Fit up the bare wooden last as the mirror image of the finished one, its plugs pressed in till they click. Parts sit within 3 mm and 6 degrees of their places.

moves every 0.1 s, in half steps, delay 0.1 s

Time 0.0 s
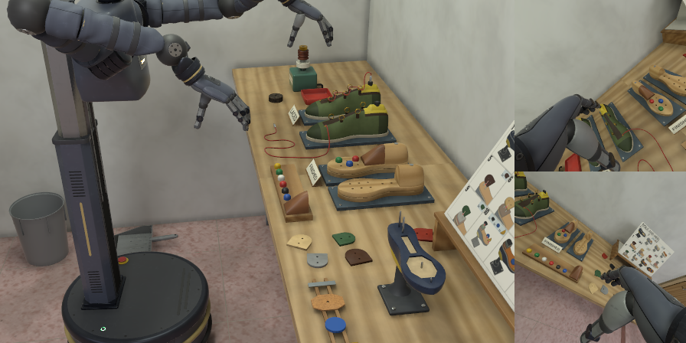C528 R472658608500600500600500503096t515488623i521606624m504606625r487607622l472604602e375581586 L533642720500600500400500497096t515512623i521394624m504394625r487393622l472396602e473627784

hold
B501500497
B503500487
B505500474
R500500498 L501500496 B507500461
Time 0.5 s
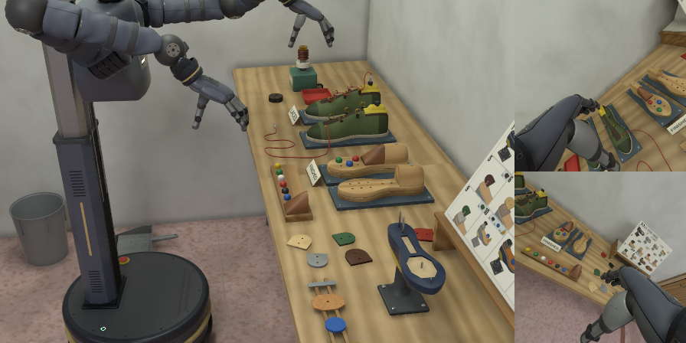C528 R470657606500600500600500500096t515488623i521606624m504606625r487607622l472604602e374581586 L534642717500600500400500500096t515512623i521394624m504394625r487393622l472396602e474627783

R499502496 B510500451
B512499441
R498500498 L500500498 B513499433
L500500498 B514499428
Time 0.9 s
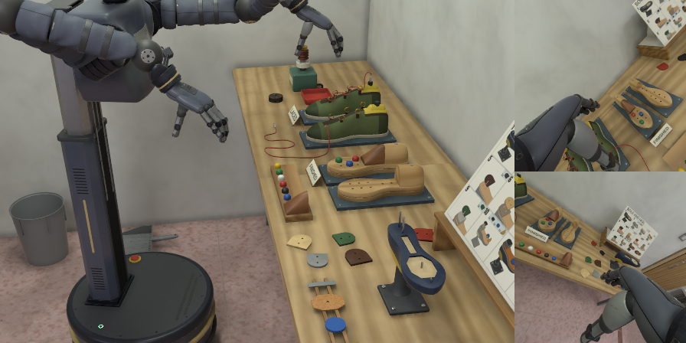C528 R457658592500600500599500485096t515488623i521606624m504606625r487607622l472604602e361581588 L538642691500600500401500515096t515512623i521394624m504394625r487393622l472396602e488627768

L498500498 B515499425
B516499423
B516499423
B515499426
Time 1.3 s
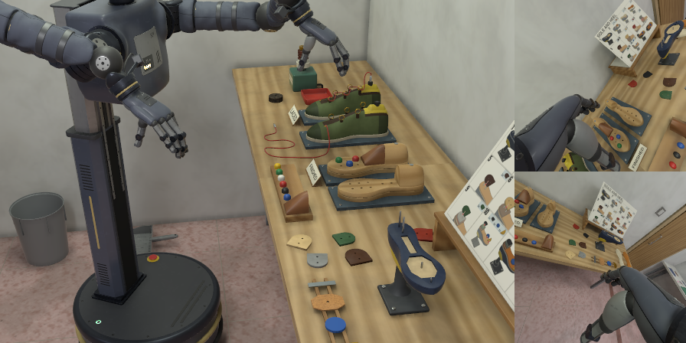C528 R435658576500600500593500463096t515488623i521606624m504606625r487607622l472604602e340581594 L537642654500600500407500537096t515512623i521394624m504394625r487393622l472396602e505627741

B514499431
B512499439
B511499447
B509499458
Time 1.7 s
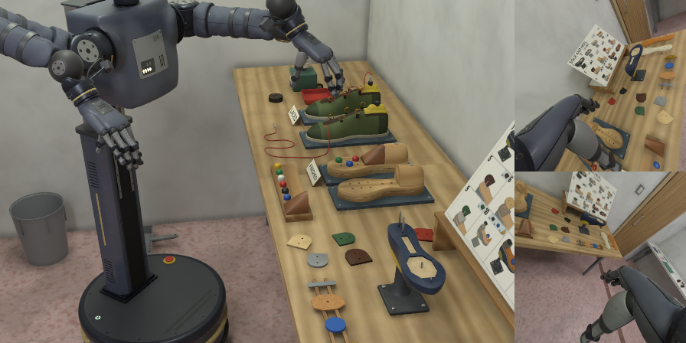C528 R413658566500600500583500445096t515488623i521606624m504606625r487607622l472604602e324581603 L528642623500600500416500555096t515512623i521394624m504394625r487393622l472396602e515627713

R502500502 L501498504 B506500470
R504500503 B503500482
hold
R502498502 L501500504
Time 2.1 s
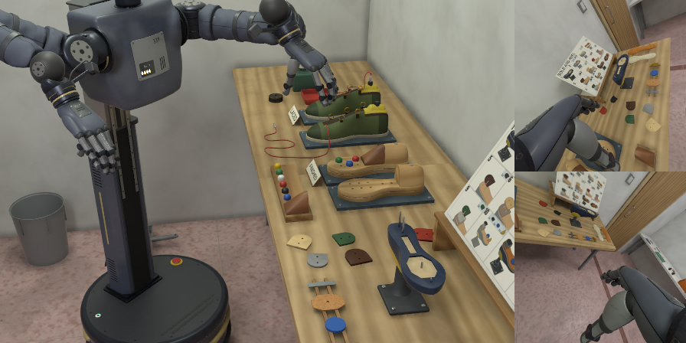C528 R404658564500600500579500438096t515488623i521606624m504606625r487607622l472604602e316581609 L523642611500600500421500562096t515512623i521394624m504394625r487393622l472396602e517627700

hold
L502500500
hold
hold
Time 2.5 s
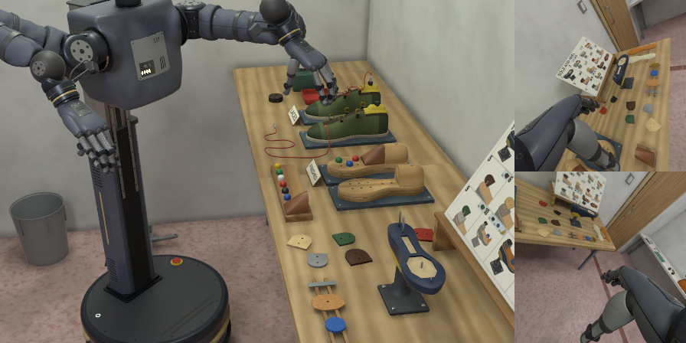C528 R405658564500600500579500438096t515488623i521606624m504606625r487607622l472604602e317581609 L524642612500600500421500562096t515512623i521394624m504394625r487393622l472396602e518627699

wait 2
Lm500503500
Li498500500m500520498r500513502l500503502
Li496500500m500547483r500540494l502524507
Li495500500m502555459r502561468l506556494
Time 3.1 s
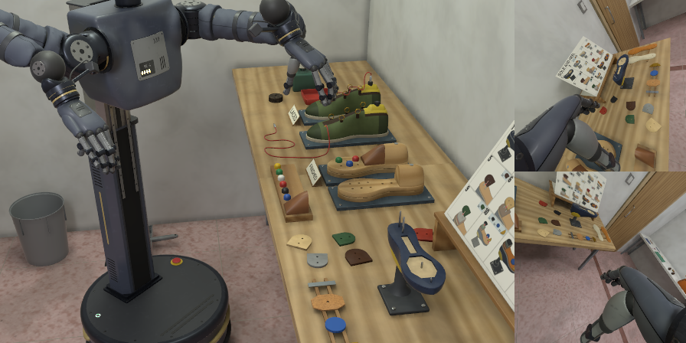C528 R405658564500600500579500438096t515488623i521606624m504606625r487607622l472604602e317581608 L524642612500600500421500561096t515512623i521394624m504396625r487393622l472396602e518627700

Lm502539454r503551450l507561465
Li498500500m502515468r502524457l504537454
Lr501505478l501509465
Lm500500496l500500488
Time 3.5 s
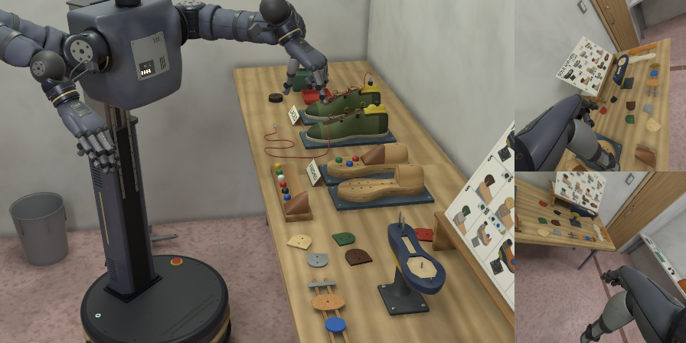C528 R405658564500600500579500438096t515488623i521606624m504606625r487607622l472604602e317581608 L524642612500600500421500561071t515512623i516396624m506456578r490460577l479462575e518627699

Lt500499500i500502500r500500494l501499495
L499508508500498500500t500490501i500510501m500500499
L496522520500494500500t500487501i500512501r500499497
L491544539500490500500t500486499i500515494
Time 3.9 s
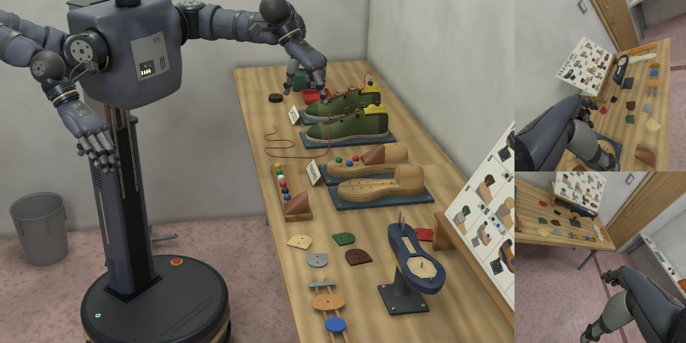C528 R405658564500600500579500438096t515488623i521606624m504606625r487607622l472604602e317581608 L524642612500600500421500561067t515509624i516399625m506456574r490460567l479461560e518627700

L487564559500486500500t500488494i500514488
L485576570500482500500t500487486i500513484
L484578572500482500500t501489484i501511488
L482580572502482500500t501490488i501510494
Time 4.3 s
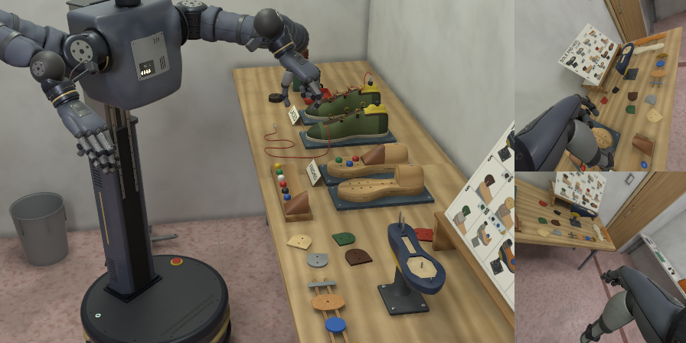C528 R405658564500600500579500438096t515488623i521606624m504606625r487607622l472604602e317581608 L521655623500600500415500553038t516490618i516419613m506456574r490460566l479461560e521636709

L482580572502482500500t501488495i501509499e505544558
L482580572502480500500t501492498i501505500e503542560
L482580572500480500500t500497499i500503500e499542559
L482580572500482500500
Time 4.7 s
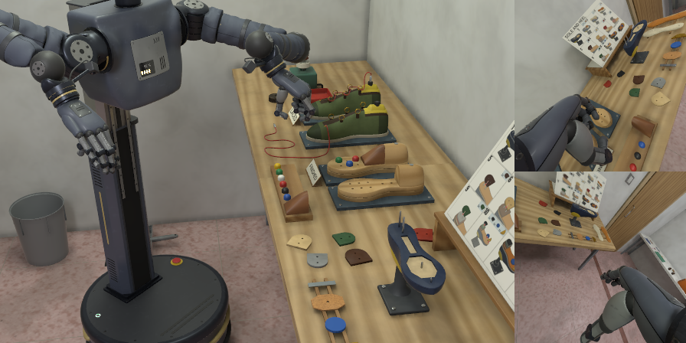C528 R405658564500600500579500438096t515488623i521606624m504606625r487607622l472604602e317581608 L517672639500600500408500540019t517477607i517431608m506456574r490460566l479461560e522647722

L482580572502482500500t500501500i500501500
L482580572502482502500t500500501
L482580572502482500500t500495499i501506498m500500499r500500498l500500499
L482580572500480500500t500497500i500501500m500501500r500500499l500500499
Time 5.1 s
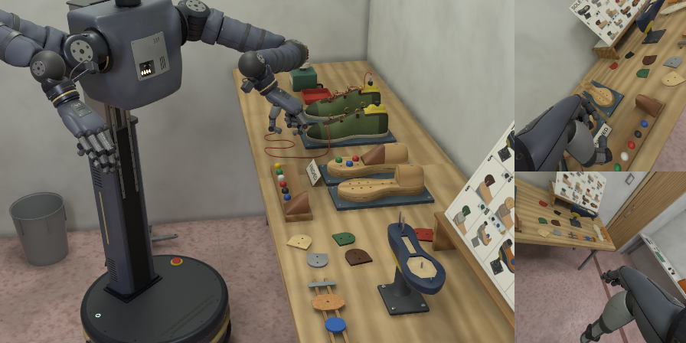C528 R405658564500600500579500438096t515488623i521606624m504606625r487607622l472604602e317581609 L514690654500600500404500527018t517477606i517432608m506456574r490460566l479461560e520656735

L482580572500480500500t500499500i500499500m500500501l500501500e483528560
L486584565500484500500t500500501m500500501r500500501l500500501
L488586553502486500500
L492574533502490500500
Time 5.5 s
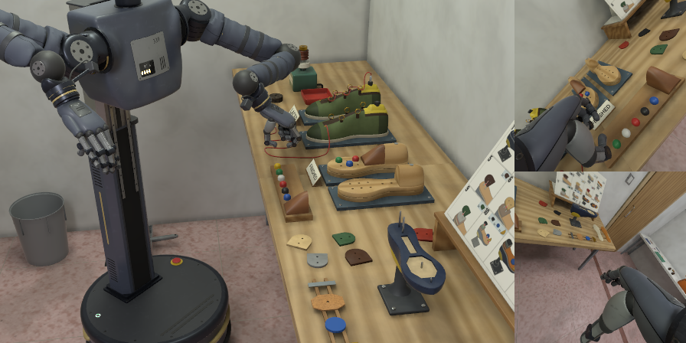C528 R405658564500600500579500438096t515488623i521606624m504606625r487607622l472604602e317581609 L510707669500600500401500514015t517474606i517432607m506457574r490460566l479461559e516663748

L495554513
L499532504
hold
hold
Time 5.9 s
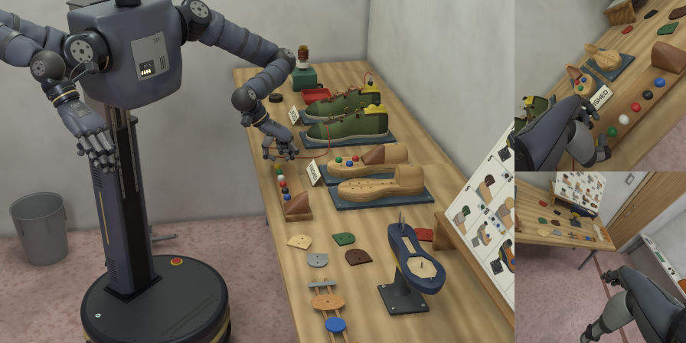C528 R405658564500600500579500438096t515488623i521606624m504606625r487607622l472604602e317581609 L509720674500600500400500510015t517474607i517432607m506457574r490460566l479461560e513668752

hold
hold
L500510498
L500524498
L498534500e496506499
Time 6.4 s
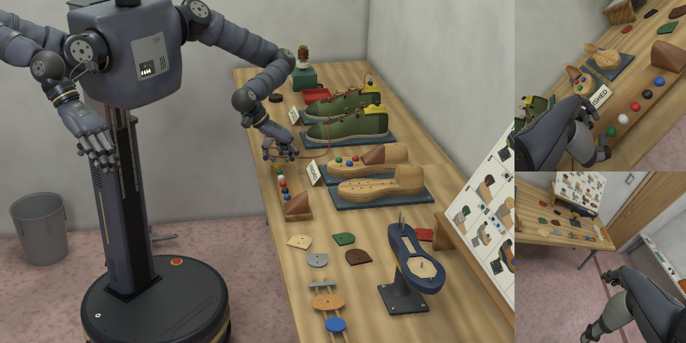C528 R405658564500600500579500438096t515488623i521606624m504606625r487607622l472604602e317581609 L509720674500600500400500510015t517474607i517432607m506457574r490460566l479461560e513668752

L498538500
L498536500
L498530498
L500516500
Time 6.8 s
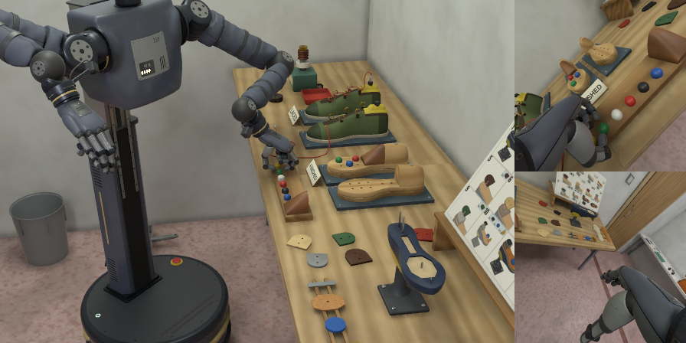C528 R405658564500600500579500438096t515488623i521606624m504606625r487607622l472604602e317581608 L509728674500600500400500510015t517474607i517432607m506457574r490460566l479461560e511670751

hold
hold
Lt501496500i500504501
Lt501495500
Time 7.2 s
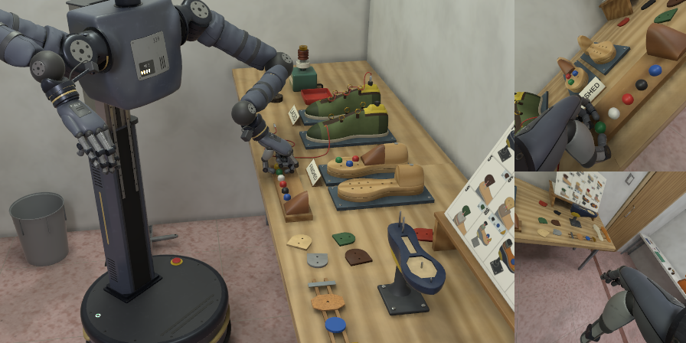C528 R405658564500600500579500438096t515488623i521606624m504606625r487607622l472604602e317581608 L509730673500600500400500510015t517474606i517432607m506457574r490460566l479461560e511671751

Li501504501
Li500505500
Lt500503500
Lt500503500i499500500
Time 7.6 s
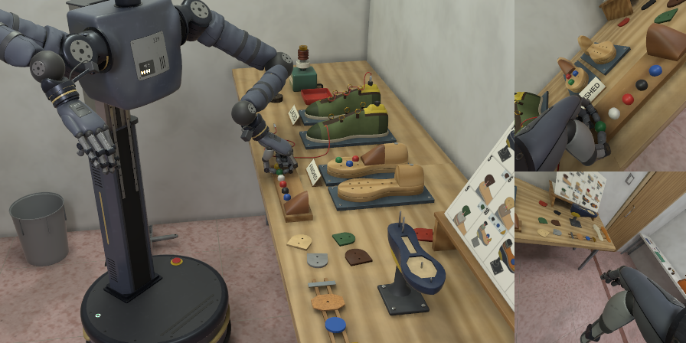C528 R405658564500600500579500438096t515488623i521606624m504606625r487607622l472604602e317581608 L509730673500600500400500510009t517470607i518436608m506457574r490460566l479461560e511671751

Lt500499499i500501499m500500499r500500499l500500499
Lt500495498i500503498m500500497r500500497l501500497
Lt501494498i501505498
Lm500500497r500500497l501499497
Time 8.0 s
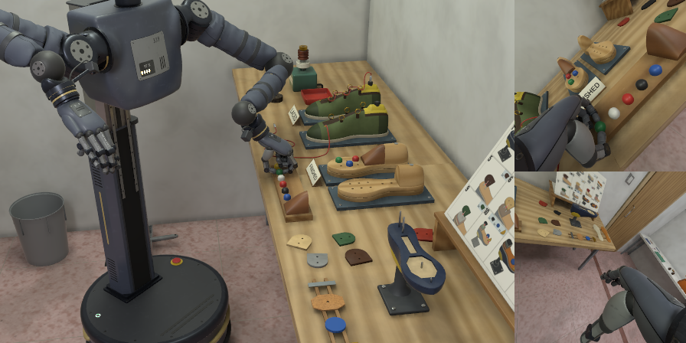C528 R405658564500600500579500438096t515488623i521606624m504606625r487607622l472604602e317581608 L509730673500600500400500510008t517470605i518438607m506457572r490460564l479461558e511671751

Li501506499m500500497r500500497l501500497
Lt500495499m500500497r500500497
Lm500500497r500500497l500500498
L498500500i501506498m500500497r500500497l500500498
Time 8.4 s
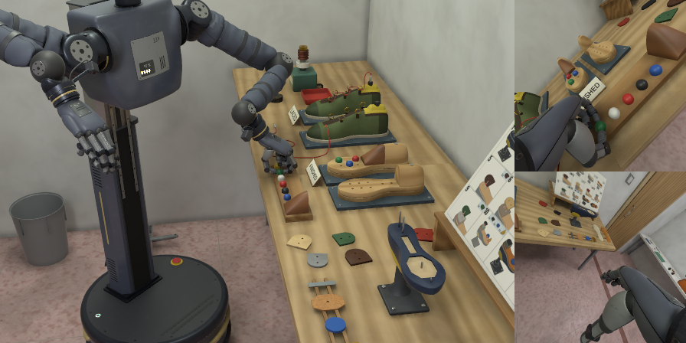C528 R405658564500600500579500438096t515488623i521606624m504606625r487607622l472604602e317581608 L509730673500600500400500510007t518469606i518438607m506457569r490460561l479461555e511671751

L498486500
L500468498m500500497r500499497l500499498
L507440495
L518426489e520470492
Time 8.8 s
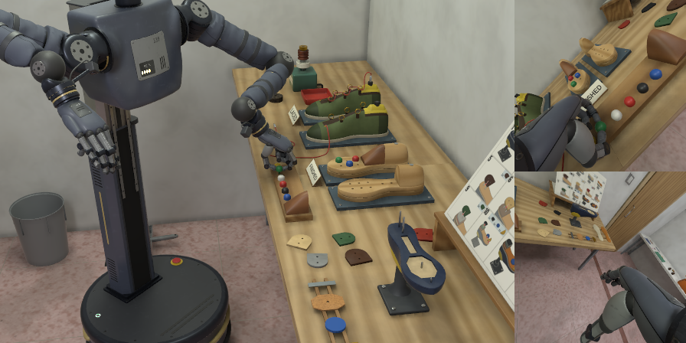C528 R405658564500600500579500438096t515488623i521606624m504606625r487607622l472604602e317581608 L509725673500600500400500510007t518469606i518438608m506456565r490460558l479460552e511670751

L544442470m500499498r499499499l500499499e522470480
L573470449e518478469
L589488437e516484460
L591494436m500499499r500498499e512486456
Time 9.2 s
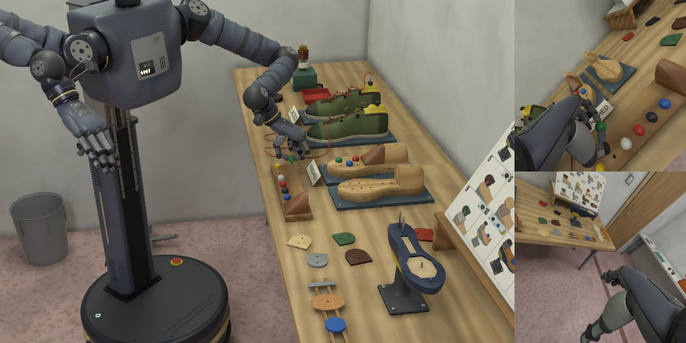C528 R405658564500600500579500438096t515488623i521606624m504606625r487607622l472604602e317581608 L520715665500600501400500510008t518469606i518438608m506456563r490459556l478459551e515665747

L591496436e511488453
L589496435e508488449
L591496436e506488444
L591496436
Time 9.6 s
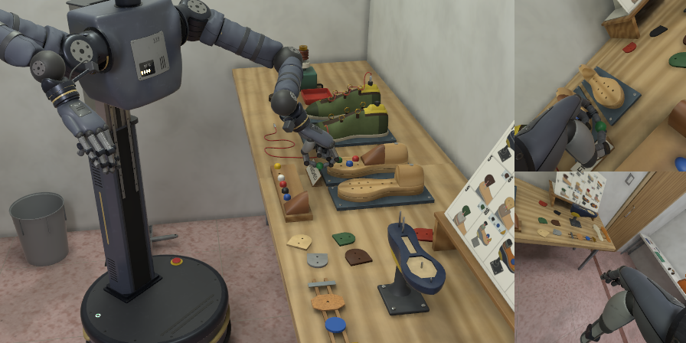C528 R405657564500600500579500438096t515488623i521606624m504606625r487607622l472604602e317581608 L540714651500600501400499510008t518469606i518438608m506455562r490457556l478459551e518662736

L589500437
L582506442
L554518461
L524528482
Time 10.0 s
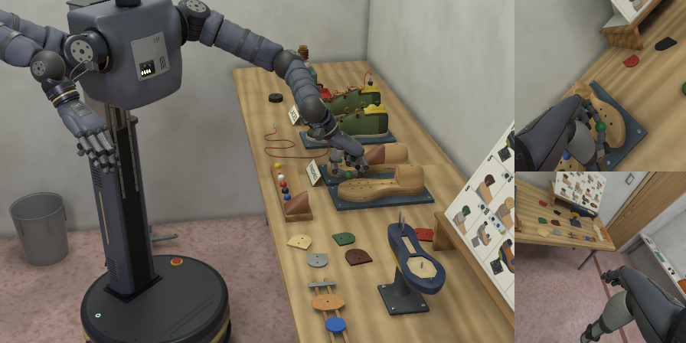C528 R405658564500600500579500438096t515488623i521606624m504606625r487607622l472604602e317581609 L558715639499600501400499510008t518469606i518438608m506455562r490457556l478459551e518660722

L507522497
L502510502
hold
hold
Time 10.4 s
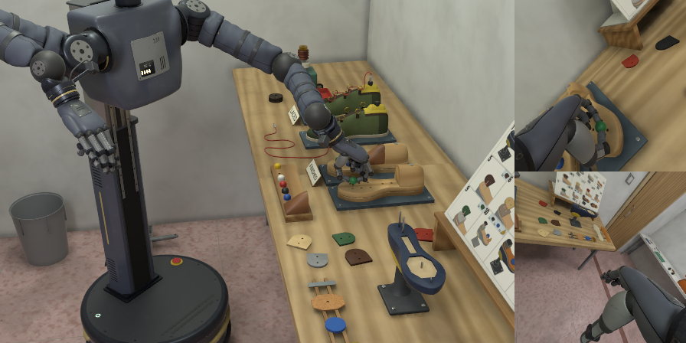C528 R405658564500600500579500438096t515488623i521606624m504606625r487607622l472604602e317581609 L559718638500600500400500510008t518469606i518438608m506455562r490457556l478459551e516661719

hold
L500508500
L500514502
L500518502
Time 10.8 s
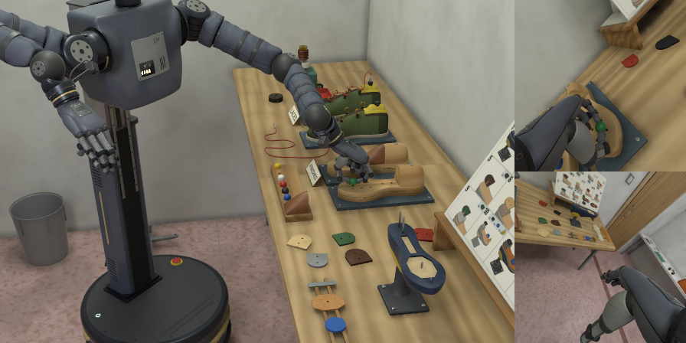C528 R405658564500600500579500438096t515488623i521606624m504606625r487607622l472604602e317581608 L559719638500600500400500510008t518469606i518438608m506455562r490457556l478459551e516661719

L500520500
L500518500
L500516500e500498500
Le500498500
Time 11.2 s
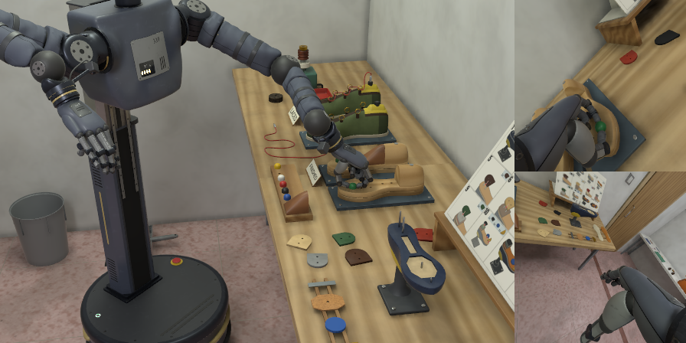C528 R405658564500600500579500438096t515488623i521606624m504606625r487607622l472604602e317581608 L559723638500600500400500510008t518469606i518438608m506455562r490457556l478459551e515663718

hold
hold
Lt500497498i500505498
Lt500499499i500502499
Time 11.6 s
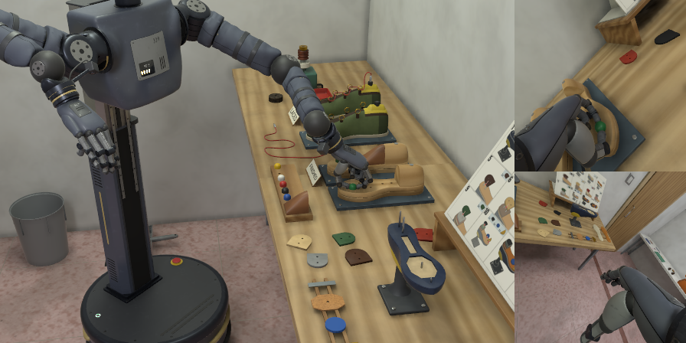C528 R405658564500600500579500438096t515488623i521606624m504606625r487607622l472604602e317581608 L559724638500600500400500510008t518469606i518438607m506455562r490457556l478459551e515663718

Lt500501500i500499500
Lt500503500i500498500
Lt500504501i500497500
Li500497500
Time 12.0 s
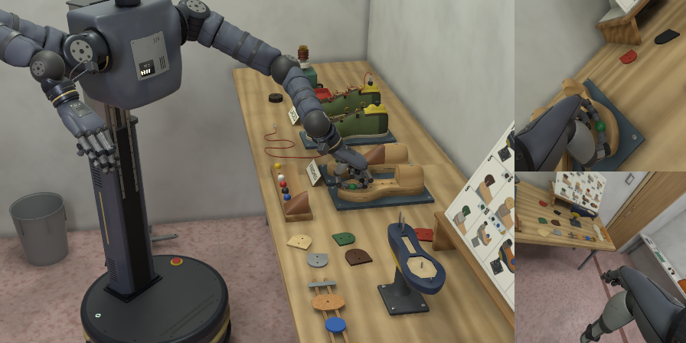C528 R405658564500600500579500438096t515488623i521606624m504606625r487607622l472604602e317581608 L559724638500600500400500510011t518471606i518436607m506455562r490457556l478459551e515663718

Lt500502500
Lt500502500
L500498500i500498501
L500482500t499502501
L502468500t499500500
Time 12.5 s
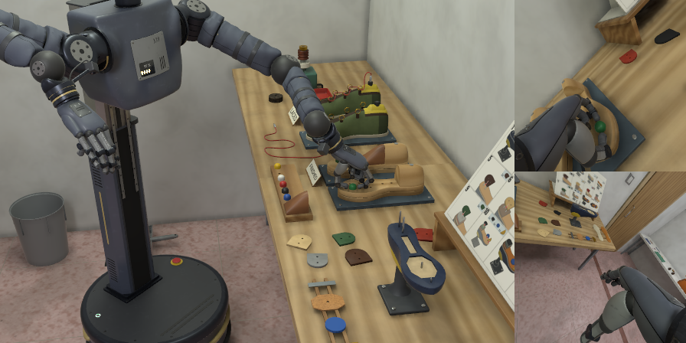C528 R405658564500600500579500438096t515488623i521606624m504606625r487607622l472604602e317581608 L559724638500600500400500510014t518473606i518434607m506455562r490457556l478459551e515663718

L502474500m500501504r500502504l500501502
L500490500t500499500i499500500m500502507r500501504l501502505
Lm500501508r500502507l500501504
Lt501496500i500504500m500500508r500501507l501501506
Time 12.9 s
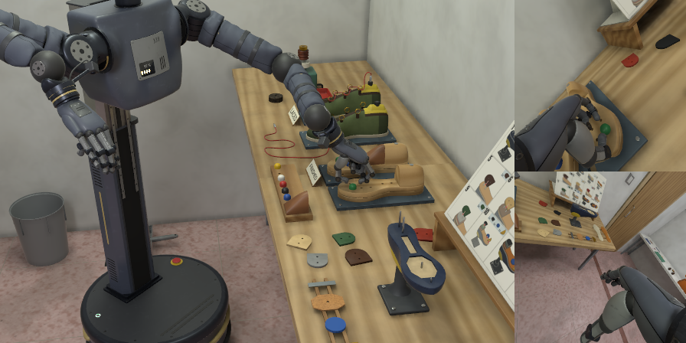C528 R405658564500600500579500438096t515488623i521606624m504606625r487607622l472604602e317581608 L559719638500600500400500510014t517474606i518433608m506456566r490458559l478460553e516661719

Lt501495500i501505500
Li501505500m500500503
Li501505500l500500501
Lt500499500i501505500
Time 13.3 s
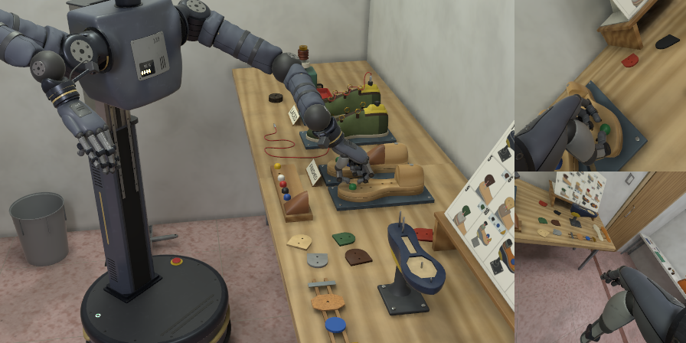C528 R405658564500600500579500438096t515488623i521606624m504606625r487607622l472604602e317581608 L559719638500600500400500510008t518469606i518437608m506456574r490459566l479461559e516661719

Lt499499500i500505500
Lt499497500i500505500
Lt500496500i500505500
Lt500496500i500505500
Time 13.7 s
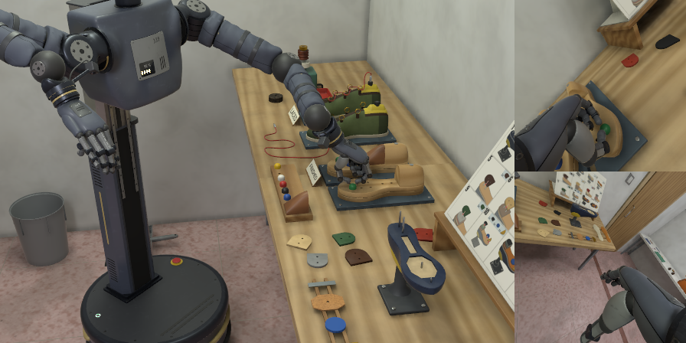C528 R405658564500600500579500438096t515488623i521606624m504606625r487607622l472604602e317581608 L559719638500600500400500510004t517468607i519442608m506456574r490459566l479461559e516661719

Lt500497500i500505500
Lt500497500
Lt500497500i500502499
Lt500496500
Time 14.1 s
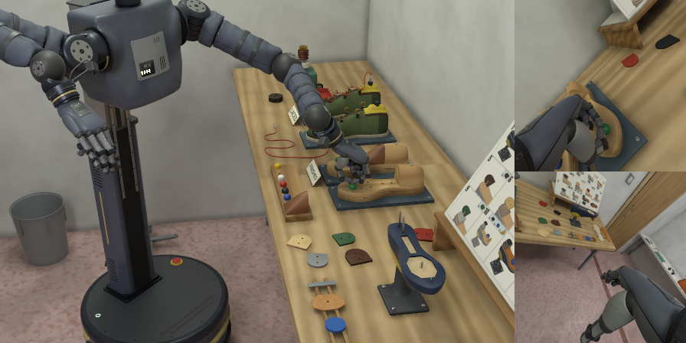C528 R405658564500600500579500438096t515488623i521606624m504606625r487607622l472604602e317581608 L559719638500600500400500510000t517463607i519448609m506456574r490459566l479461559e516661719

L500508500t500495499
L500516500t501498498i501503498
L500522500t501496497i501506497m500500497r500500497l501500497
L500530502t502488492i503513492
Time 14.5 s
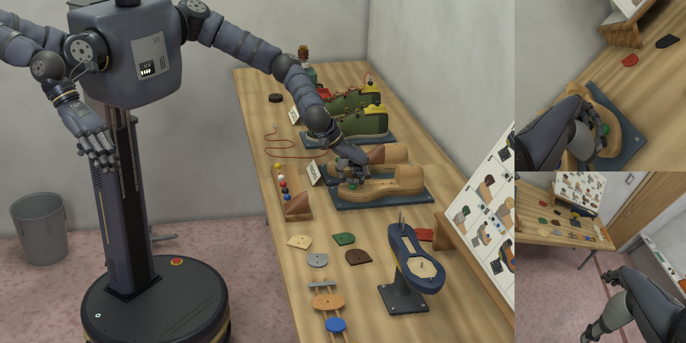C528 R405658564500600500579500438096t515488623i521606624m504606625r487607622l472604602e317581608 L559720638500600500400500510000t517460606i519448607m506456574r490459566l479461559e516662719

L498538502t503479486i504519486m500500497r500500497
L498542502t504476483i505521483m500500497r500500497l500500498
L500542502m500500497l500500498
Li505521484m500500497r500500497l501499498
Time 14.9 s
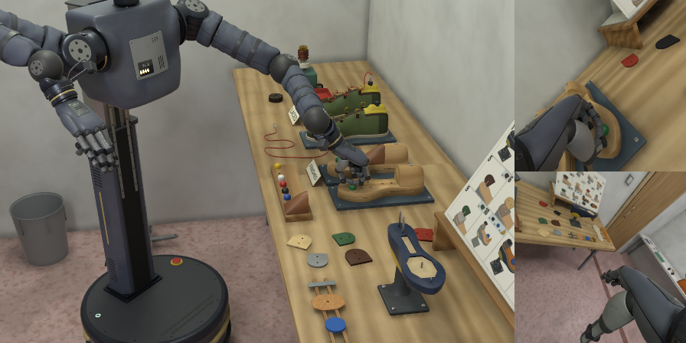C528 R404657564500600500579500438096t515488623i521606624m504606625r487607622l472604602e317581608 L560721637501600499400502509000t517460604i520449606m506456571r490460563l479461556e515662718

Lm500500497r500500497l501499498
Lm500500497l500499498
L500538502t505477485i505521485
L500524502t503485491i503513491m500500501r500500501l500500501
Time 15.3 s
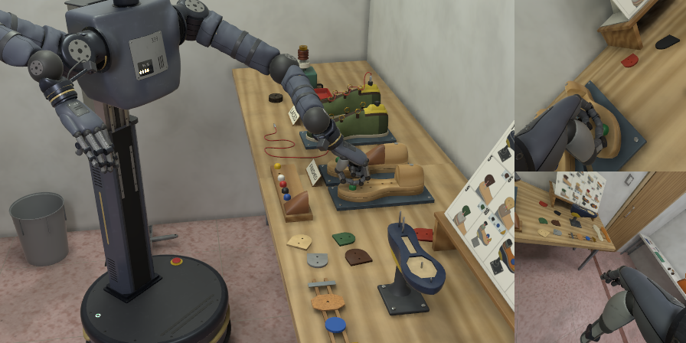C528 R404657565500600500579500439096t515488623i521606624m504606625r487607622l472604602e317581608 L560721637501600499400502510000t517460604i520449605m507456566r490460559l479460553e515663718

L495506503t501500500i500496499m500499504r500501503l500500503e505494507
L478484510502504502500t500511501i498484502m500500505r500500506l500501503e510490522
L454462518500508500500t500515502i498483502m500500503e513488539
L425464529500510500500m500500502l500500502
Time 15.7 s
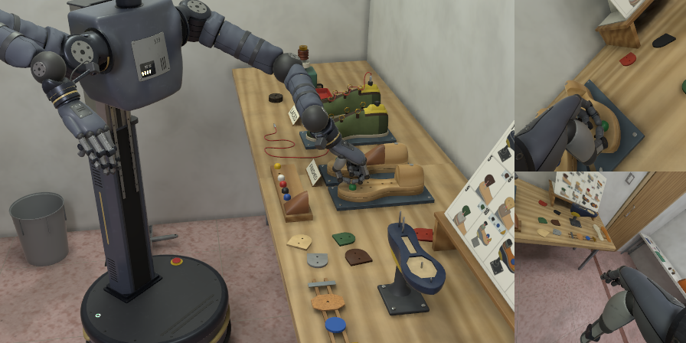C528 R405658563500600500579500438096t515488623i521606624m504606625r487607622l472604602e316581609 L557719638500600500401500512002t518464605i519440606m507456570r490460563l478460556e517662720

L404486535500512500500m500500504r500500502l500500502
L397502538500512500500
L398504536500514502500l500500502e496510544
L398504536502514502500e495508536
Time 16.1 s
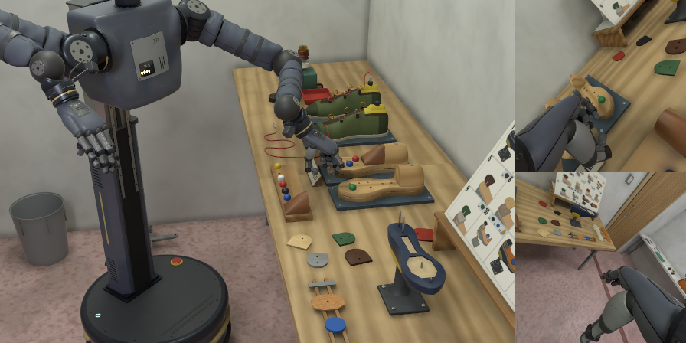C528 R405658564500600500579500438096t515488623i521606624m504606625r487607622l472604602e316581609 L536716646501600499402501520015t517474606i518432607m507456574r490460566l478461558e517663731

L398508536502514500500e494512529
L402520533500512500500l501501501e490520522
L417534529500510502500
L450542517502506502500
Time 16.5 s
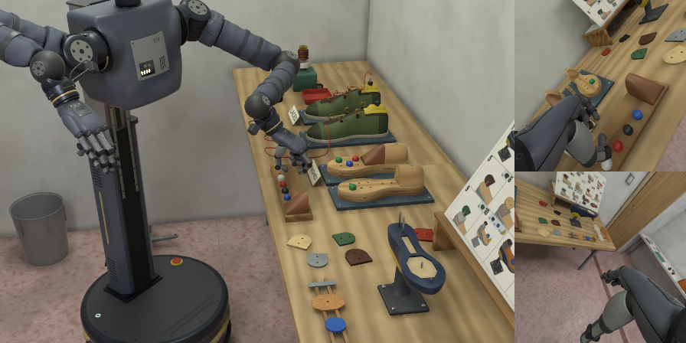C528 R405658564500600500579500438096t515488623i521606624m504606625r487607622l472604602e317581608 L515719653501600499404501529015t517474606i518432607m507456574r490460566l479461559e516666738

L480540507
L496524501
L500508500
hold
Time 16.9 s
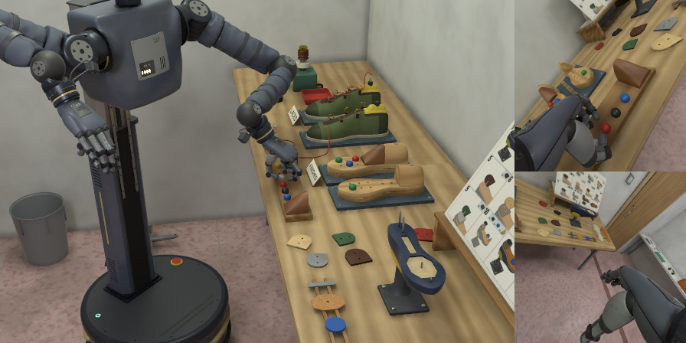C528 R405658564500600500579500438096t515488623i521606624m504606625r487607622l472604602e317581608 L511725655500600500405500531015t517474606i518432607m507456574r490460566l479461560e513670739

hold
hold
L502510500
L502520498
L500524498
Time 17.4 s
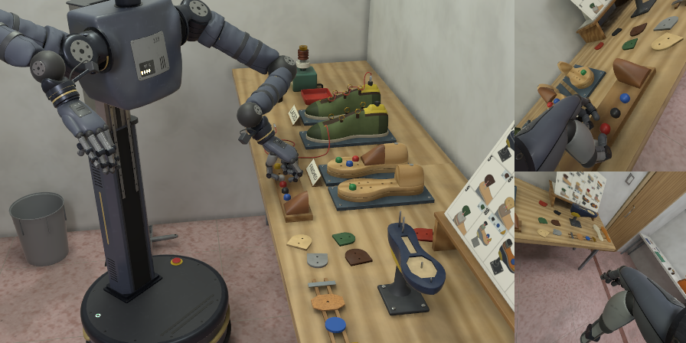C528 R405658564500600500579500438096t515488623i521606624m504606625r487607622l472604602e317581608 L511727655500600500405500531015t517474606i518432607m507456574r490460566l479461560e513670739

L500522500
L500514500
hold
Li499500501
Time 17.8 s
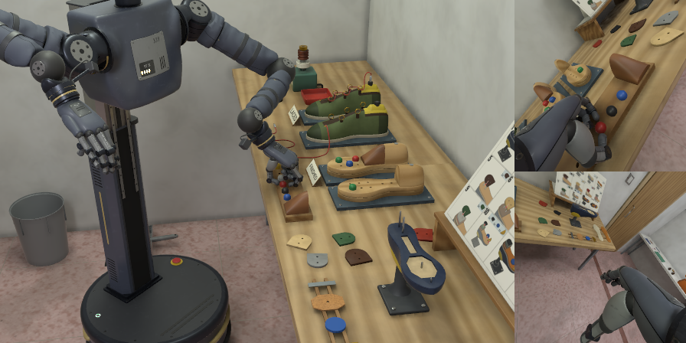C528 R405658564500600500579500438096t515488623i521606624m504606625r487607622l472604602e317581608 L511730654500600500405500531015t517474606i518432607m507456574r490460566l479461560e512672739

L500502500500502500500t500496500i500503501
Li500504501
L498502502500500500500i500504501
Li500504501
Lt500503500i501504500
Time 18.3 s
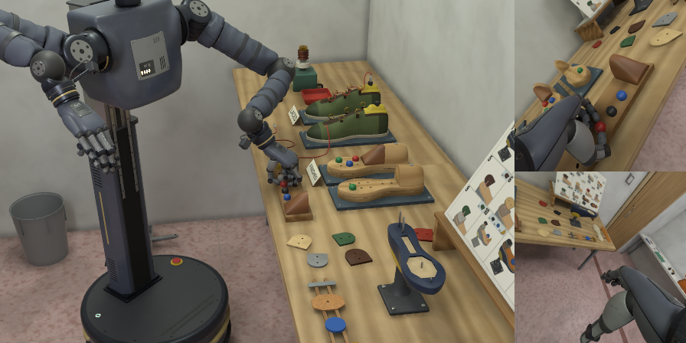C528 R405658564500600500579500438096t515488623i521606624m504606625r487607622l472604602e317581608 L511730654500600499405500532010t517471606i518436607m507456574r490460566l479461560e512672739

Li500502500
L500504500t500499499
Lt500495499i500503499m500500497r500499498l500499498
Lt501493498i501504498r500500497l501500497
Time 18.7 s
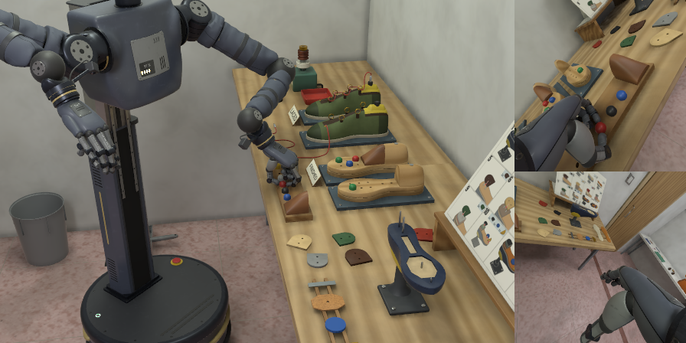C528 R405658564500600500579500438096t515488623i521606624m504606625r487607622l472604602e317581608 L511730654500600499405501531011t517473606i518438607m507456574r490460566l479461560e512672739

Li501505498m500500497l501500497
Lt501495499i501506498m500500497r500500497l501500497
Lm500500497r500500497
Lm500500497l500500498
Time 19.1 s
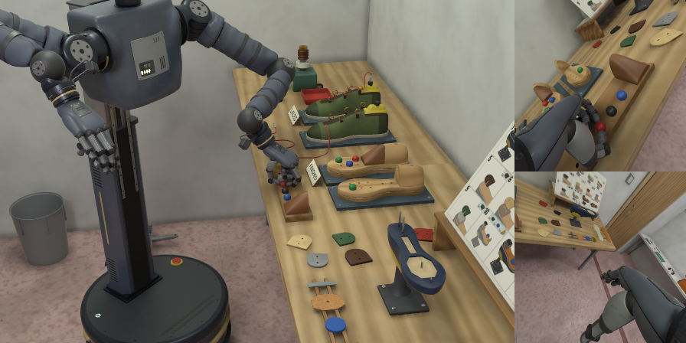C528 R405658564500600500579500438096t515488623i521606624m504606625r487607622l472604602e317581608 L511730654500600499405501531008t518470606i518438607m507456571r491460563l480461557e512672739

L500500500m500500497r499500497l500500498
L500490500
L500474500m500500497r500499497l500499498
L502448500e514476499
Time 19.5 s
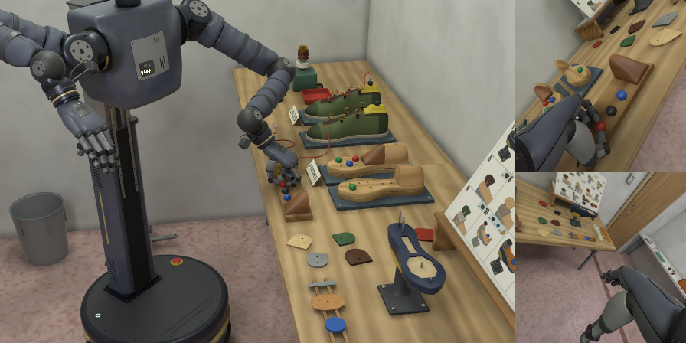C528 R405658564500600500579500438096t515488623i521606624m504606625r487607622l472604602e317581608 L511729654500600500405500531007t518469606i518438608m507456567r490460559l479461554e512671739

L508434500m500500497r500499498l500499498e519468497
L538442491
L570462483
L590480476t499496498m500499499r499498499l500499499
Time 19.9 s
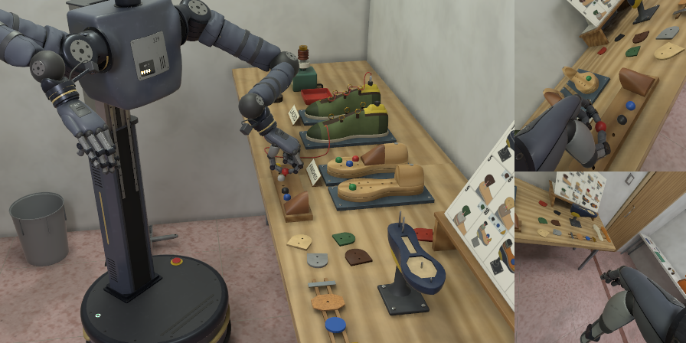C528 R404658564500600500579500438096t515488623i521606624m504606625r487607622l472604602e317581608 L514718654500600500405500531007t518469606i518438608m507456563r490459557l479459552e516666739

L596492475
L598496476e512478488
L596496477e511478484
L596494475
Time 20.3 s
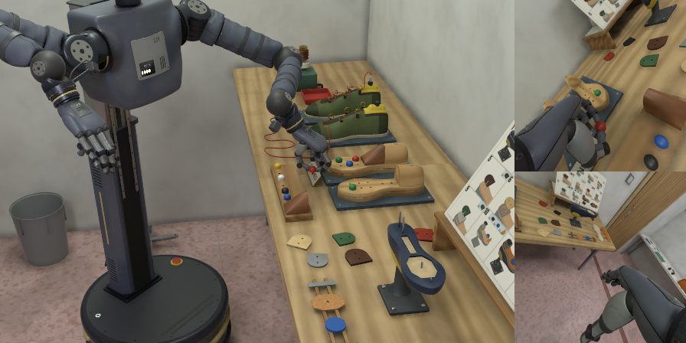C528 R405658564500600500579500438096t515488623i521606624m504606625r487607622l472604602e317581608 L535715648500600500405500531008t517469606i518438608m507455562r490458556l478458551e518661737

L596496475
L596498475
L594498477
L590502478
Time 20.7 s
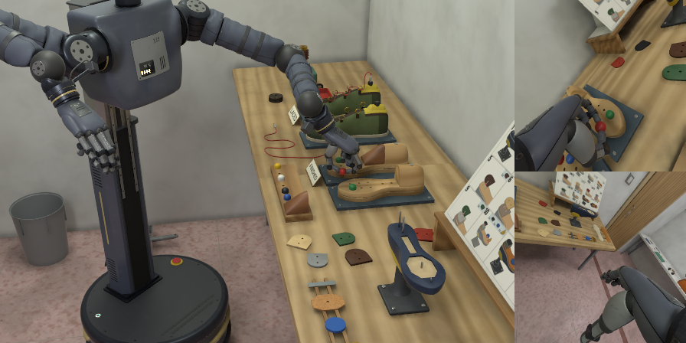C528 R405658564500600500579500438096t515488623i521606624m504606625r487607622l472604602e317581609 L555714643500600500405500532008t517469606i518438608m507455562r490457556l478458551e519658731

L581508479e499488451
L552520485
L522526494
L502522500
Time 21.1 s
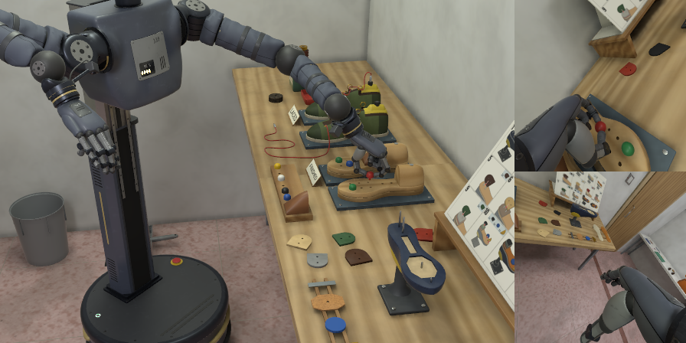C528 R405658564500600500579500438096t515488623i521606624m504606625r487607622l472604602e317581609 L572716639499600500405500531008t517469606i518438608m507455562r490457556l478458551e519656722

hold
hold
hold
hold
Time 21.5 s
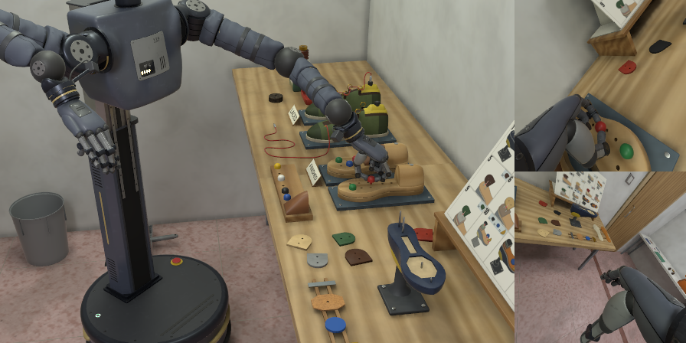C528 R405658564500600500579500438096t515488623i521606624m504606625r487607622l472604602e317581608 L572718639500600500405500532008t517469606i518438608m507455562r490457556l478458551e518657721

L500506502
L500512502
L500518502
L498520502
L500518502
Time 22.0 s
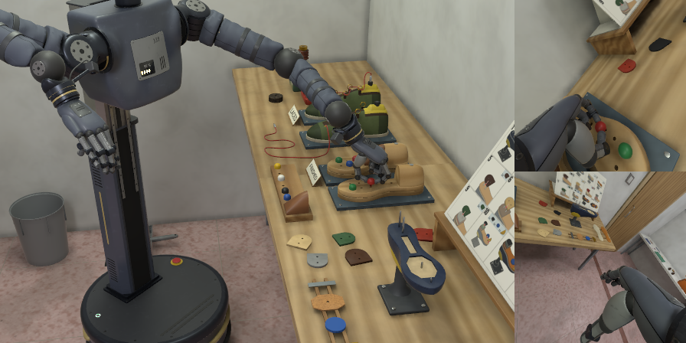C528 R405658564500600500579500438096t515488623i521606624m504606625r487607622l472604602e317581608 L572721639500600499405500531008t517469606i518438608m507455562r490457556l478458551e518658721

L500514500
L500508500
hold
hold
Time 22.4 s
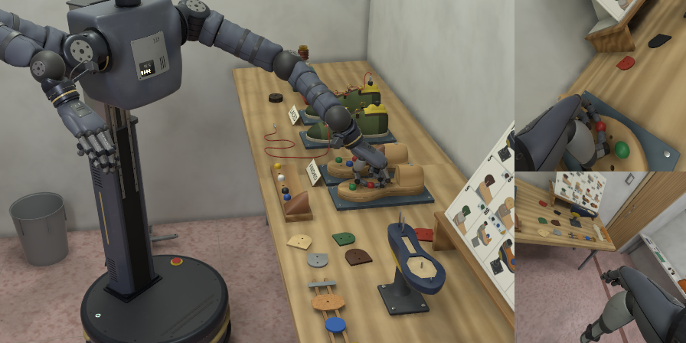C528 R405658564500600500579500438096t515488623i521606624m504606625r487607622l472604602e317581608 L572724639500600499405500531008t517469606i518438608m507455562r490457556l478458551e517660721

Lt500497498i501505498
Lt500499499i500502499
Lt500501500i500499500
L500502500t500503500i500498500
L500502500t500504500i500497500
hold
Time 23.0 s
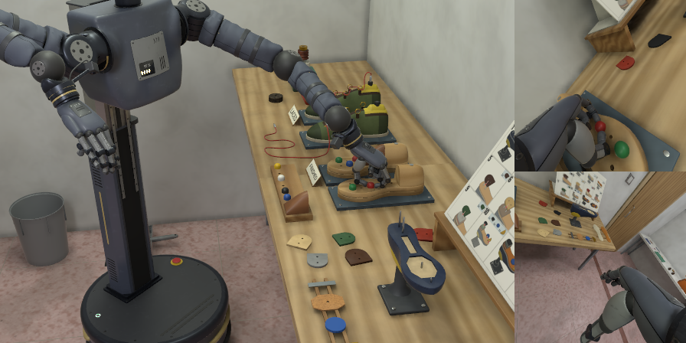C528 R405658564500600500579500438096t515488623i521606624m504606625r487607622l472604602e317581608 L572724639500600500405500531010t517470606i518437608m507455562r490457556l478458551e517660721

Li500497500
Li499498500
L500496500i499498500
L500482500
L502466500m500501503r500501502l500501501
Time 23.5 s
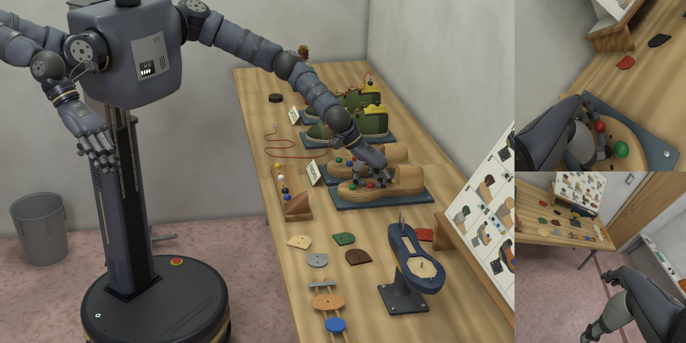C528 R405658564500600500579500438096t515488623i521606624m504606625r487607622l472604602e317581608 L572724639500600500405500532014t517473606i517433607m507455562r490457556l478458551e517660721

L502472500m500501506r501503503l501502505
Lm500500507r500502506l500501504
Lm500500506r500501504l501502504
Lt500496500i500504500m499501506r500500507l501501505
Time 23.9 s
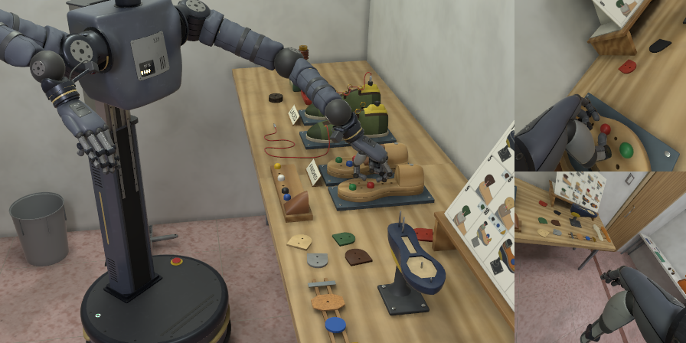C528 R405658564500600500579500438096t515488623i521606624m504606625r487607622l472604602e317581608 L572719639500600500405500531014t517473606i517433607m507456568r490460559l478460554e518658722

Lt500495500r500500505
Li500504500m500500503
L500500500i500505500
Lt500499500
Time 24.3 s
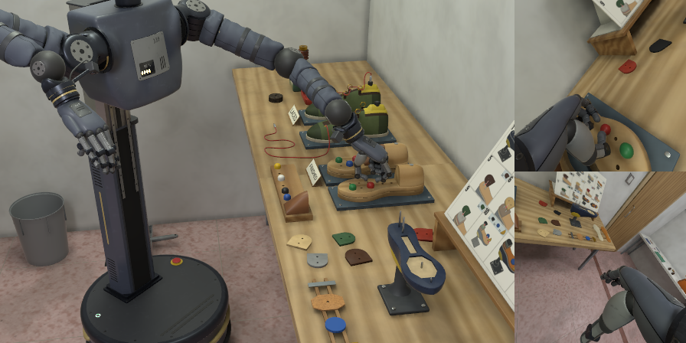C528 R405658564500600500579500438096t515488623i521606624m504606625r487607622l472604602e317581608 L572719639500600500405500531008t517469606i518436607m506457574r490460566l479461559e518658722

Lt500499500i500505500
Lt500498500i500505500
Lt500497500i500505500
Lt500496500i500505500
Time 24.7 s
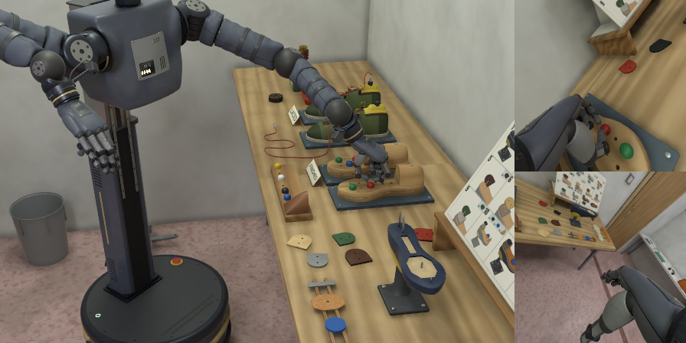C528 R405658564500600500579500438096t515488623i521606624m504606625r487607622l472604602e317581608 L572719639500600500405500531003t517467606i518442608m507456574r490460566l479461559e518658721

Li500505500
Lt500497500i501504500
Lt500497500
Lt500497500
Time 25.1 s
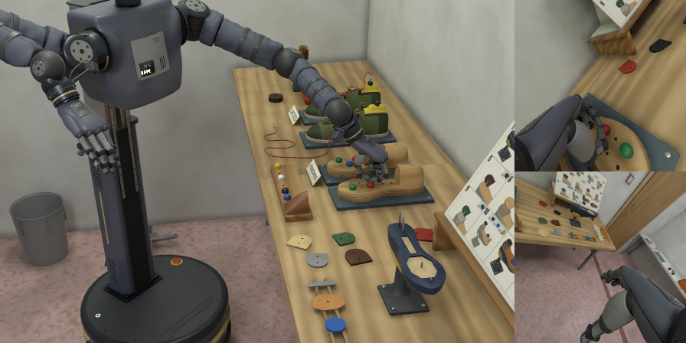C528 R405658564500600500579500438096t515488623i521606624m504606625r487607622l472604602e317581608 L572719639500600500405500531000t517463606i519447608m507456574r490460566l479461559e518658721

L500508500t500496500i500501500
L500516500t500495500
L500522500t500498498i500503498
L500530502t502490494i502511494m500500498r500500498l500499499
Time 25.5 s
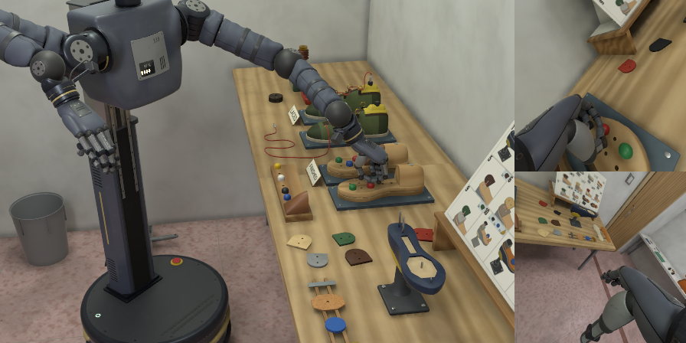C528 R405658564500600500579500438096t515488623i521606624m504606625r487607622l472604602e317581608 L572720639500600499405501532000t517460607i519448608m507456574r490460566l479461559e518659721

L499536504t503482488i504518487m500500497r500500497l500500497
L499540504t505476483i506522482m500500497
L499540504i505522483m500500497r500500497l501500497
L499540504m500500497r500500497
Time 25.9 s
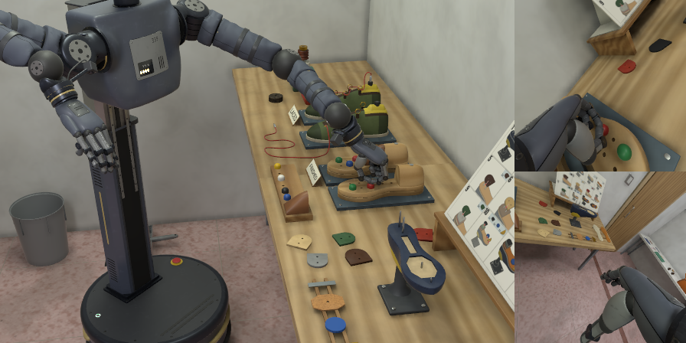C528 R404657564500600500579500438096t515488623i521606624m504606625r487607622l472604602e317581608 L573721639501600498405502532000t517460604i520449606m507456572r490460563l479461557e517659720

Lm500500497l501499498
Lm500500497r500500497l500499498
L499538504t505477484i505521484
L499524504t503485491i503513491m499500500r500499500l501500500
L495508503t501500499i499496499m500501503r500499504l501501504e505494505
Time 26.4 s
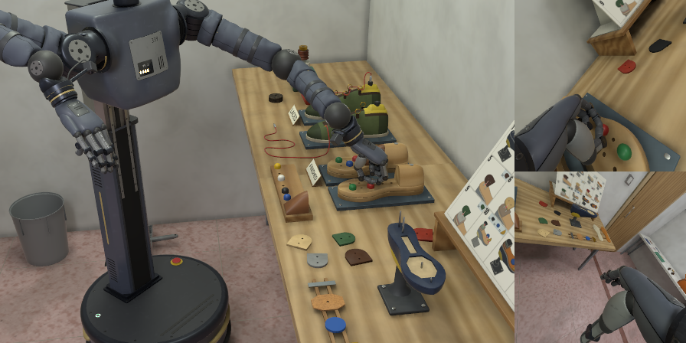C528 R404657564500600500579500438096t515488623i521606624m504606625r487607622l472604602e317581608 L572721639501600498405502532000t517459604i520449606m507456567r490460559l479460554e517660720

L479482502504498501500t501511501i498484502m500500505r500500503l500501503
L457460500502496500500t500515503i497483502m500500505
L427460497500492500500m500501503r500500502l500500502
L403484496500490500500t499507501m500500502
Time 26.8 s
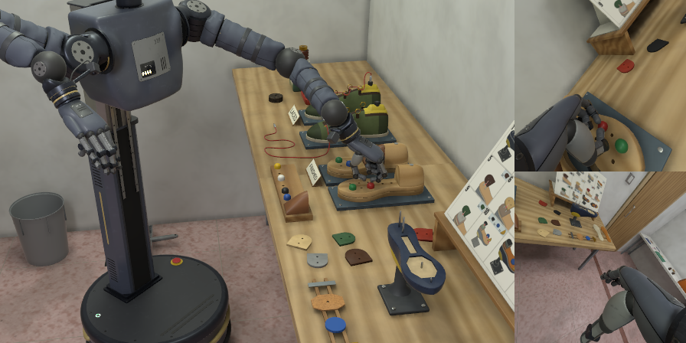C528 R405658564500600500579500438096t515488623i521606624m504606625r487607622l472604602e316581609 L568717639500600500405500530006t518468605i518437607m506456572r490460563l479461557e519658723

L395502495500490500500t500502500i500499500r500500502
L396506493500488500500m500499501r500500502l500500502e491516496
L396506493502488500500e490514486
L393504494502488502500l500500501
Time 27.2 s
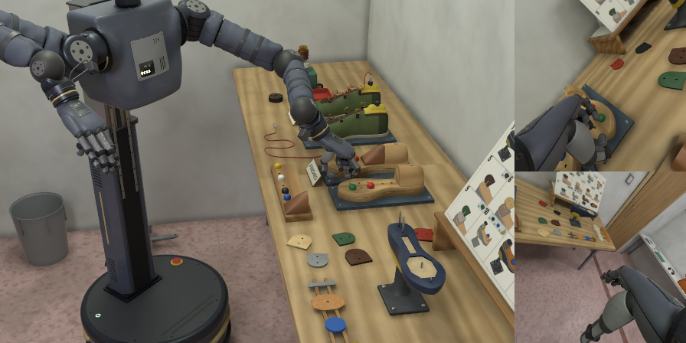C528 R405658564500600500579500438096t515488623i521606624m504606625r487607622l472604602e317581609 L547715638501600499403501522015t517474607i517432607m506457574r490460565l479461559e518661725

L393504494502490502500
L396506493502490500500
L406522493500490500500
L421536495500490500500
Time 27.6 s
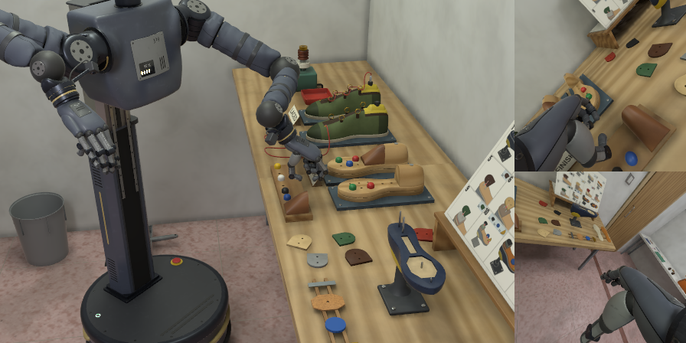C528 R405658564500600500579500438096t515488623i521606624m504606625r487607622l472604602e317581608 L524716637501600500401501514015t517474607i517432607m506456574r490460566l479461560e514666720

L454540497e481522482
L482536499
L498522502
L500508502
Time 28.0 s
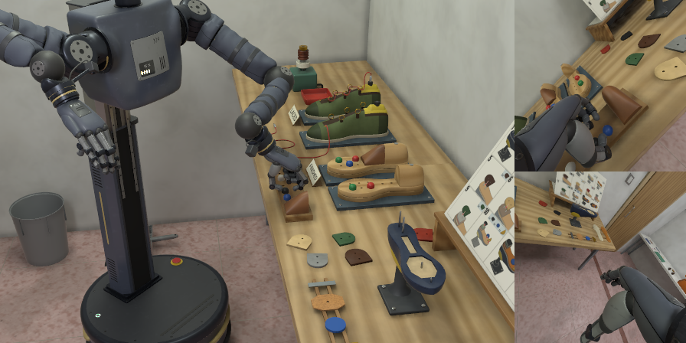C528 R405658564500600500579500438096t515488623i521606624m504606625r487607622l472604602e317581609 L513724636501600500400501510015t517474607i517432607m506456574r490460566l479461560e510671716

hold
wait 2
L500510500
L500522500
L500526500
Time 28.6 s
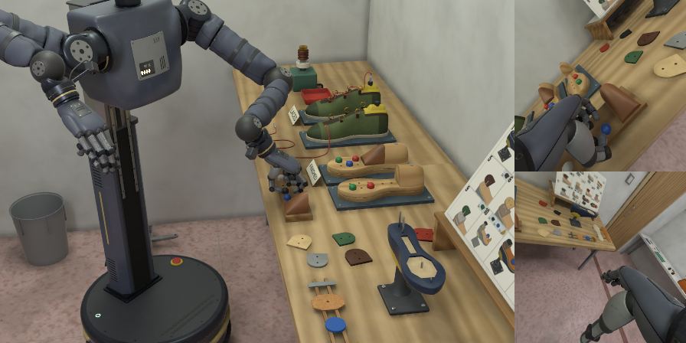C528 R405658564500600500579500438096t515488623i521606624m504606625r487607622l472604602e317581608 L513726636501600500400501510015t517474607i517432607m506456574r490460566l479461560e509672716

L502522500
L500514500
hold
Lt500496500i500504500
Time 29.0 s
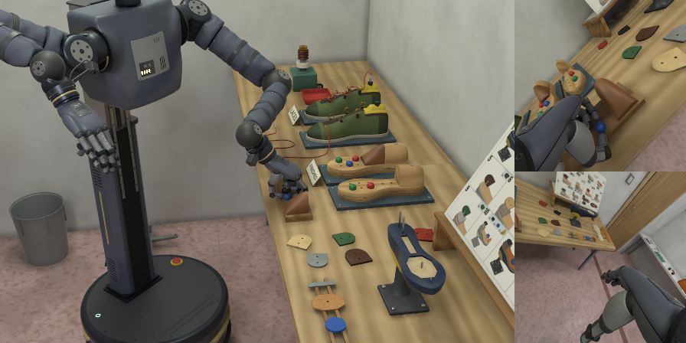C528 R405658564500600500579500438096t515488623i521606624m504606625r487607622l472604602e317581608 L513730636501600500400501510015t517474606i517432607m506456574r490460566l479461560e508674716

Lt500495500
Li501504500
Li501504500
Li501504500
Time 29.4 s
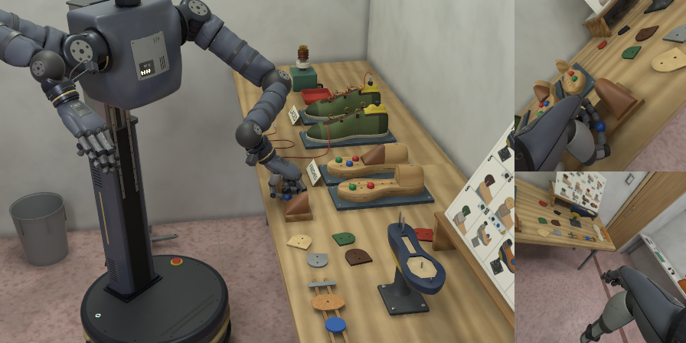C528 R405658564500600500579500438096t515488623i521606624m504606625r487607622l472604602e317581608 L513730636501600500400501510010t517470606i518435607m506456574r490460566l479461560e508674716

Lt501502500i500501500
Lt501499499i500502499m500500498r500500498l500500498
Lt501496498i500504498m500500497r500500497l501500497
Lm500500497
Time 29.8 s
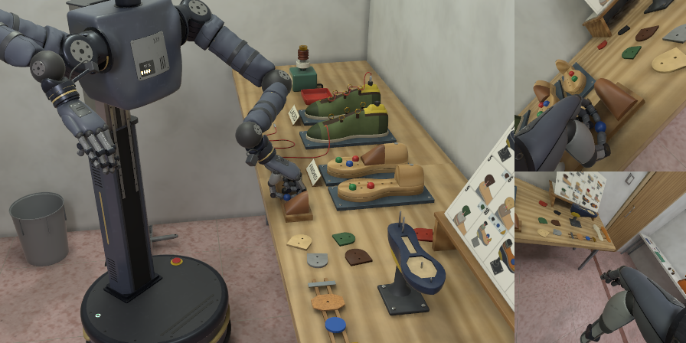C528 R405658564500600500579500438096t515488623i521606624m504606625r487607622l472604602e317581608 L513730636501600500400501510009t517471606i518437607m506456574r490460566l479461559e508674716

Lt501495498i501506498m500500497r500500497l501499497
Lt500495499m500500497r500500497
Lm500500497l500500498
Lm500500497r500500497l500500498
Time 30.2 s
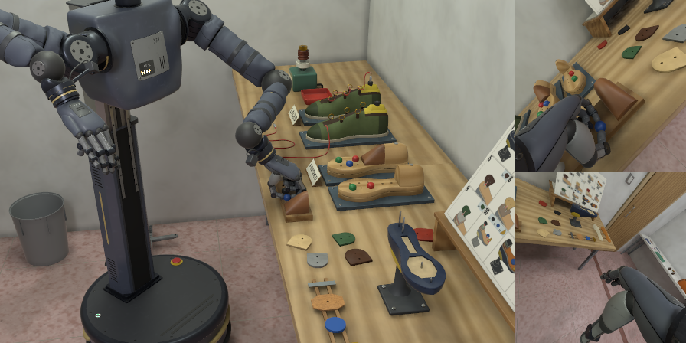C528 R405658564500600500579500438096t515488623i521606624m504606625r487607622l472604602e317581608 L513730636501600500400501510007t518469606i518438607m507456570r491460562l479460556e508674716

L500500500
L502490500m500500497r499499497l500499498
L502474500
L502448500t500495498m500500497l500499498
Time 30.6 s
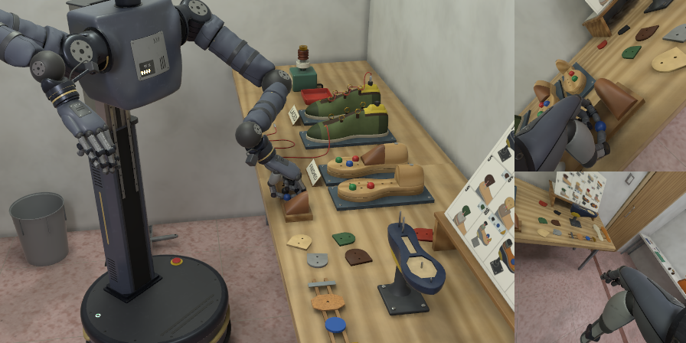C528 R405658564500600500579500438096t515488623i521606624m504606625r487607622l472604602e317581608 L513729636501600500400501510007t517469606i518438607m507456566r490460559l479460553e508674716

L508432501e520470500
L540440505m500499498r500499499
L571460513
L590480519
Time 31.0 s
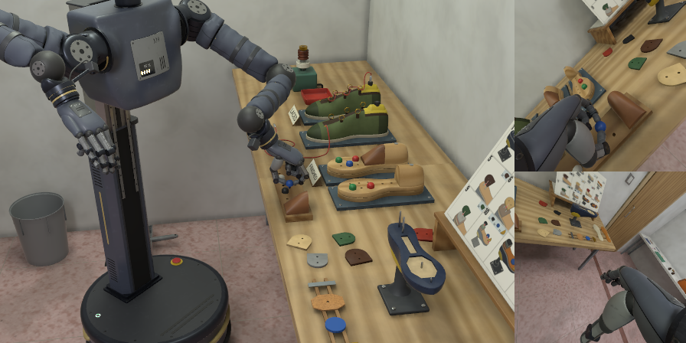C528 R404658564500600500579500438096t515488623i521606624m504606625r487607622l472604602e317581608 L517717636501600500401501510007t517469606i518438607m507456563r490459557l478459552e512668717

L598492520500500502500r500499499l500499499
L600496519
L598496518e516474521
L598496518
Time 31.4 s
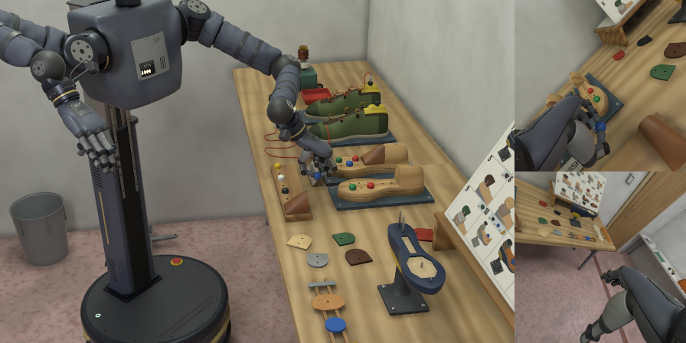C528 R405658564500600500579500438096t515488623i521606624m504606625r487607622l472604602e317581609 L537715640500600500401500510008t517469606i518438607m507455563r490458556l478458551e516664724

L596498518
L594502518
L584508518500500500500
L553518512
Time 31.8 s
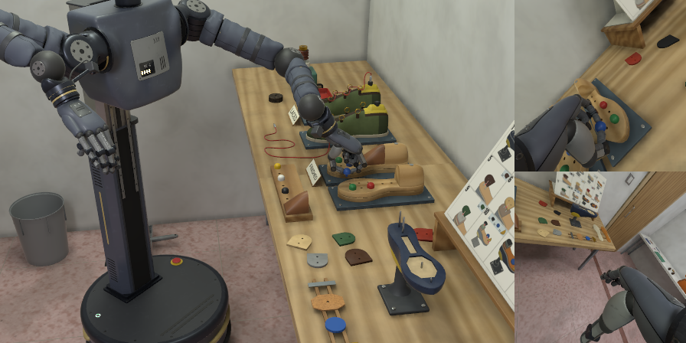C528 R405658564500600500579500438096t515488623i521606624m504606625r487607622l472604602e317581609 L558714644499600500401499510008t517469606i518438607m507455563r490458556l478458551e518659726

L520526504
L502520500
hold
hold
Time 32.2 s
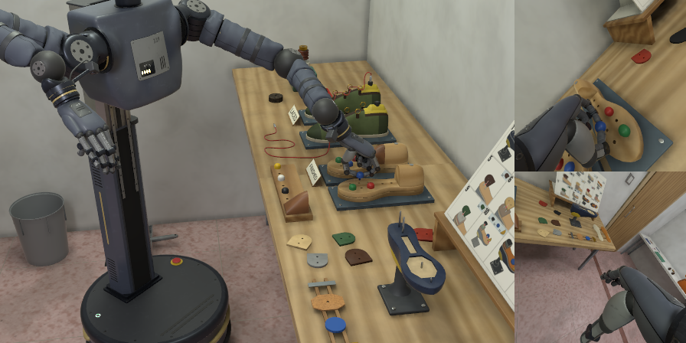C528 R405658564500600500579500438096t515488623i521606624m504606625r487607622l472604602e317581609 L565719646499600500401499510008t517469606i518438607m507455563r490458556l478458551e518660726

hold
hold
L498506500
L496512499
L498516500
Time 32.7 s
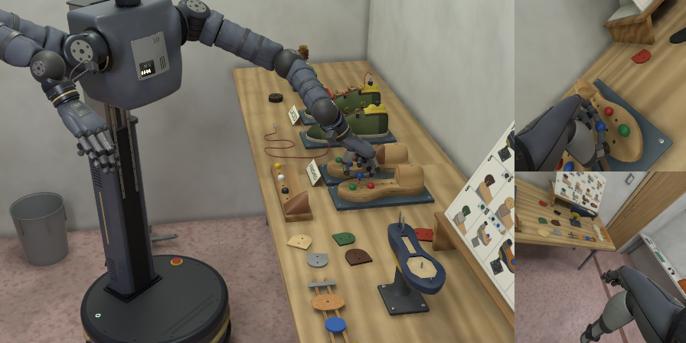C528 R405658564500600500579500438096t515488623i521606624m504606625r487607622l472604602e317581608 L565719646500600500400500510008t517469606i518438607m507455563r490458556l478458551e518660726

L500518500
L500518502
L500516502
hold
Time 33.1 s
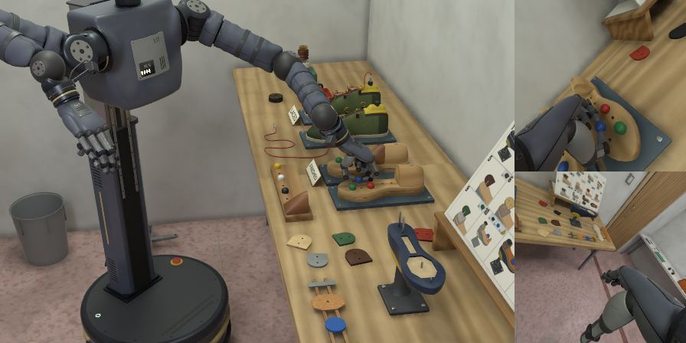C528 R405658564500600500579500438096t515488623i521606624m504606625r487607622l472604602e317581608 L565722645500600500401500510008t517469606i518438607m507455563r490458556l478458551e517662725

hold
Lt501496498i501505498
L500502500t500499499i500502499
Lt500501500i500499500
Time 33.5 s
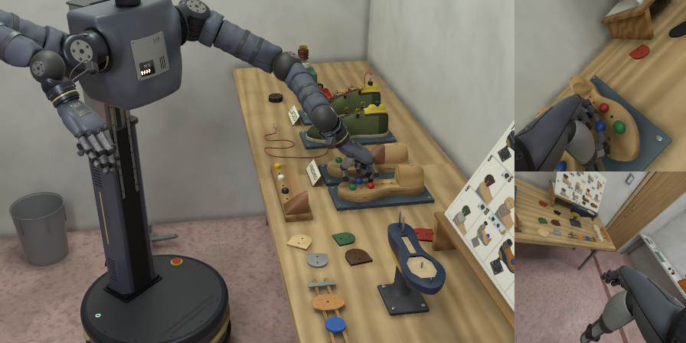C528 R405658564500600500579500438096t515488623i521606624m504606625r487607622l472604602e317581608 L565724646500600500400500510008t517469606i518438607m507455563r490458556l478458551e517662725

Lt500503500i500498500
L500502500t500504500i500497500
hold
hold
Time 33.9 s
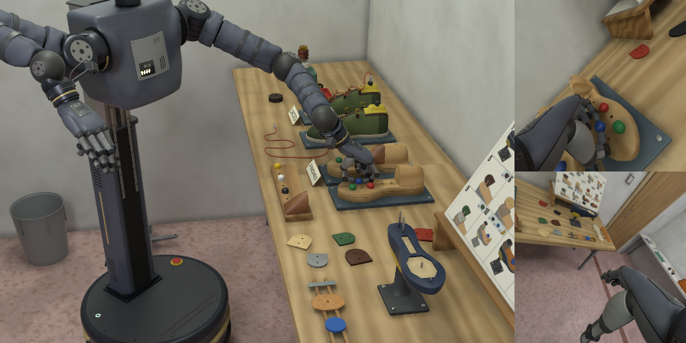C528 R405658564500600500579500438096t515488623i521606624m504606625r487607622l472604602e317581608 L565724646500600500400500510011t517472606i518436607m507455563r490458556l478458551e517662725

Li499498500
L500496500
L502482500e507486503
L504466501m500501503r500501502l500501501
L502472500m500501507r500503503l501503503
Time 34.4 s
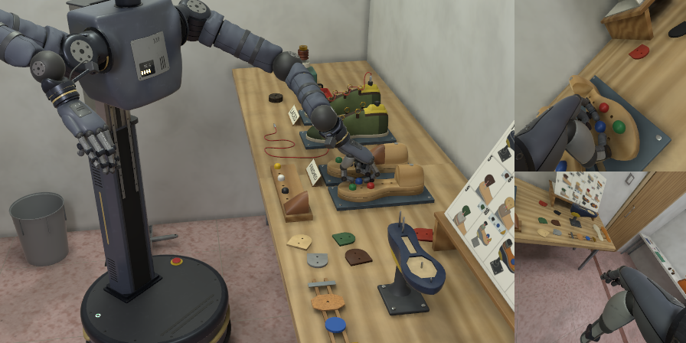C528 R405658564500600500579500438096t515488623i521606624m504606625r487607622l472604602e317581609 L565723645500600500401500510014t517473606i517433607m507455563r490458556l478458551e517661725

Li500500501m500502507r500501506l500501504
Lm500500506r500501504l500501503
Lt500496501i500503501m500500506r500500507l501501506
Lt500495500i500505500l501501505
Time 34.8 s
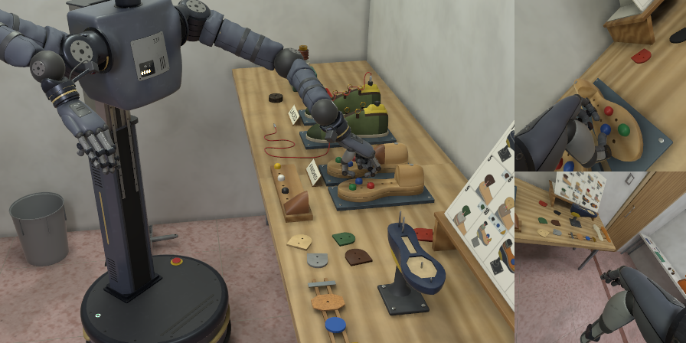C528 R405658564500600500579500438096t515488623i521606624m504606625r487607622l472604602e317581609 L565719646500600500400500510013t517473606i517433608m507457570r490460561l478460554e518660726

Lt500496500i501505500
Lt500498500i501505500
Lt500499500i501505500
Lt500498500i500505500
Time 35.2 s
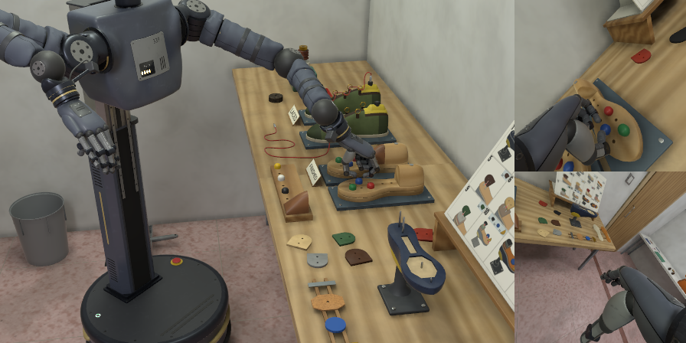C528 R405658564500600500579500438096t515488623i521606624m504606625r487607622l472604602e317581609 L565719646500600500400500510007t517469606i518438608m507457575r490460566l479461559e518660726

Lt500497500i500505500
Lt500497500i500505500
Lt500497500i501505500
Lt500497500i501505500
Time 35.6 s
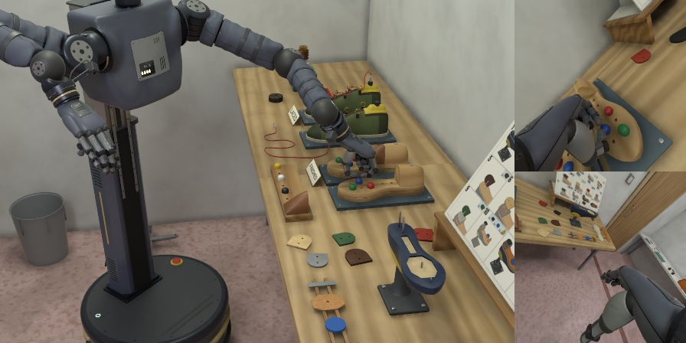C528 R405658564500600500579500438096t515488623i521606624m504606625r487607622l472604602e317581609 L565719646500600500400500510000t517466607i519444608m507457575r490460566l479461559e518660726

Lt500497500
Lt500497500
L500502500t500496500
L500508500t500495499i500500499
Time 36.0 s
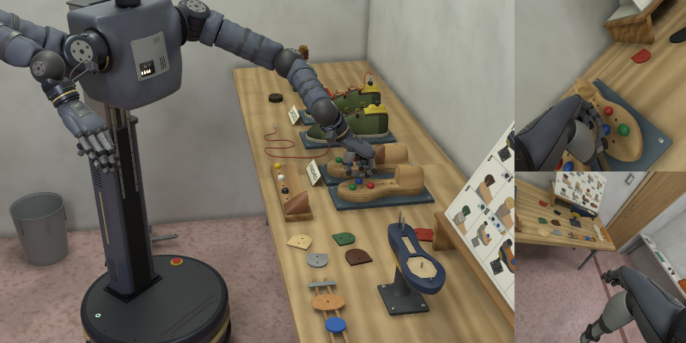C528 R405658564500600500579500438096t515488623i521606624m504606625r487607622l472604602e317581609 L565719646500600500400500510000t517462607i519449608m507457575r490460566l479461559e518660726

L500516500t500498499
L500522500t500498498i500503498m500500498r500500498l500500499
L500528502t501495497i501507497m500500497r500500497l500500498
L499536504t503485492i503515491m500500497l500500497
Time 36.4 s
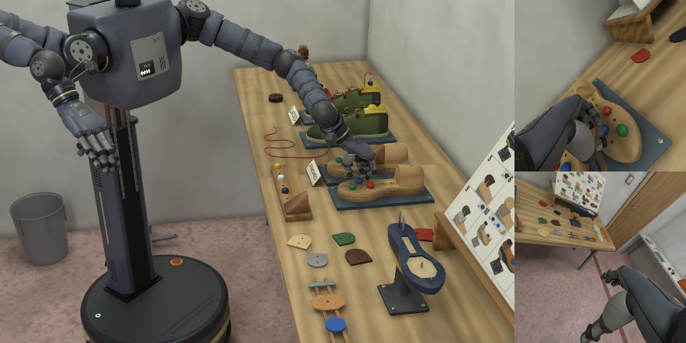C528 R404658564500600500579500438096t515488623i521606624m504606625r487607622l472604602e317581609 L565720645500600500401500510000t517460605i519449607m507457574r490460566l479461559e518661725

L499542504t505477484i505521484m500500497r500500497
Lt505476484i505521484m500500497r500500497l501499498
L499540506m500500497r500500497l501499498
Lm500500497r500500497l501499498
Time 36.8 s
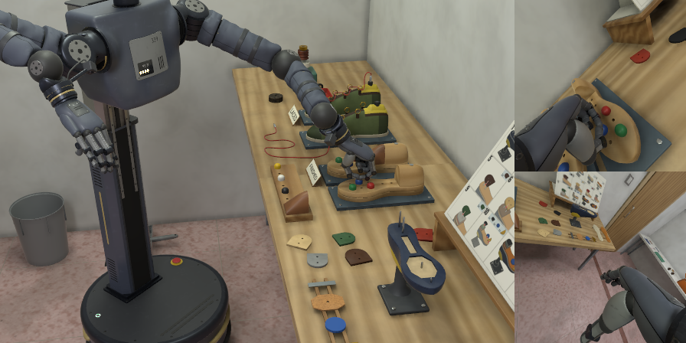C528 R404657564500600500579500438096t515488623i521606624m504606625r487607622l472604602e317581608 L565721645501600499401501510000t517460604i520449605m507456571r490460562l479461556e517661725

Lm500500497r500500497l500500498
L501536506t505477485l500500498
L501524506t503484491i503514491m499500500r500500501l501500500
L499504504t502499500i500499499m499500505l500501504
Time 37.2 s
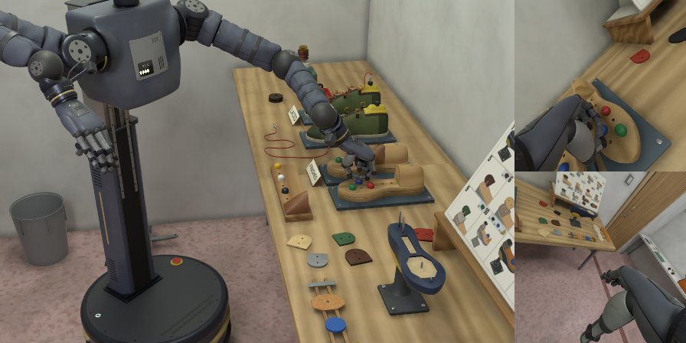C528 R404658564500600500579500438096t515488623i521606624m504606625r487607622l472604602e317581608 L565721645501600499401501510000t517460604i520449606m507456567r490460559l479460553e517661725

L496474501504504501500t501510503i498487502r500499505l500501504
L488446498502508498500t501512503i498486502m500500503
L476446489505520495500t500510503m500500502r500500504l500500502e510474510
L463474483508530491500t499504500m500500502l500500502e507482505
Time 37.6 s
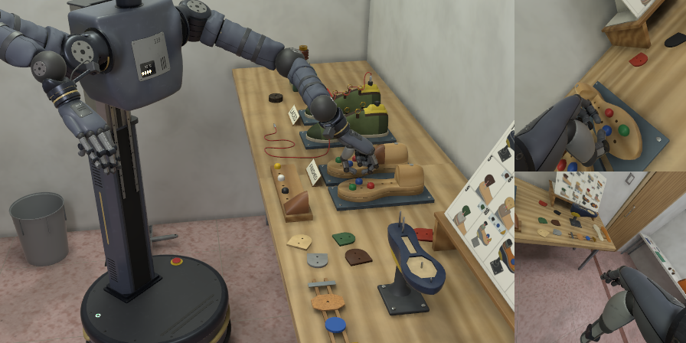C528 R405658564500600500579500438096t515488623i521606624m504606625r487607622l472604602e317581609 L563714644501600501401501515007t518469607i518437607m506456571r490459563l479461557e519659726

L460492476510534492500t500501499m500500502r500500502
L460498474510534492500m500500502l500500502
L460496476508534491500
L459496478508536491500
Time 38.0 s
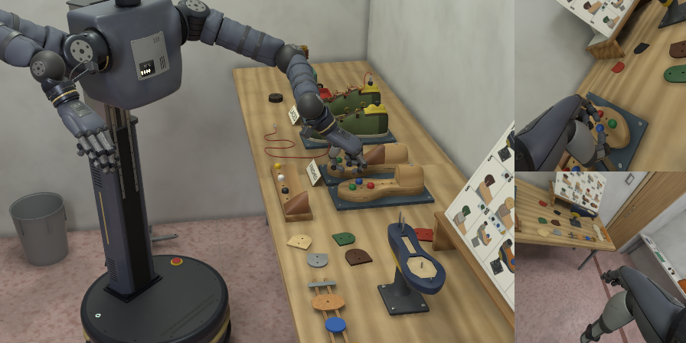C528 R405658564500600500579500438096t515488623i521606624m504606625r487607622l472604602e317581608 L555712640509599507408505539010t518471606i518435608m506457574r490459566l478461559e519657727

L459494478510536492500
L458494476510534492500
L458496476507534493500
L460498476507536493500
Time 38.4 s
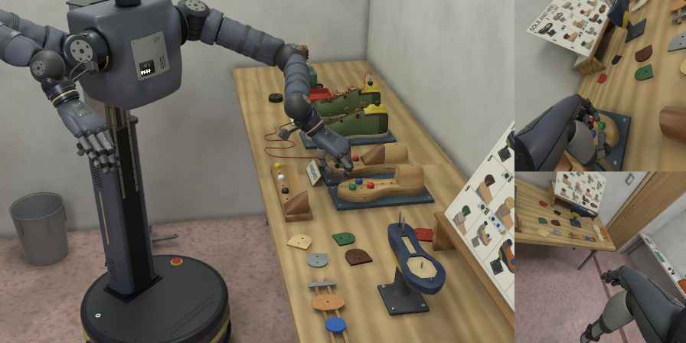C528 R405658564500600500579500438096t515488623i521606624m504606625r487607622l472604602e317581608 L546711635518598510422507562010t518471606i518435608m506457574r490459566l478461560e520656726

L459496478508536491500e505486495
L459496478508534491500e504488491
L459496478510534492500
L457496478510534492500
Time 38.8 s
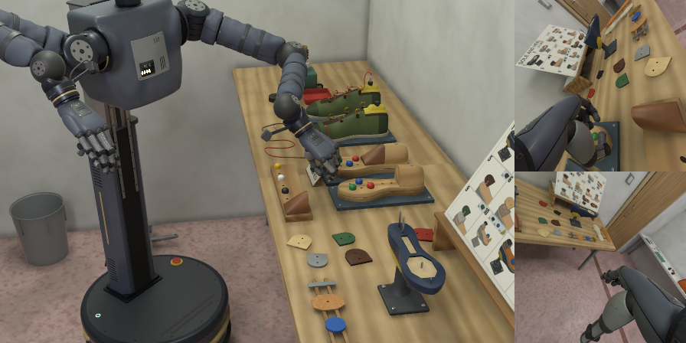C528 R405658564500600500579500438096t515488623i521606624m504606625r487607622l472604602e317581608 L538710630526596510441508581010t518471606i518435608m506457574r490459566l478461560e520654725

L459496478510534492500
L459496478508534491500
L459496480507536493500
L459496480507536493500
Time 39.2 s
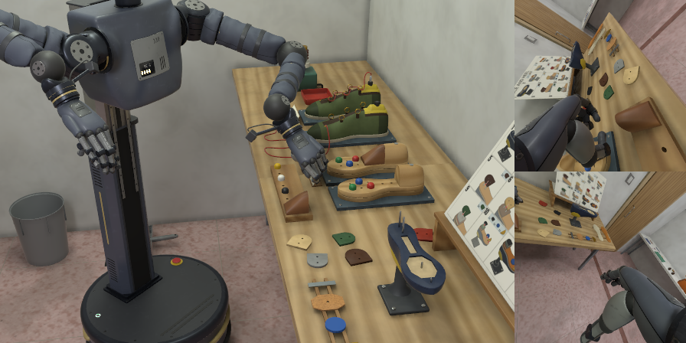C528 R405658564500600500579500438096t515488623i521606624m504606625r487607622l472604602e317581608 L529709625535593509465505593010t518471606i518435608m506457574r490459566l478461560e520653723

L465500481510534492500
L470508484508530491500e501490486
L480518488505518497500e498496487
L487526493
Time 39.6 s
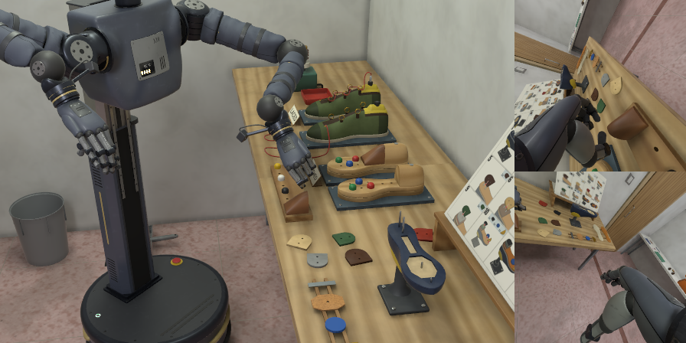C528 R405658564500600500579500438096t515488623i521606624m504606625r487607622l472604602e317581609 L523709622542591505486501599010t518471606i518435608m506457574r490459566l478461560e520651720

L494520499
L498508500500500500500
L500500500
L500500500
hold
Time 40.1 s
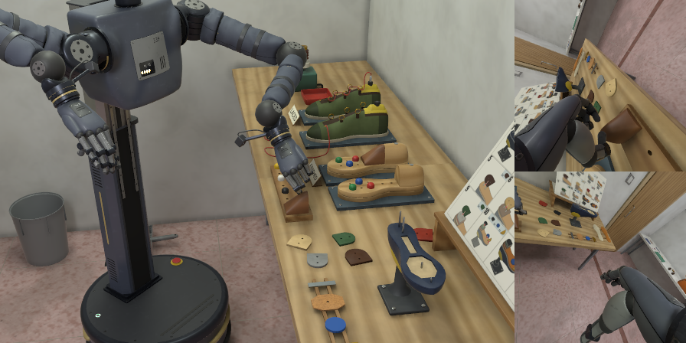C528 R405658564500600500579500438096t515488623i521606624m504606625r487607622l472604602e317581608 L521713621542591505489500599010t518471606i518435608m506457574r490459566l478461560e520653718

Lt500503504i499496506m500500504
Lt500514514i499484515m499495522
Lt501526518i501471517m498473543
Lt500534512i503469509m499448544
Lt498528503i503478501m500448527
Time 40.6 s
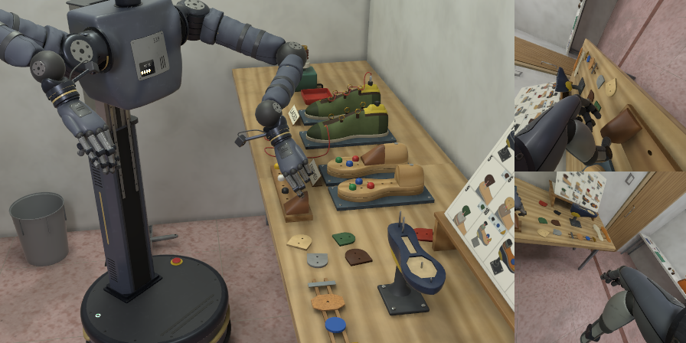C528 R405658564500600500579500438096t515488623i521606624m504606625r487607622l472604602e317581608 L521713621542591505489500599035t518484620i517417623m505452598r490459566l478461560e520653718

Lt497516499i506490499m502462508
Li505495499m502482500
hold
hold
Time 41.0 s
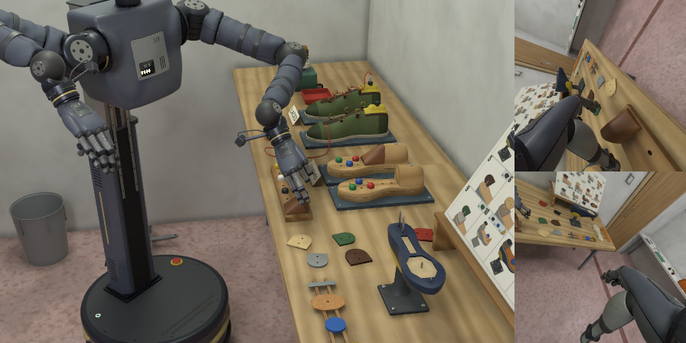C528 R405658564500600500579500438096t515488623i521606624m504606625r487607622l472604602e317581608 L521713621542591505489500599096t516511623i523395624m506396626r490459566l478461560e520653718

hold
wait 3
L500508500t500487501i500507500m500509500
L500518502t500484501i500511500m500512500
L502524502500500502500t500486501i500511500m500512500
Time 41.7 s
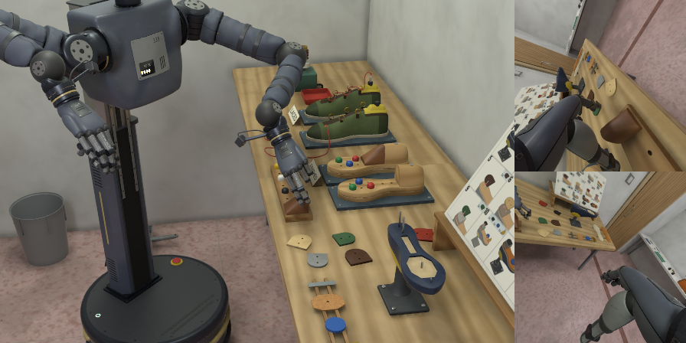C528 R405658564500600500579500438096t515488623i521606624m504606625r487607622l472604602e317581608 L521713621542591505489500599096t515509624i524398625m506396625r490459566l478461560e519653718

L502524502t499490500i500510500m500512500
L500522500498500502500i500505500m500506500
L500522500t500496500i500504500m500505500
L500522500i500499500m500501500
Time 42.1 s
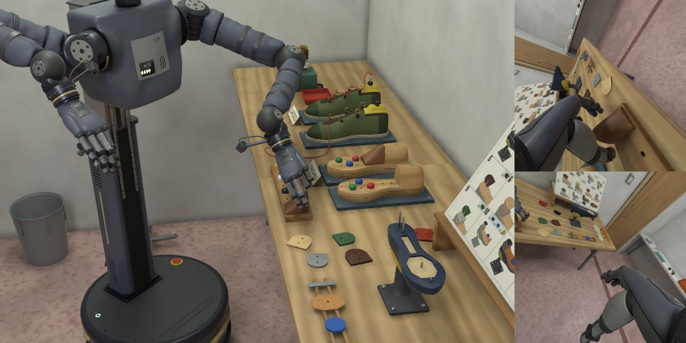C528 R405658564500600500579500438096t515488623i521606624m504606625r487607622l472604602e317581608 L521718621541591505489500599068t515494625i524411626m506410625r490459566l478461560e519656719

L498520500t501493500i500503500m500504500r500500499l501500499
L498518500t500498500i500501500m500501500r499500500
L500516500t500492500i500505500m500504500r500500499l500500498
L502510502t500504500i500501500m500501500r500500501l500500501
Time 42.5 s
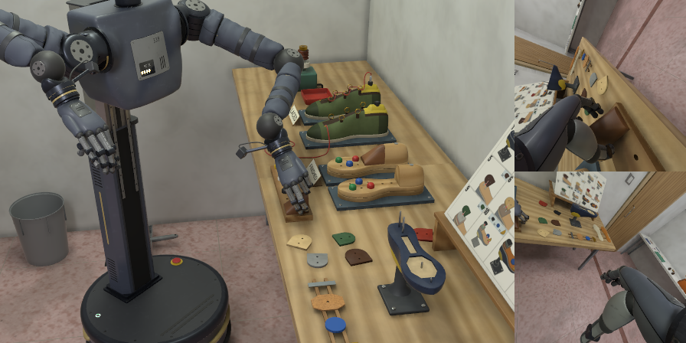C528 R405658564500600500579500438096t515488623i521606624m504606625r487607622l472604602e317581608 L521723621541591504489501599059t515488625i524414626m506414625r490459565l479461559e517658719

Lt500504500l500500501
L500500500
Lt500496500i500504500m500504500
Lt500496500m500505500
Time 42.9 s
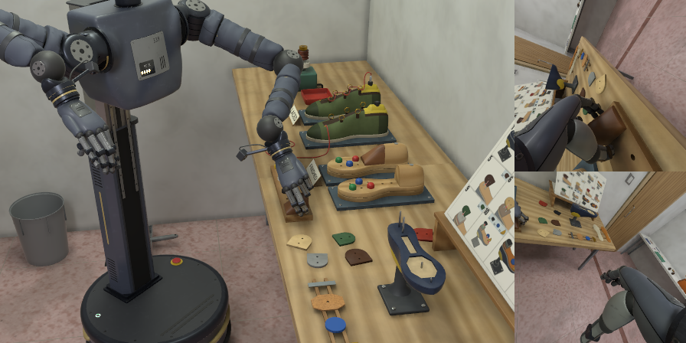C528 R405658564500600500579500438096t515488623i521606624m504606625r487607622l472604602e317581608 L521724621541591504489501599060t515490625i524416626m506415625r490459566l479461560e517659719

Lt500496500i500505500m500505500
Lt500496500i500505500m500505500
Li500505500m500505500
Lt500496500i500500499m500505500
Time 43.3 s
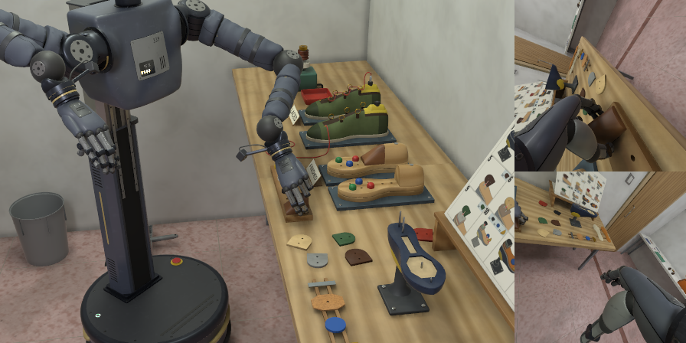C528 R405658564500600500579500438096t515488623i521606624m504606625r487607622l472604602e317581608 L521724621541591504489501599051t515486625i524420626m506421625r490459566l479461560e517659719

Lt500496500i500500499m500505500
Lt499500500m500505500
Lt500495499i500504500m500502499r500500499l500500499
Lt500488498i499507500m500505498r500500497l500500497
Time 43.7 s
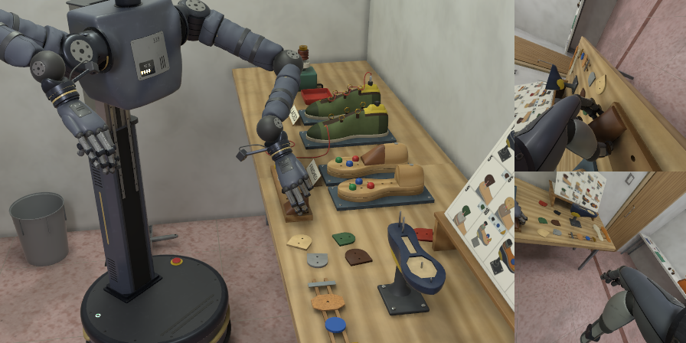C528 R405658564500600500579500438096t515488623i521606624m504606625r487607622l472604602e317581608 L521724621541591504489501599046t515484625i524420625m506425626r490459566l479461560e517659719

Lt501481497i499509500m500507498l501500497
Lt501484497i500506500m500509498r500500497
Lt501483496i500507499m500511497r500500497l501499497
Li500508499
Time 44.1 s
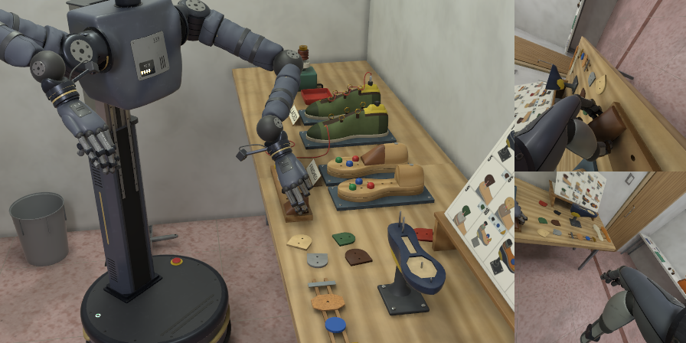C528 R405658564500600500579500438096t515488623i521606624m504606625r487607622l472604602e317581608 L521724621541591504489501599042t515481624i523423625m506425625r490460563l479461557e517659719

Lt501483497r500500497l500500498
L500498500r500500497l500500498
L500486500
L500468500i499507499r500499497l500499498
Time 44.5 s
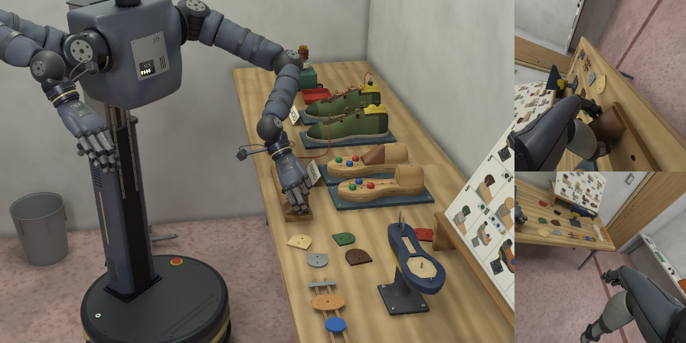C528 R405658564500600500579500438096t515488623i521606624m504606625r487607622l472604602e317581608 L521724621541591504489501599042t515481624i524424625m507425625r491460559l479460554e517659719

L504444503e516466503
L511430506
L542442516r499499499l500499499
L576466530
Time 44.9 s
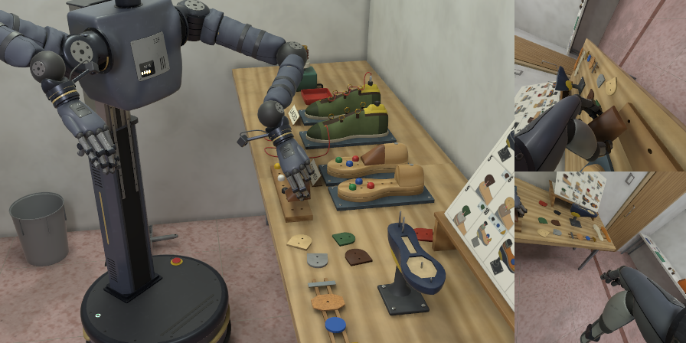C528 R405658564500600500579500438096t515488623i521606624m504606625r487607622l472604602e317581609 L523712622541591504489501599042t516481624i524424625m507425625r491459557l479459552e520653720

L597486538
L601494539
L601498539e508478532
L599500539500500498500e507476528
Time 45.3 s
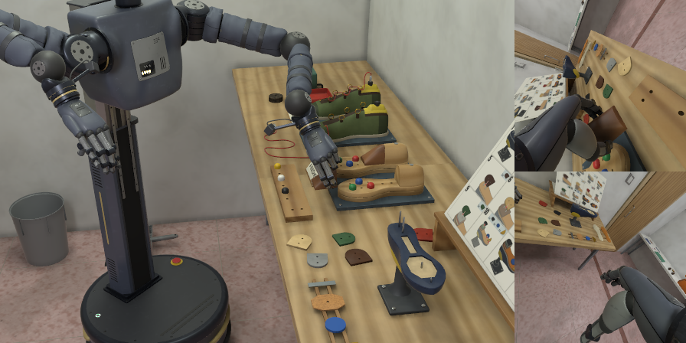C528 R405658564500600500579500438096t515488623i521606624m504606625r487607622l472604602e316581609 L543709630541591504489501599042t516481624i524424625m507425625r490458556l478458551e523648729

L597500538
L598500541
L599498539
L597500538500498498500
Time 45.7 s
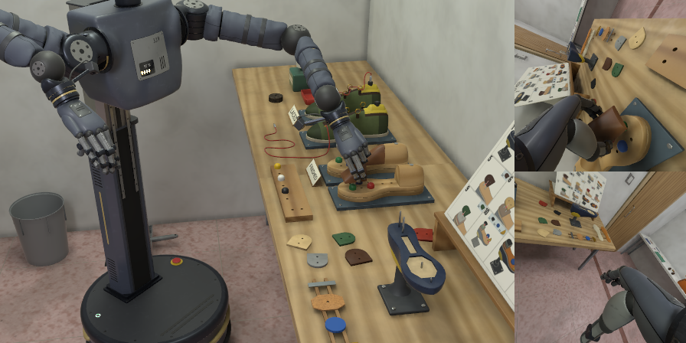C528 R405658564500600500579500438096t515488623i521606624m504606625r487607622l472604602e317581608 L562709637542591504489500599042t516481624i524424625m507425625r490458556l478458551e524644734

L582506528
L568514519
L551518510
L538516505
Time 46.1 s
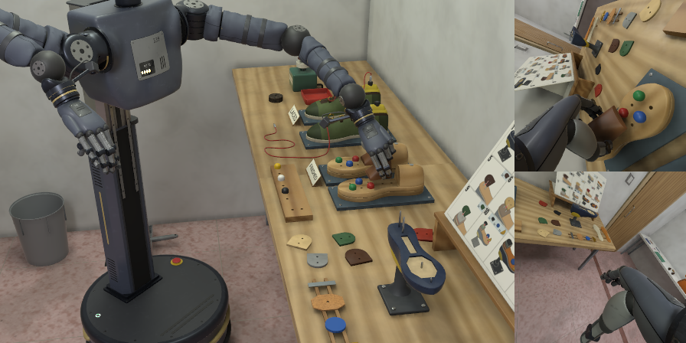C528 R405658564500600500579500438096t515488623i521606624m504606625r487607622l472604602e317581608 L582711644542591505488500599042t516481624i524424625m507425625r490458556l478458551e524644732

L518508501
L506502503
hold
hold
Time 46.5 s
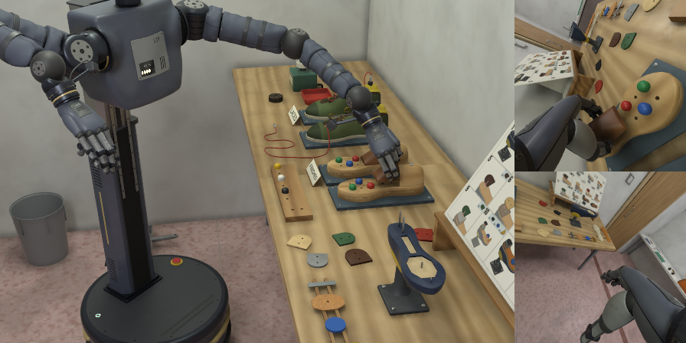C528 R405658564500600500579500438096t515488623i521606624m504606625r487607622l472604602e317581608 L585713644542591505488500599042t516481624i524424625m507425625r490458556l478458551e523645730

hold
hold
L504506501500502500500
L506512499500504500500
L504518499
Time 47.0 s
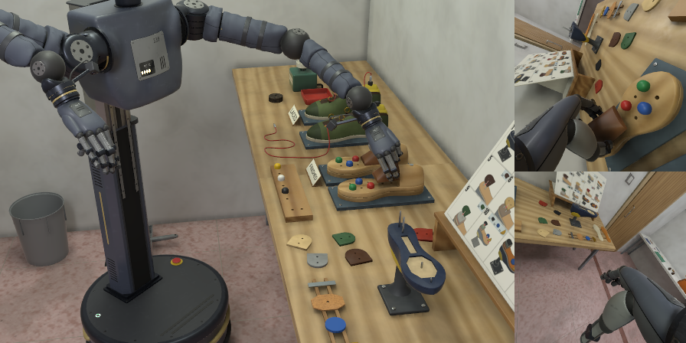C528 R405658564500600500579500438096t515488623i521606624m504606625r487607622l472604602e317581608 L585713644542590505488500599042t516481624i524424625m507425625r490458556l478458551e523646729

L502518500
L500520502
L500516500
L500508500
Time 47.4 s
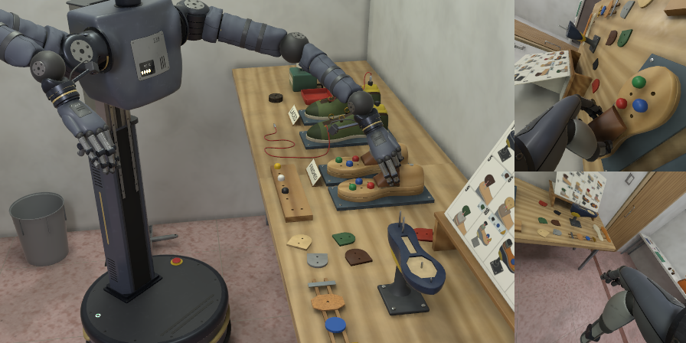C528 R405658564500600500579500438096t515488623i521606624m504606625r487607622l472604602e317581608 L586718644542591504490500599042t516481624i524424625m507425625r490458556l478458551e522648728

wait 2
L500502500
Lt501487497i500505499m499508498r500499499
Lt500496500i500502500m500503500r500499500
Lt500501500i500499500m500499500r500501500
Lt500502500i500498500m500498500r500501500
Lt500503500i500496500m500496500
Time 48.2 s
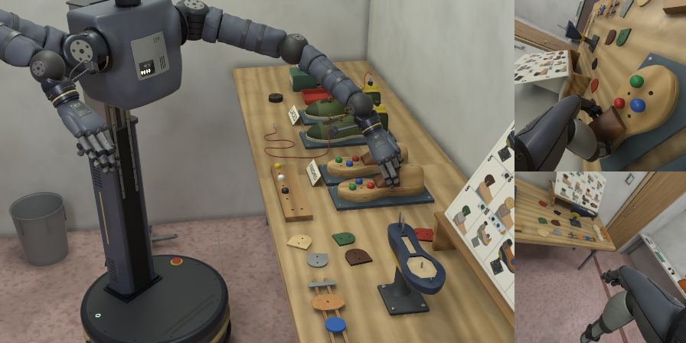C528 R405658564500600500579500438096t515488623i521606624m504606625r487607622l472604602e317581608 L586718644542590504490500599045t515483625i524423625m506425625r490458556l478458551e522649727

Lt500504500i500496500m500496500
L500500500t500508500i500493500m500492500r500501502l500501501
Lt500506500i500495500r500501506l501502505
Lr500501505l500501504
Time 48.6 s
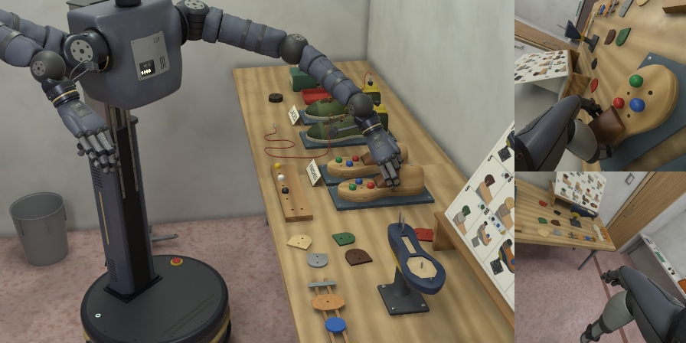C528 R405658564500600500579500438096t515488623i521606624m504606625r487607622l472604602e317581608 L586719644542590504490500599057t515489625i524417625m506418625r490459557l478459552e522649727

Ll500501503
L500498500t500503500i500497500m500496500r500500502l500500502
L500484500t500512500i500488500m500488500r500500502
L500464500t500519499i500484501m500481500r500500502l500500502e508474510
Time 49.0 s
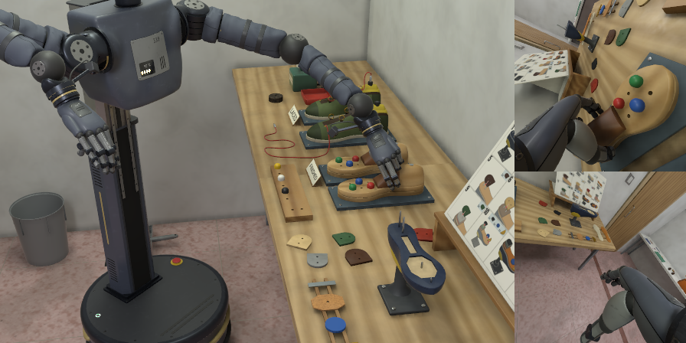C528 R405658564500600500579500438096t515488623i521606624m504606625r487607622l472604602e317581608 L586718644542590504490500599065t515493625i524413625m506413625r490460562l478460556e522649727

L495434503t500517498i500486500m500483500r500500502
L484414509i500492499r500500502l500500502
L459418525i500495499r500500502l501500501
L434436538l501500501
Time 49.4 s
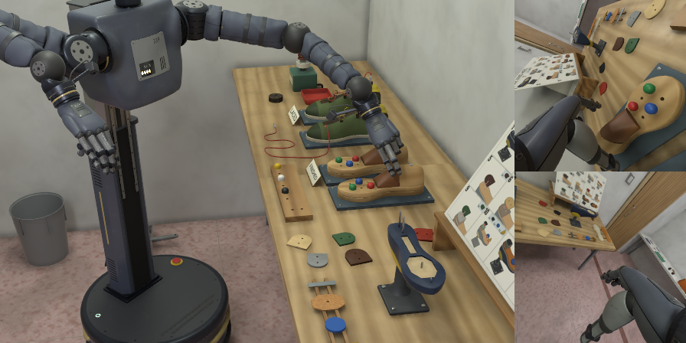C528 R405658564500600500579500438096t515488623i521606624m504606625r487607622l472604602e317581609 L584704645543590504490500599096t515511623i524397625m506394626r490460565l478460559e524642733

L420450548
L414454549e493468580
L414454547
L414456547
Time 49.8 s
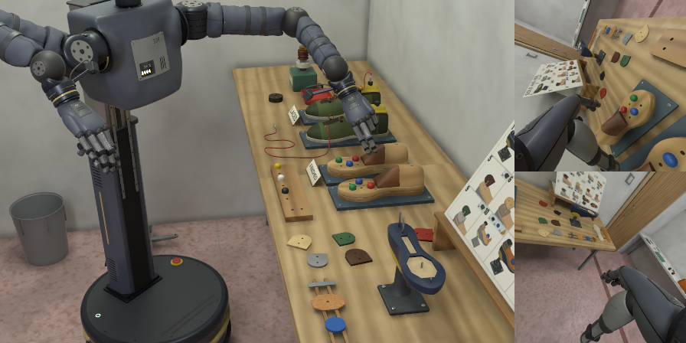C528 R405658564500600500579500438096t515488623i521606624m504606625r487607622l472604602e317581609 L567692655543590504490501599096t515512623i524394624m506394626r490460566l479460559e524634750

L416456547
L422458544
L441468534
L459480521
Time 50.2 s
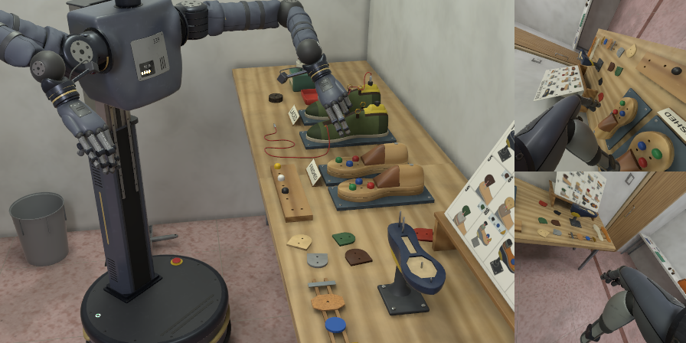C528 R405658564500600500579500438096t515488623i521606624m504606625r487607622l472604602e316581609 L550683665543590504490501599096t515512623i524394624m506394626r490460566l479460559e520631765

L480492510
hold
hold
hold
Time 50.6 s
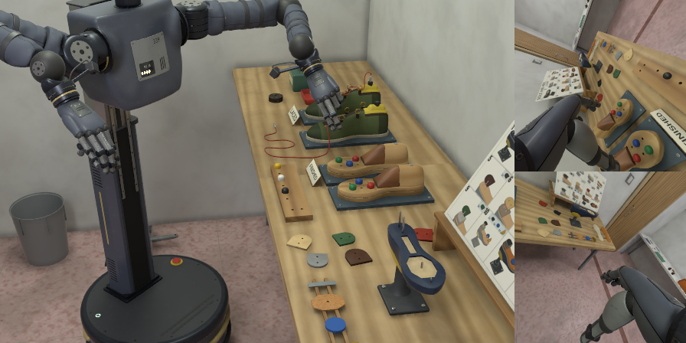C528 R405658564500600500579500438096t515488623i521606624m504606625r487607622l472604602e316581609 L546681667543590504490500599096t515512623i524394624m506394626r490460566l479460559e519630768

hold
hold
hold
hold
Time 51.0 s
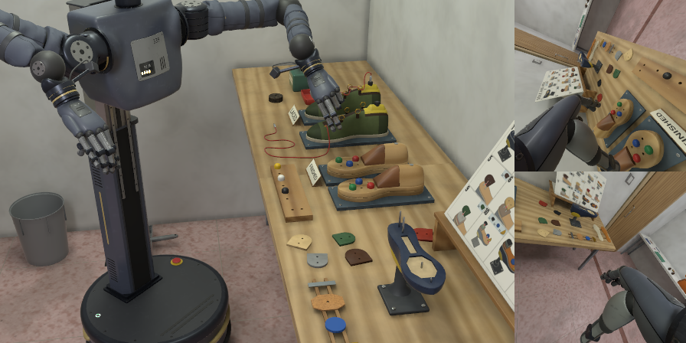C528 R405658564500600500579500438096t515488623i521606624m504606625r487607622l472604602e316581609 L546681667543590504490500599096t515512623i524394624m506394626r490460566l479460559e519630768

hold
hold
hold
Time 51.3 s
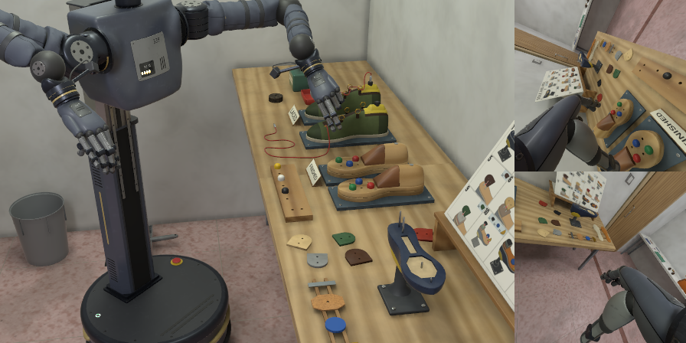C528 R405658564500600500579500438096t515488623i521606624m504606625r487607622l472604602e316581609 L546681667543590504490500599096t515512623i524394624m506394626r490460566l479460559e519630768

hold
hold
hold
hold
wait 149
done
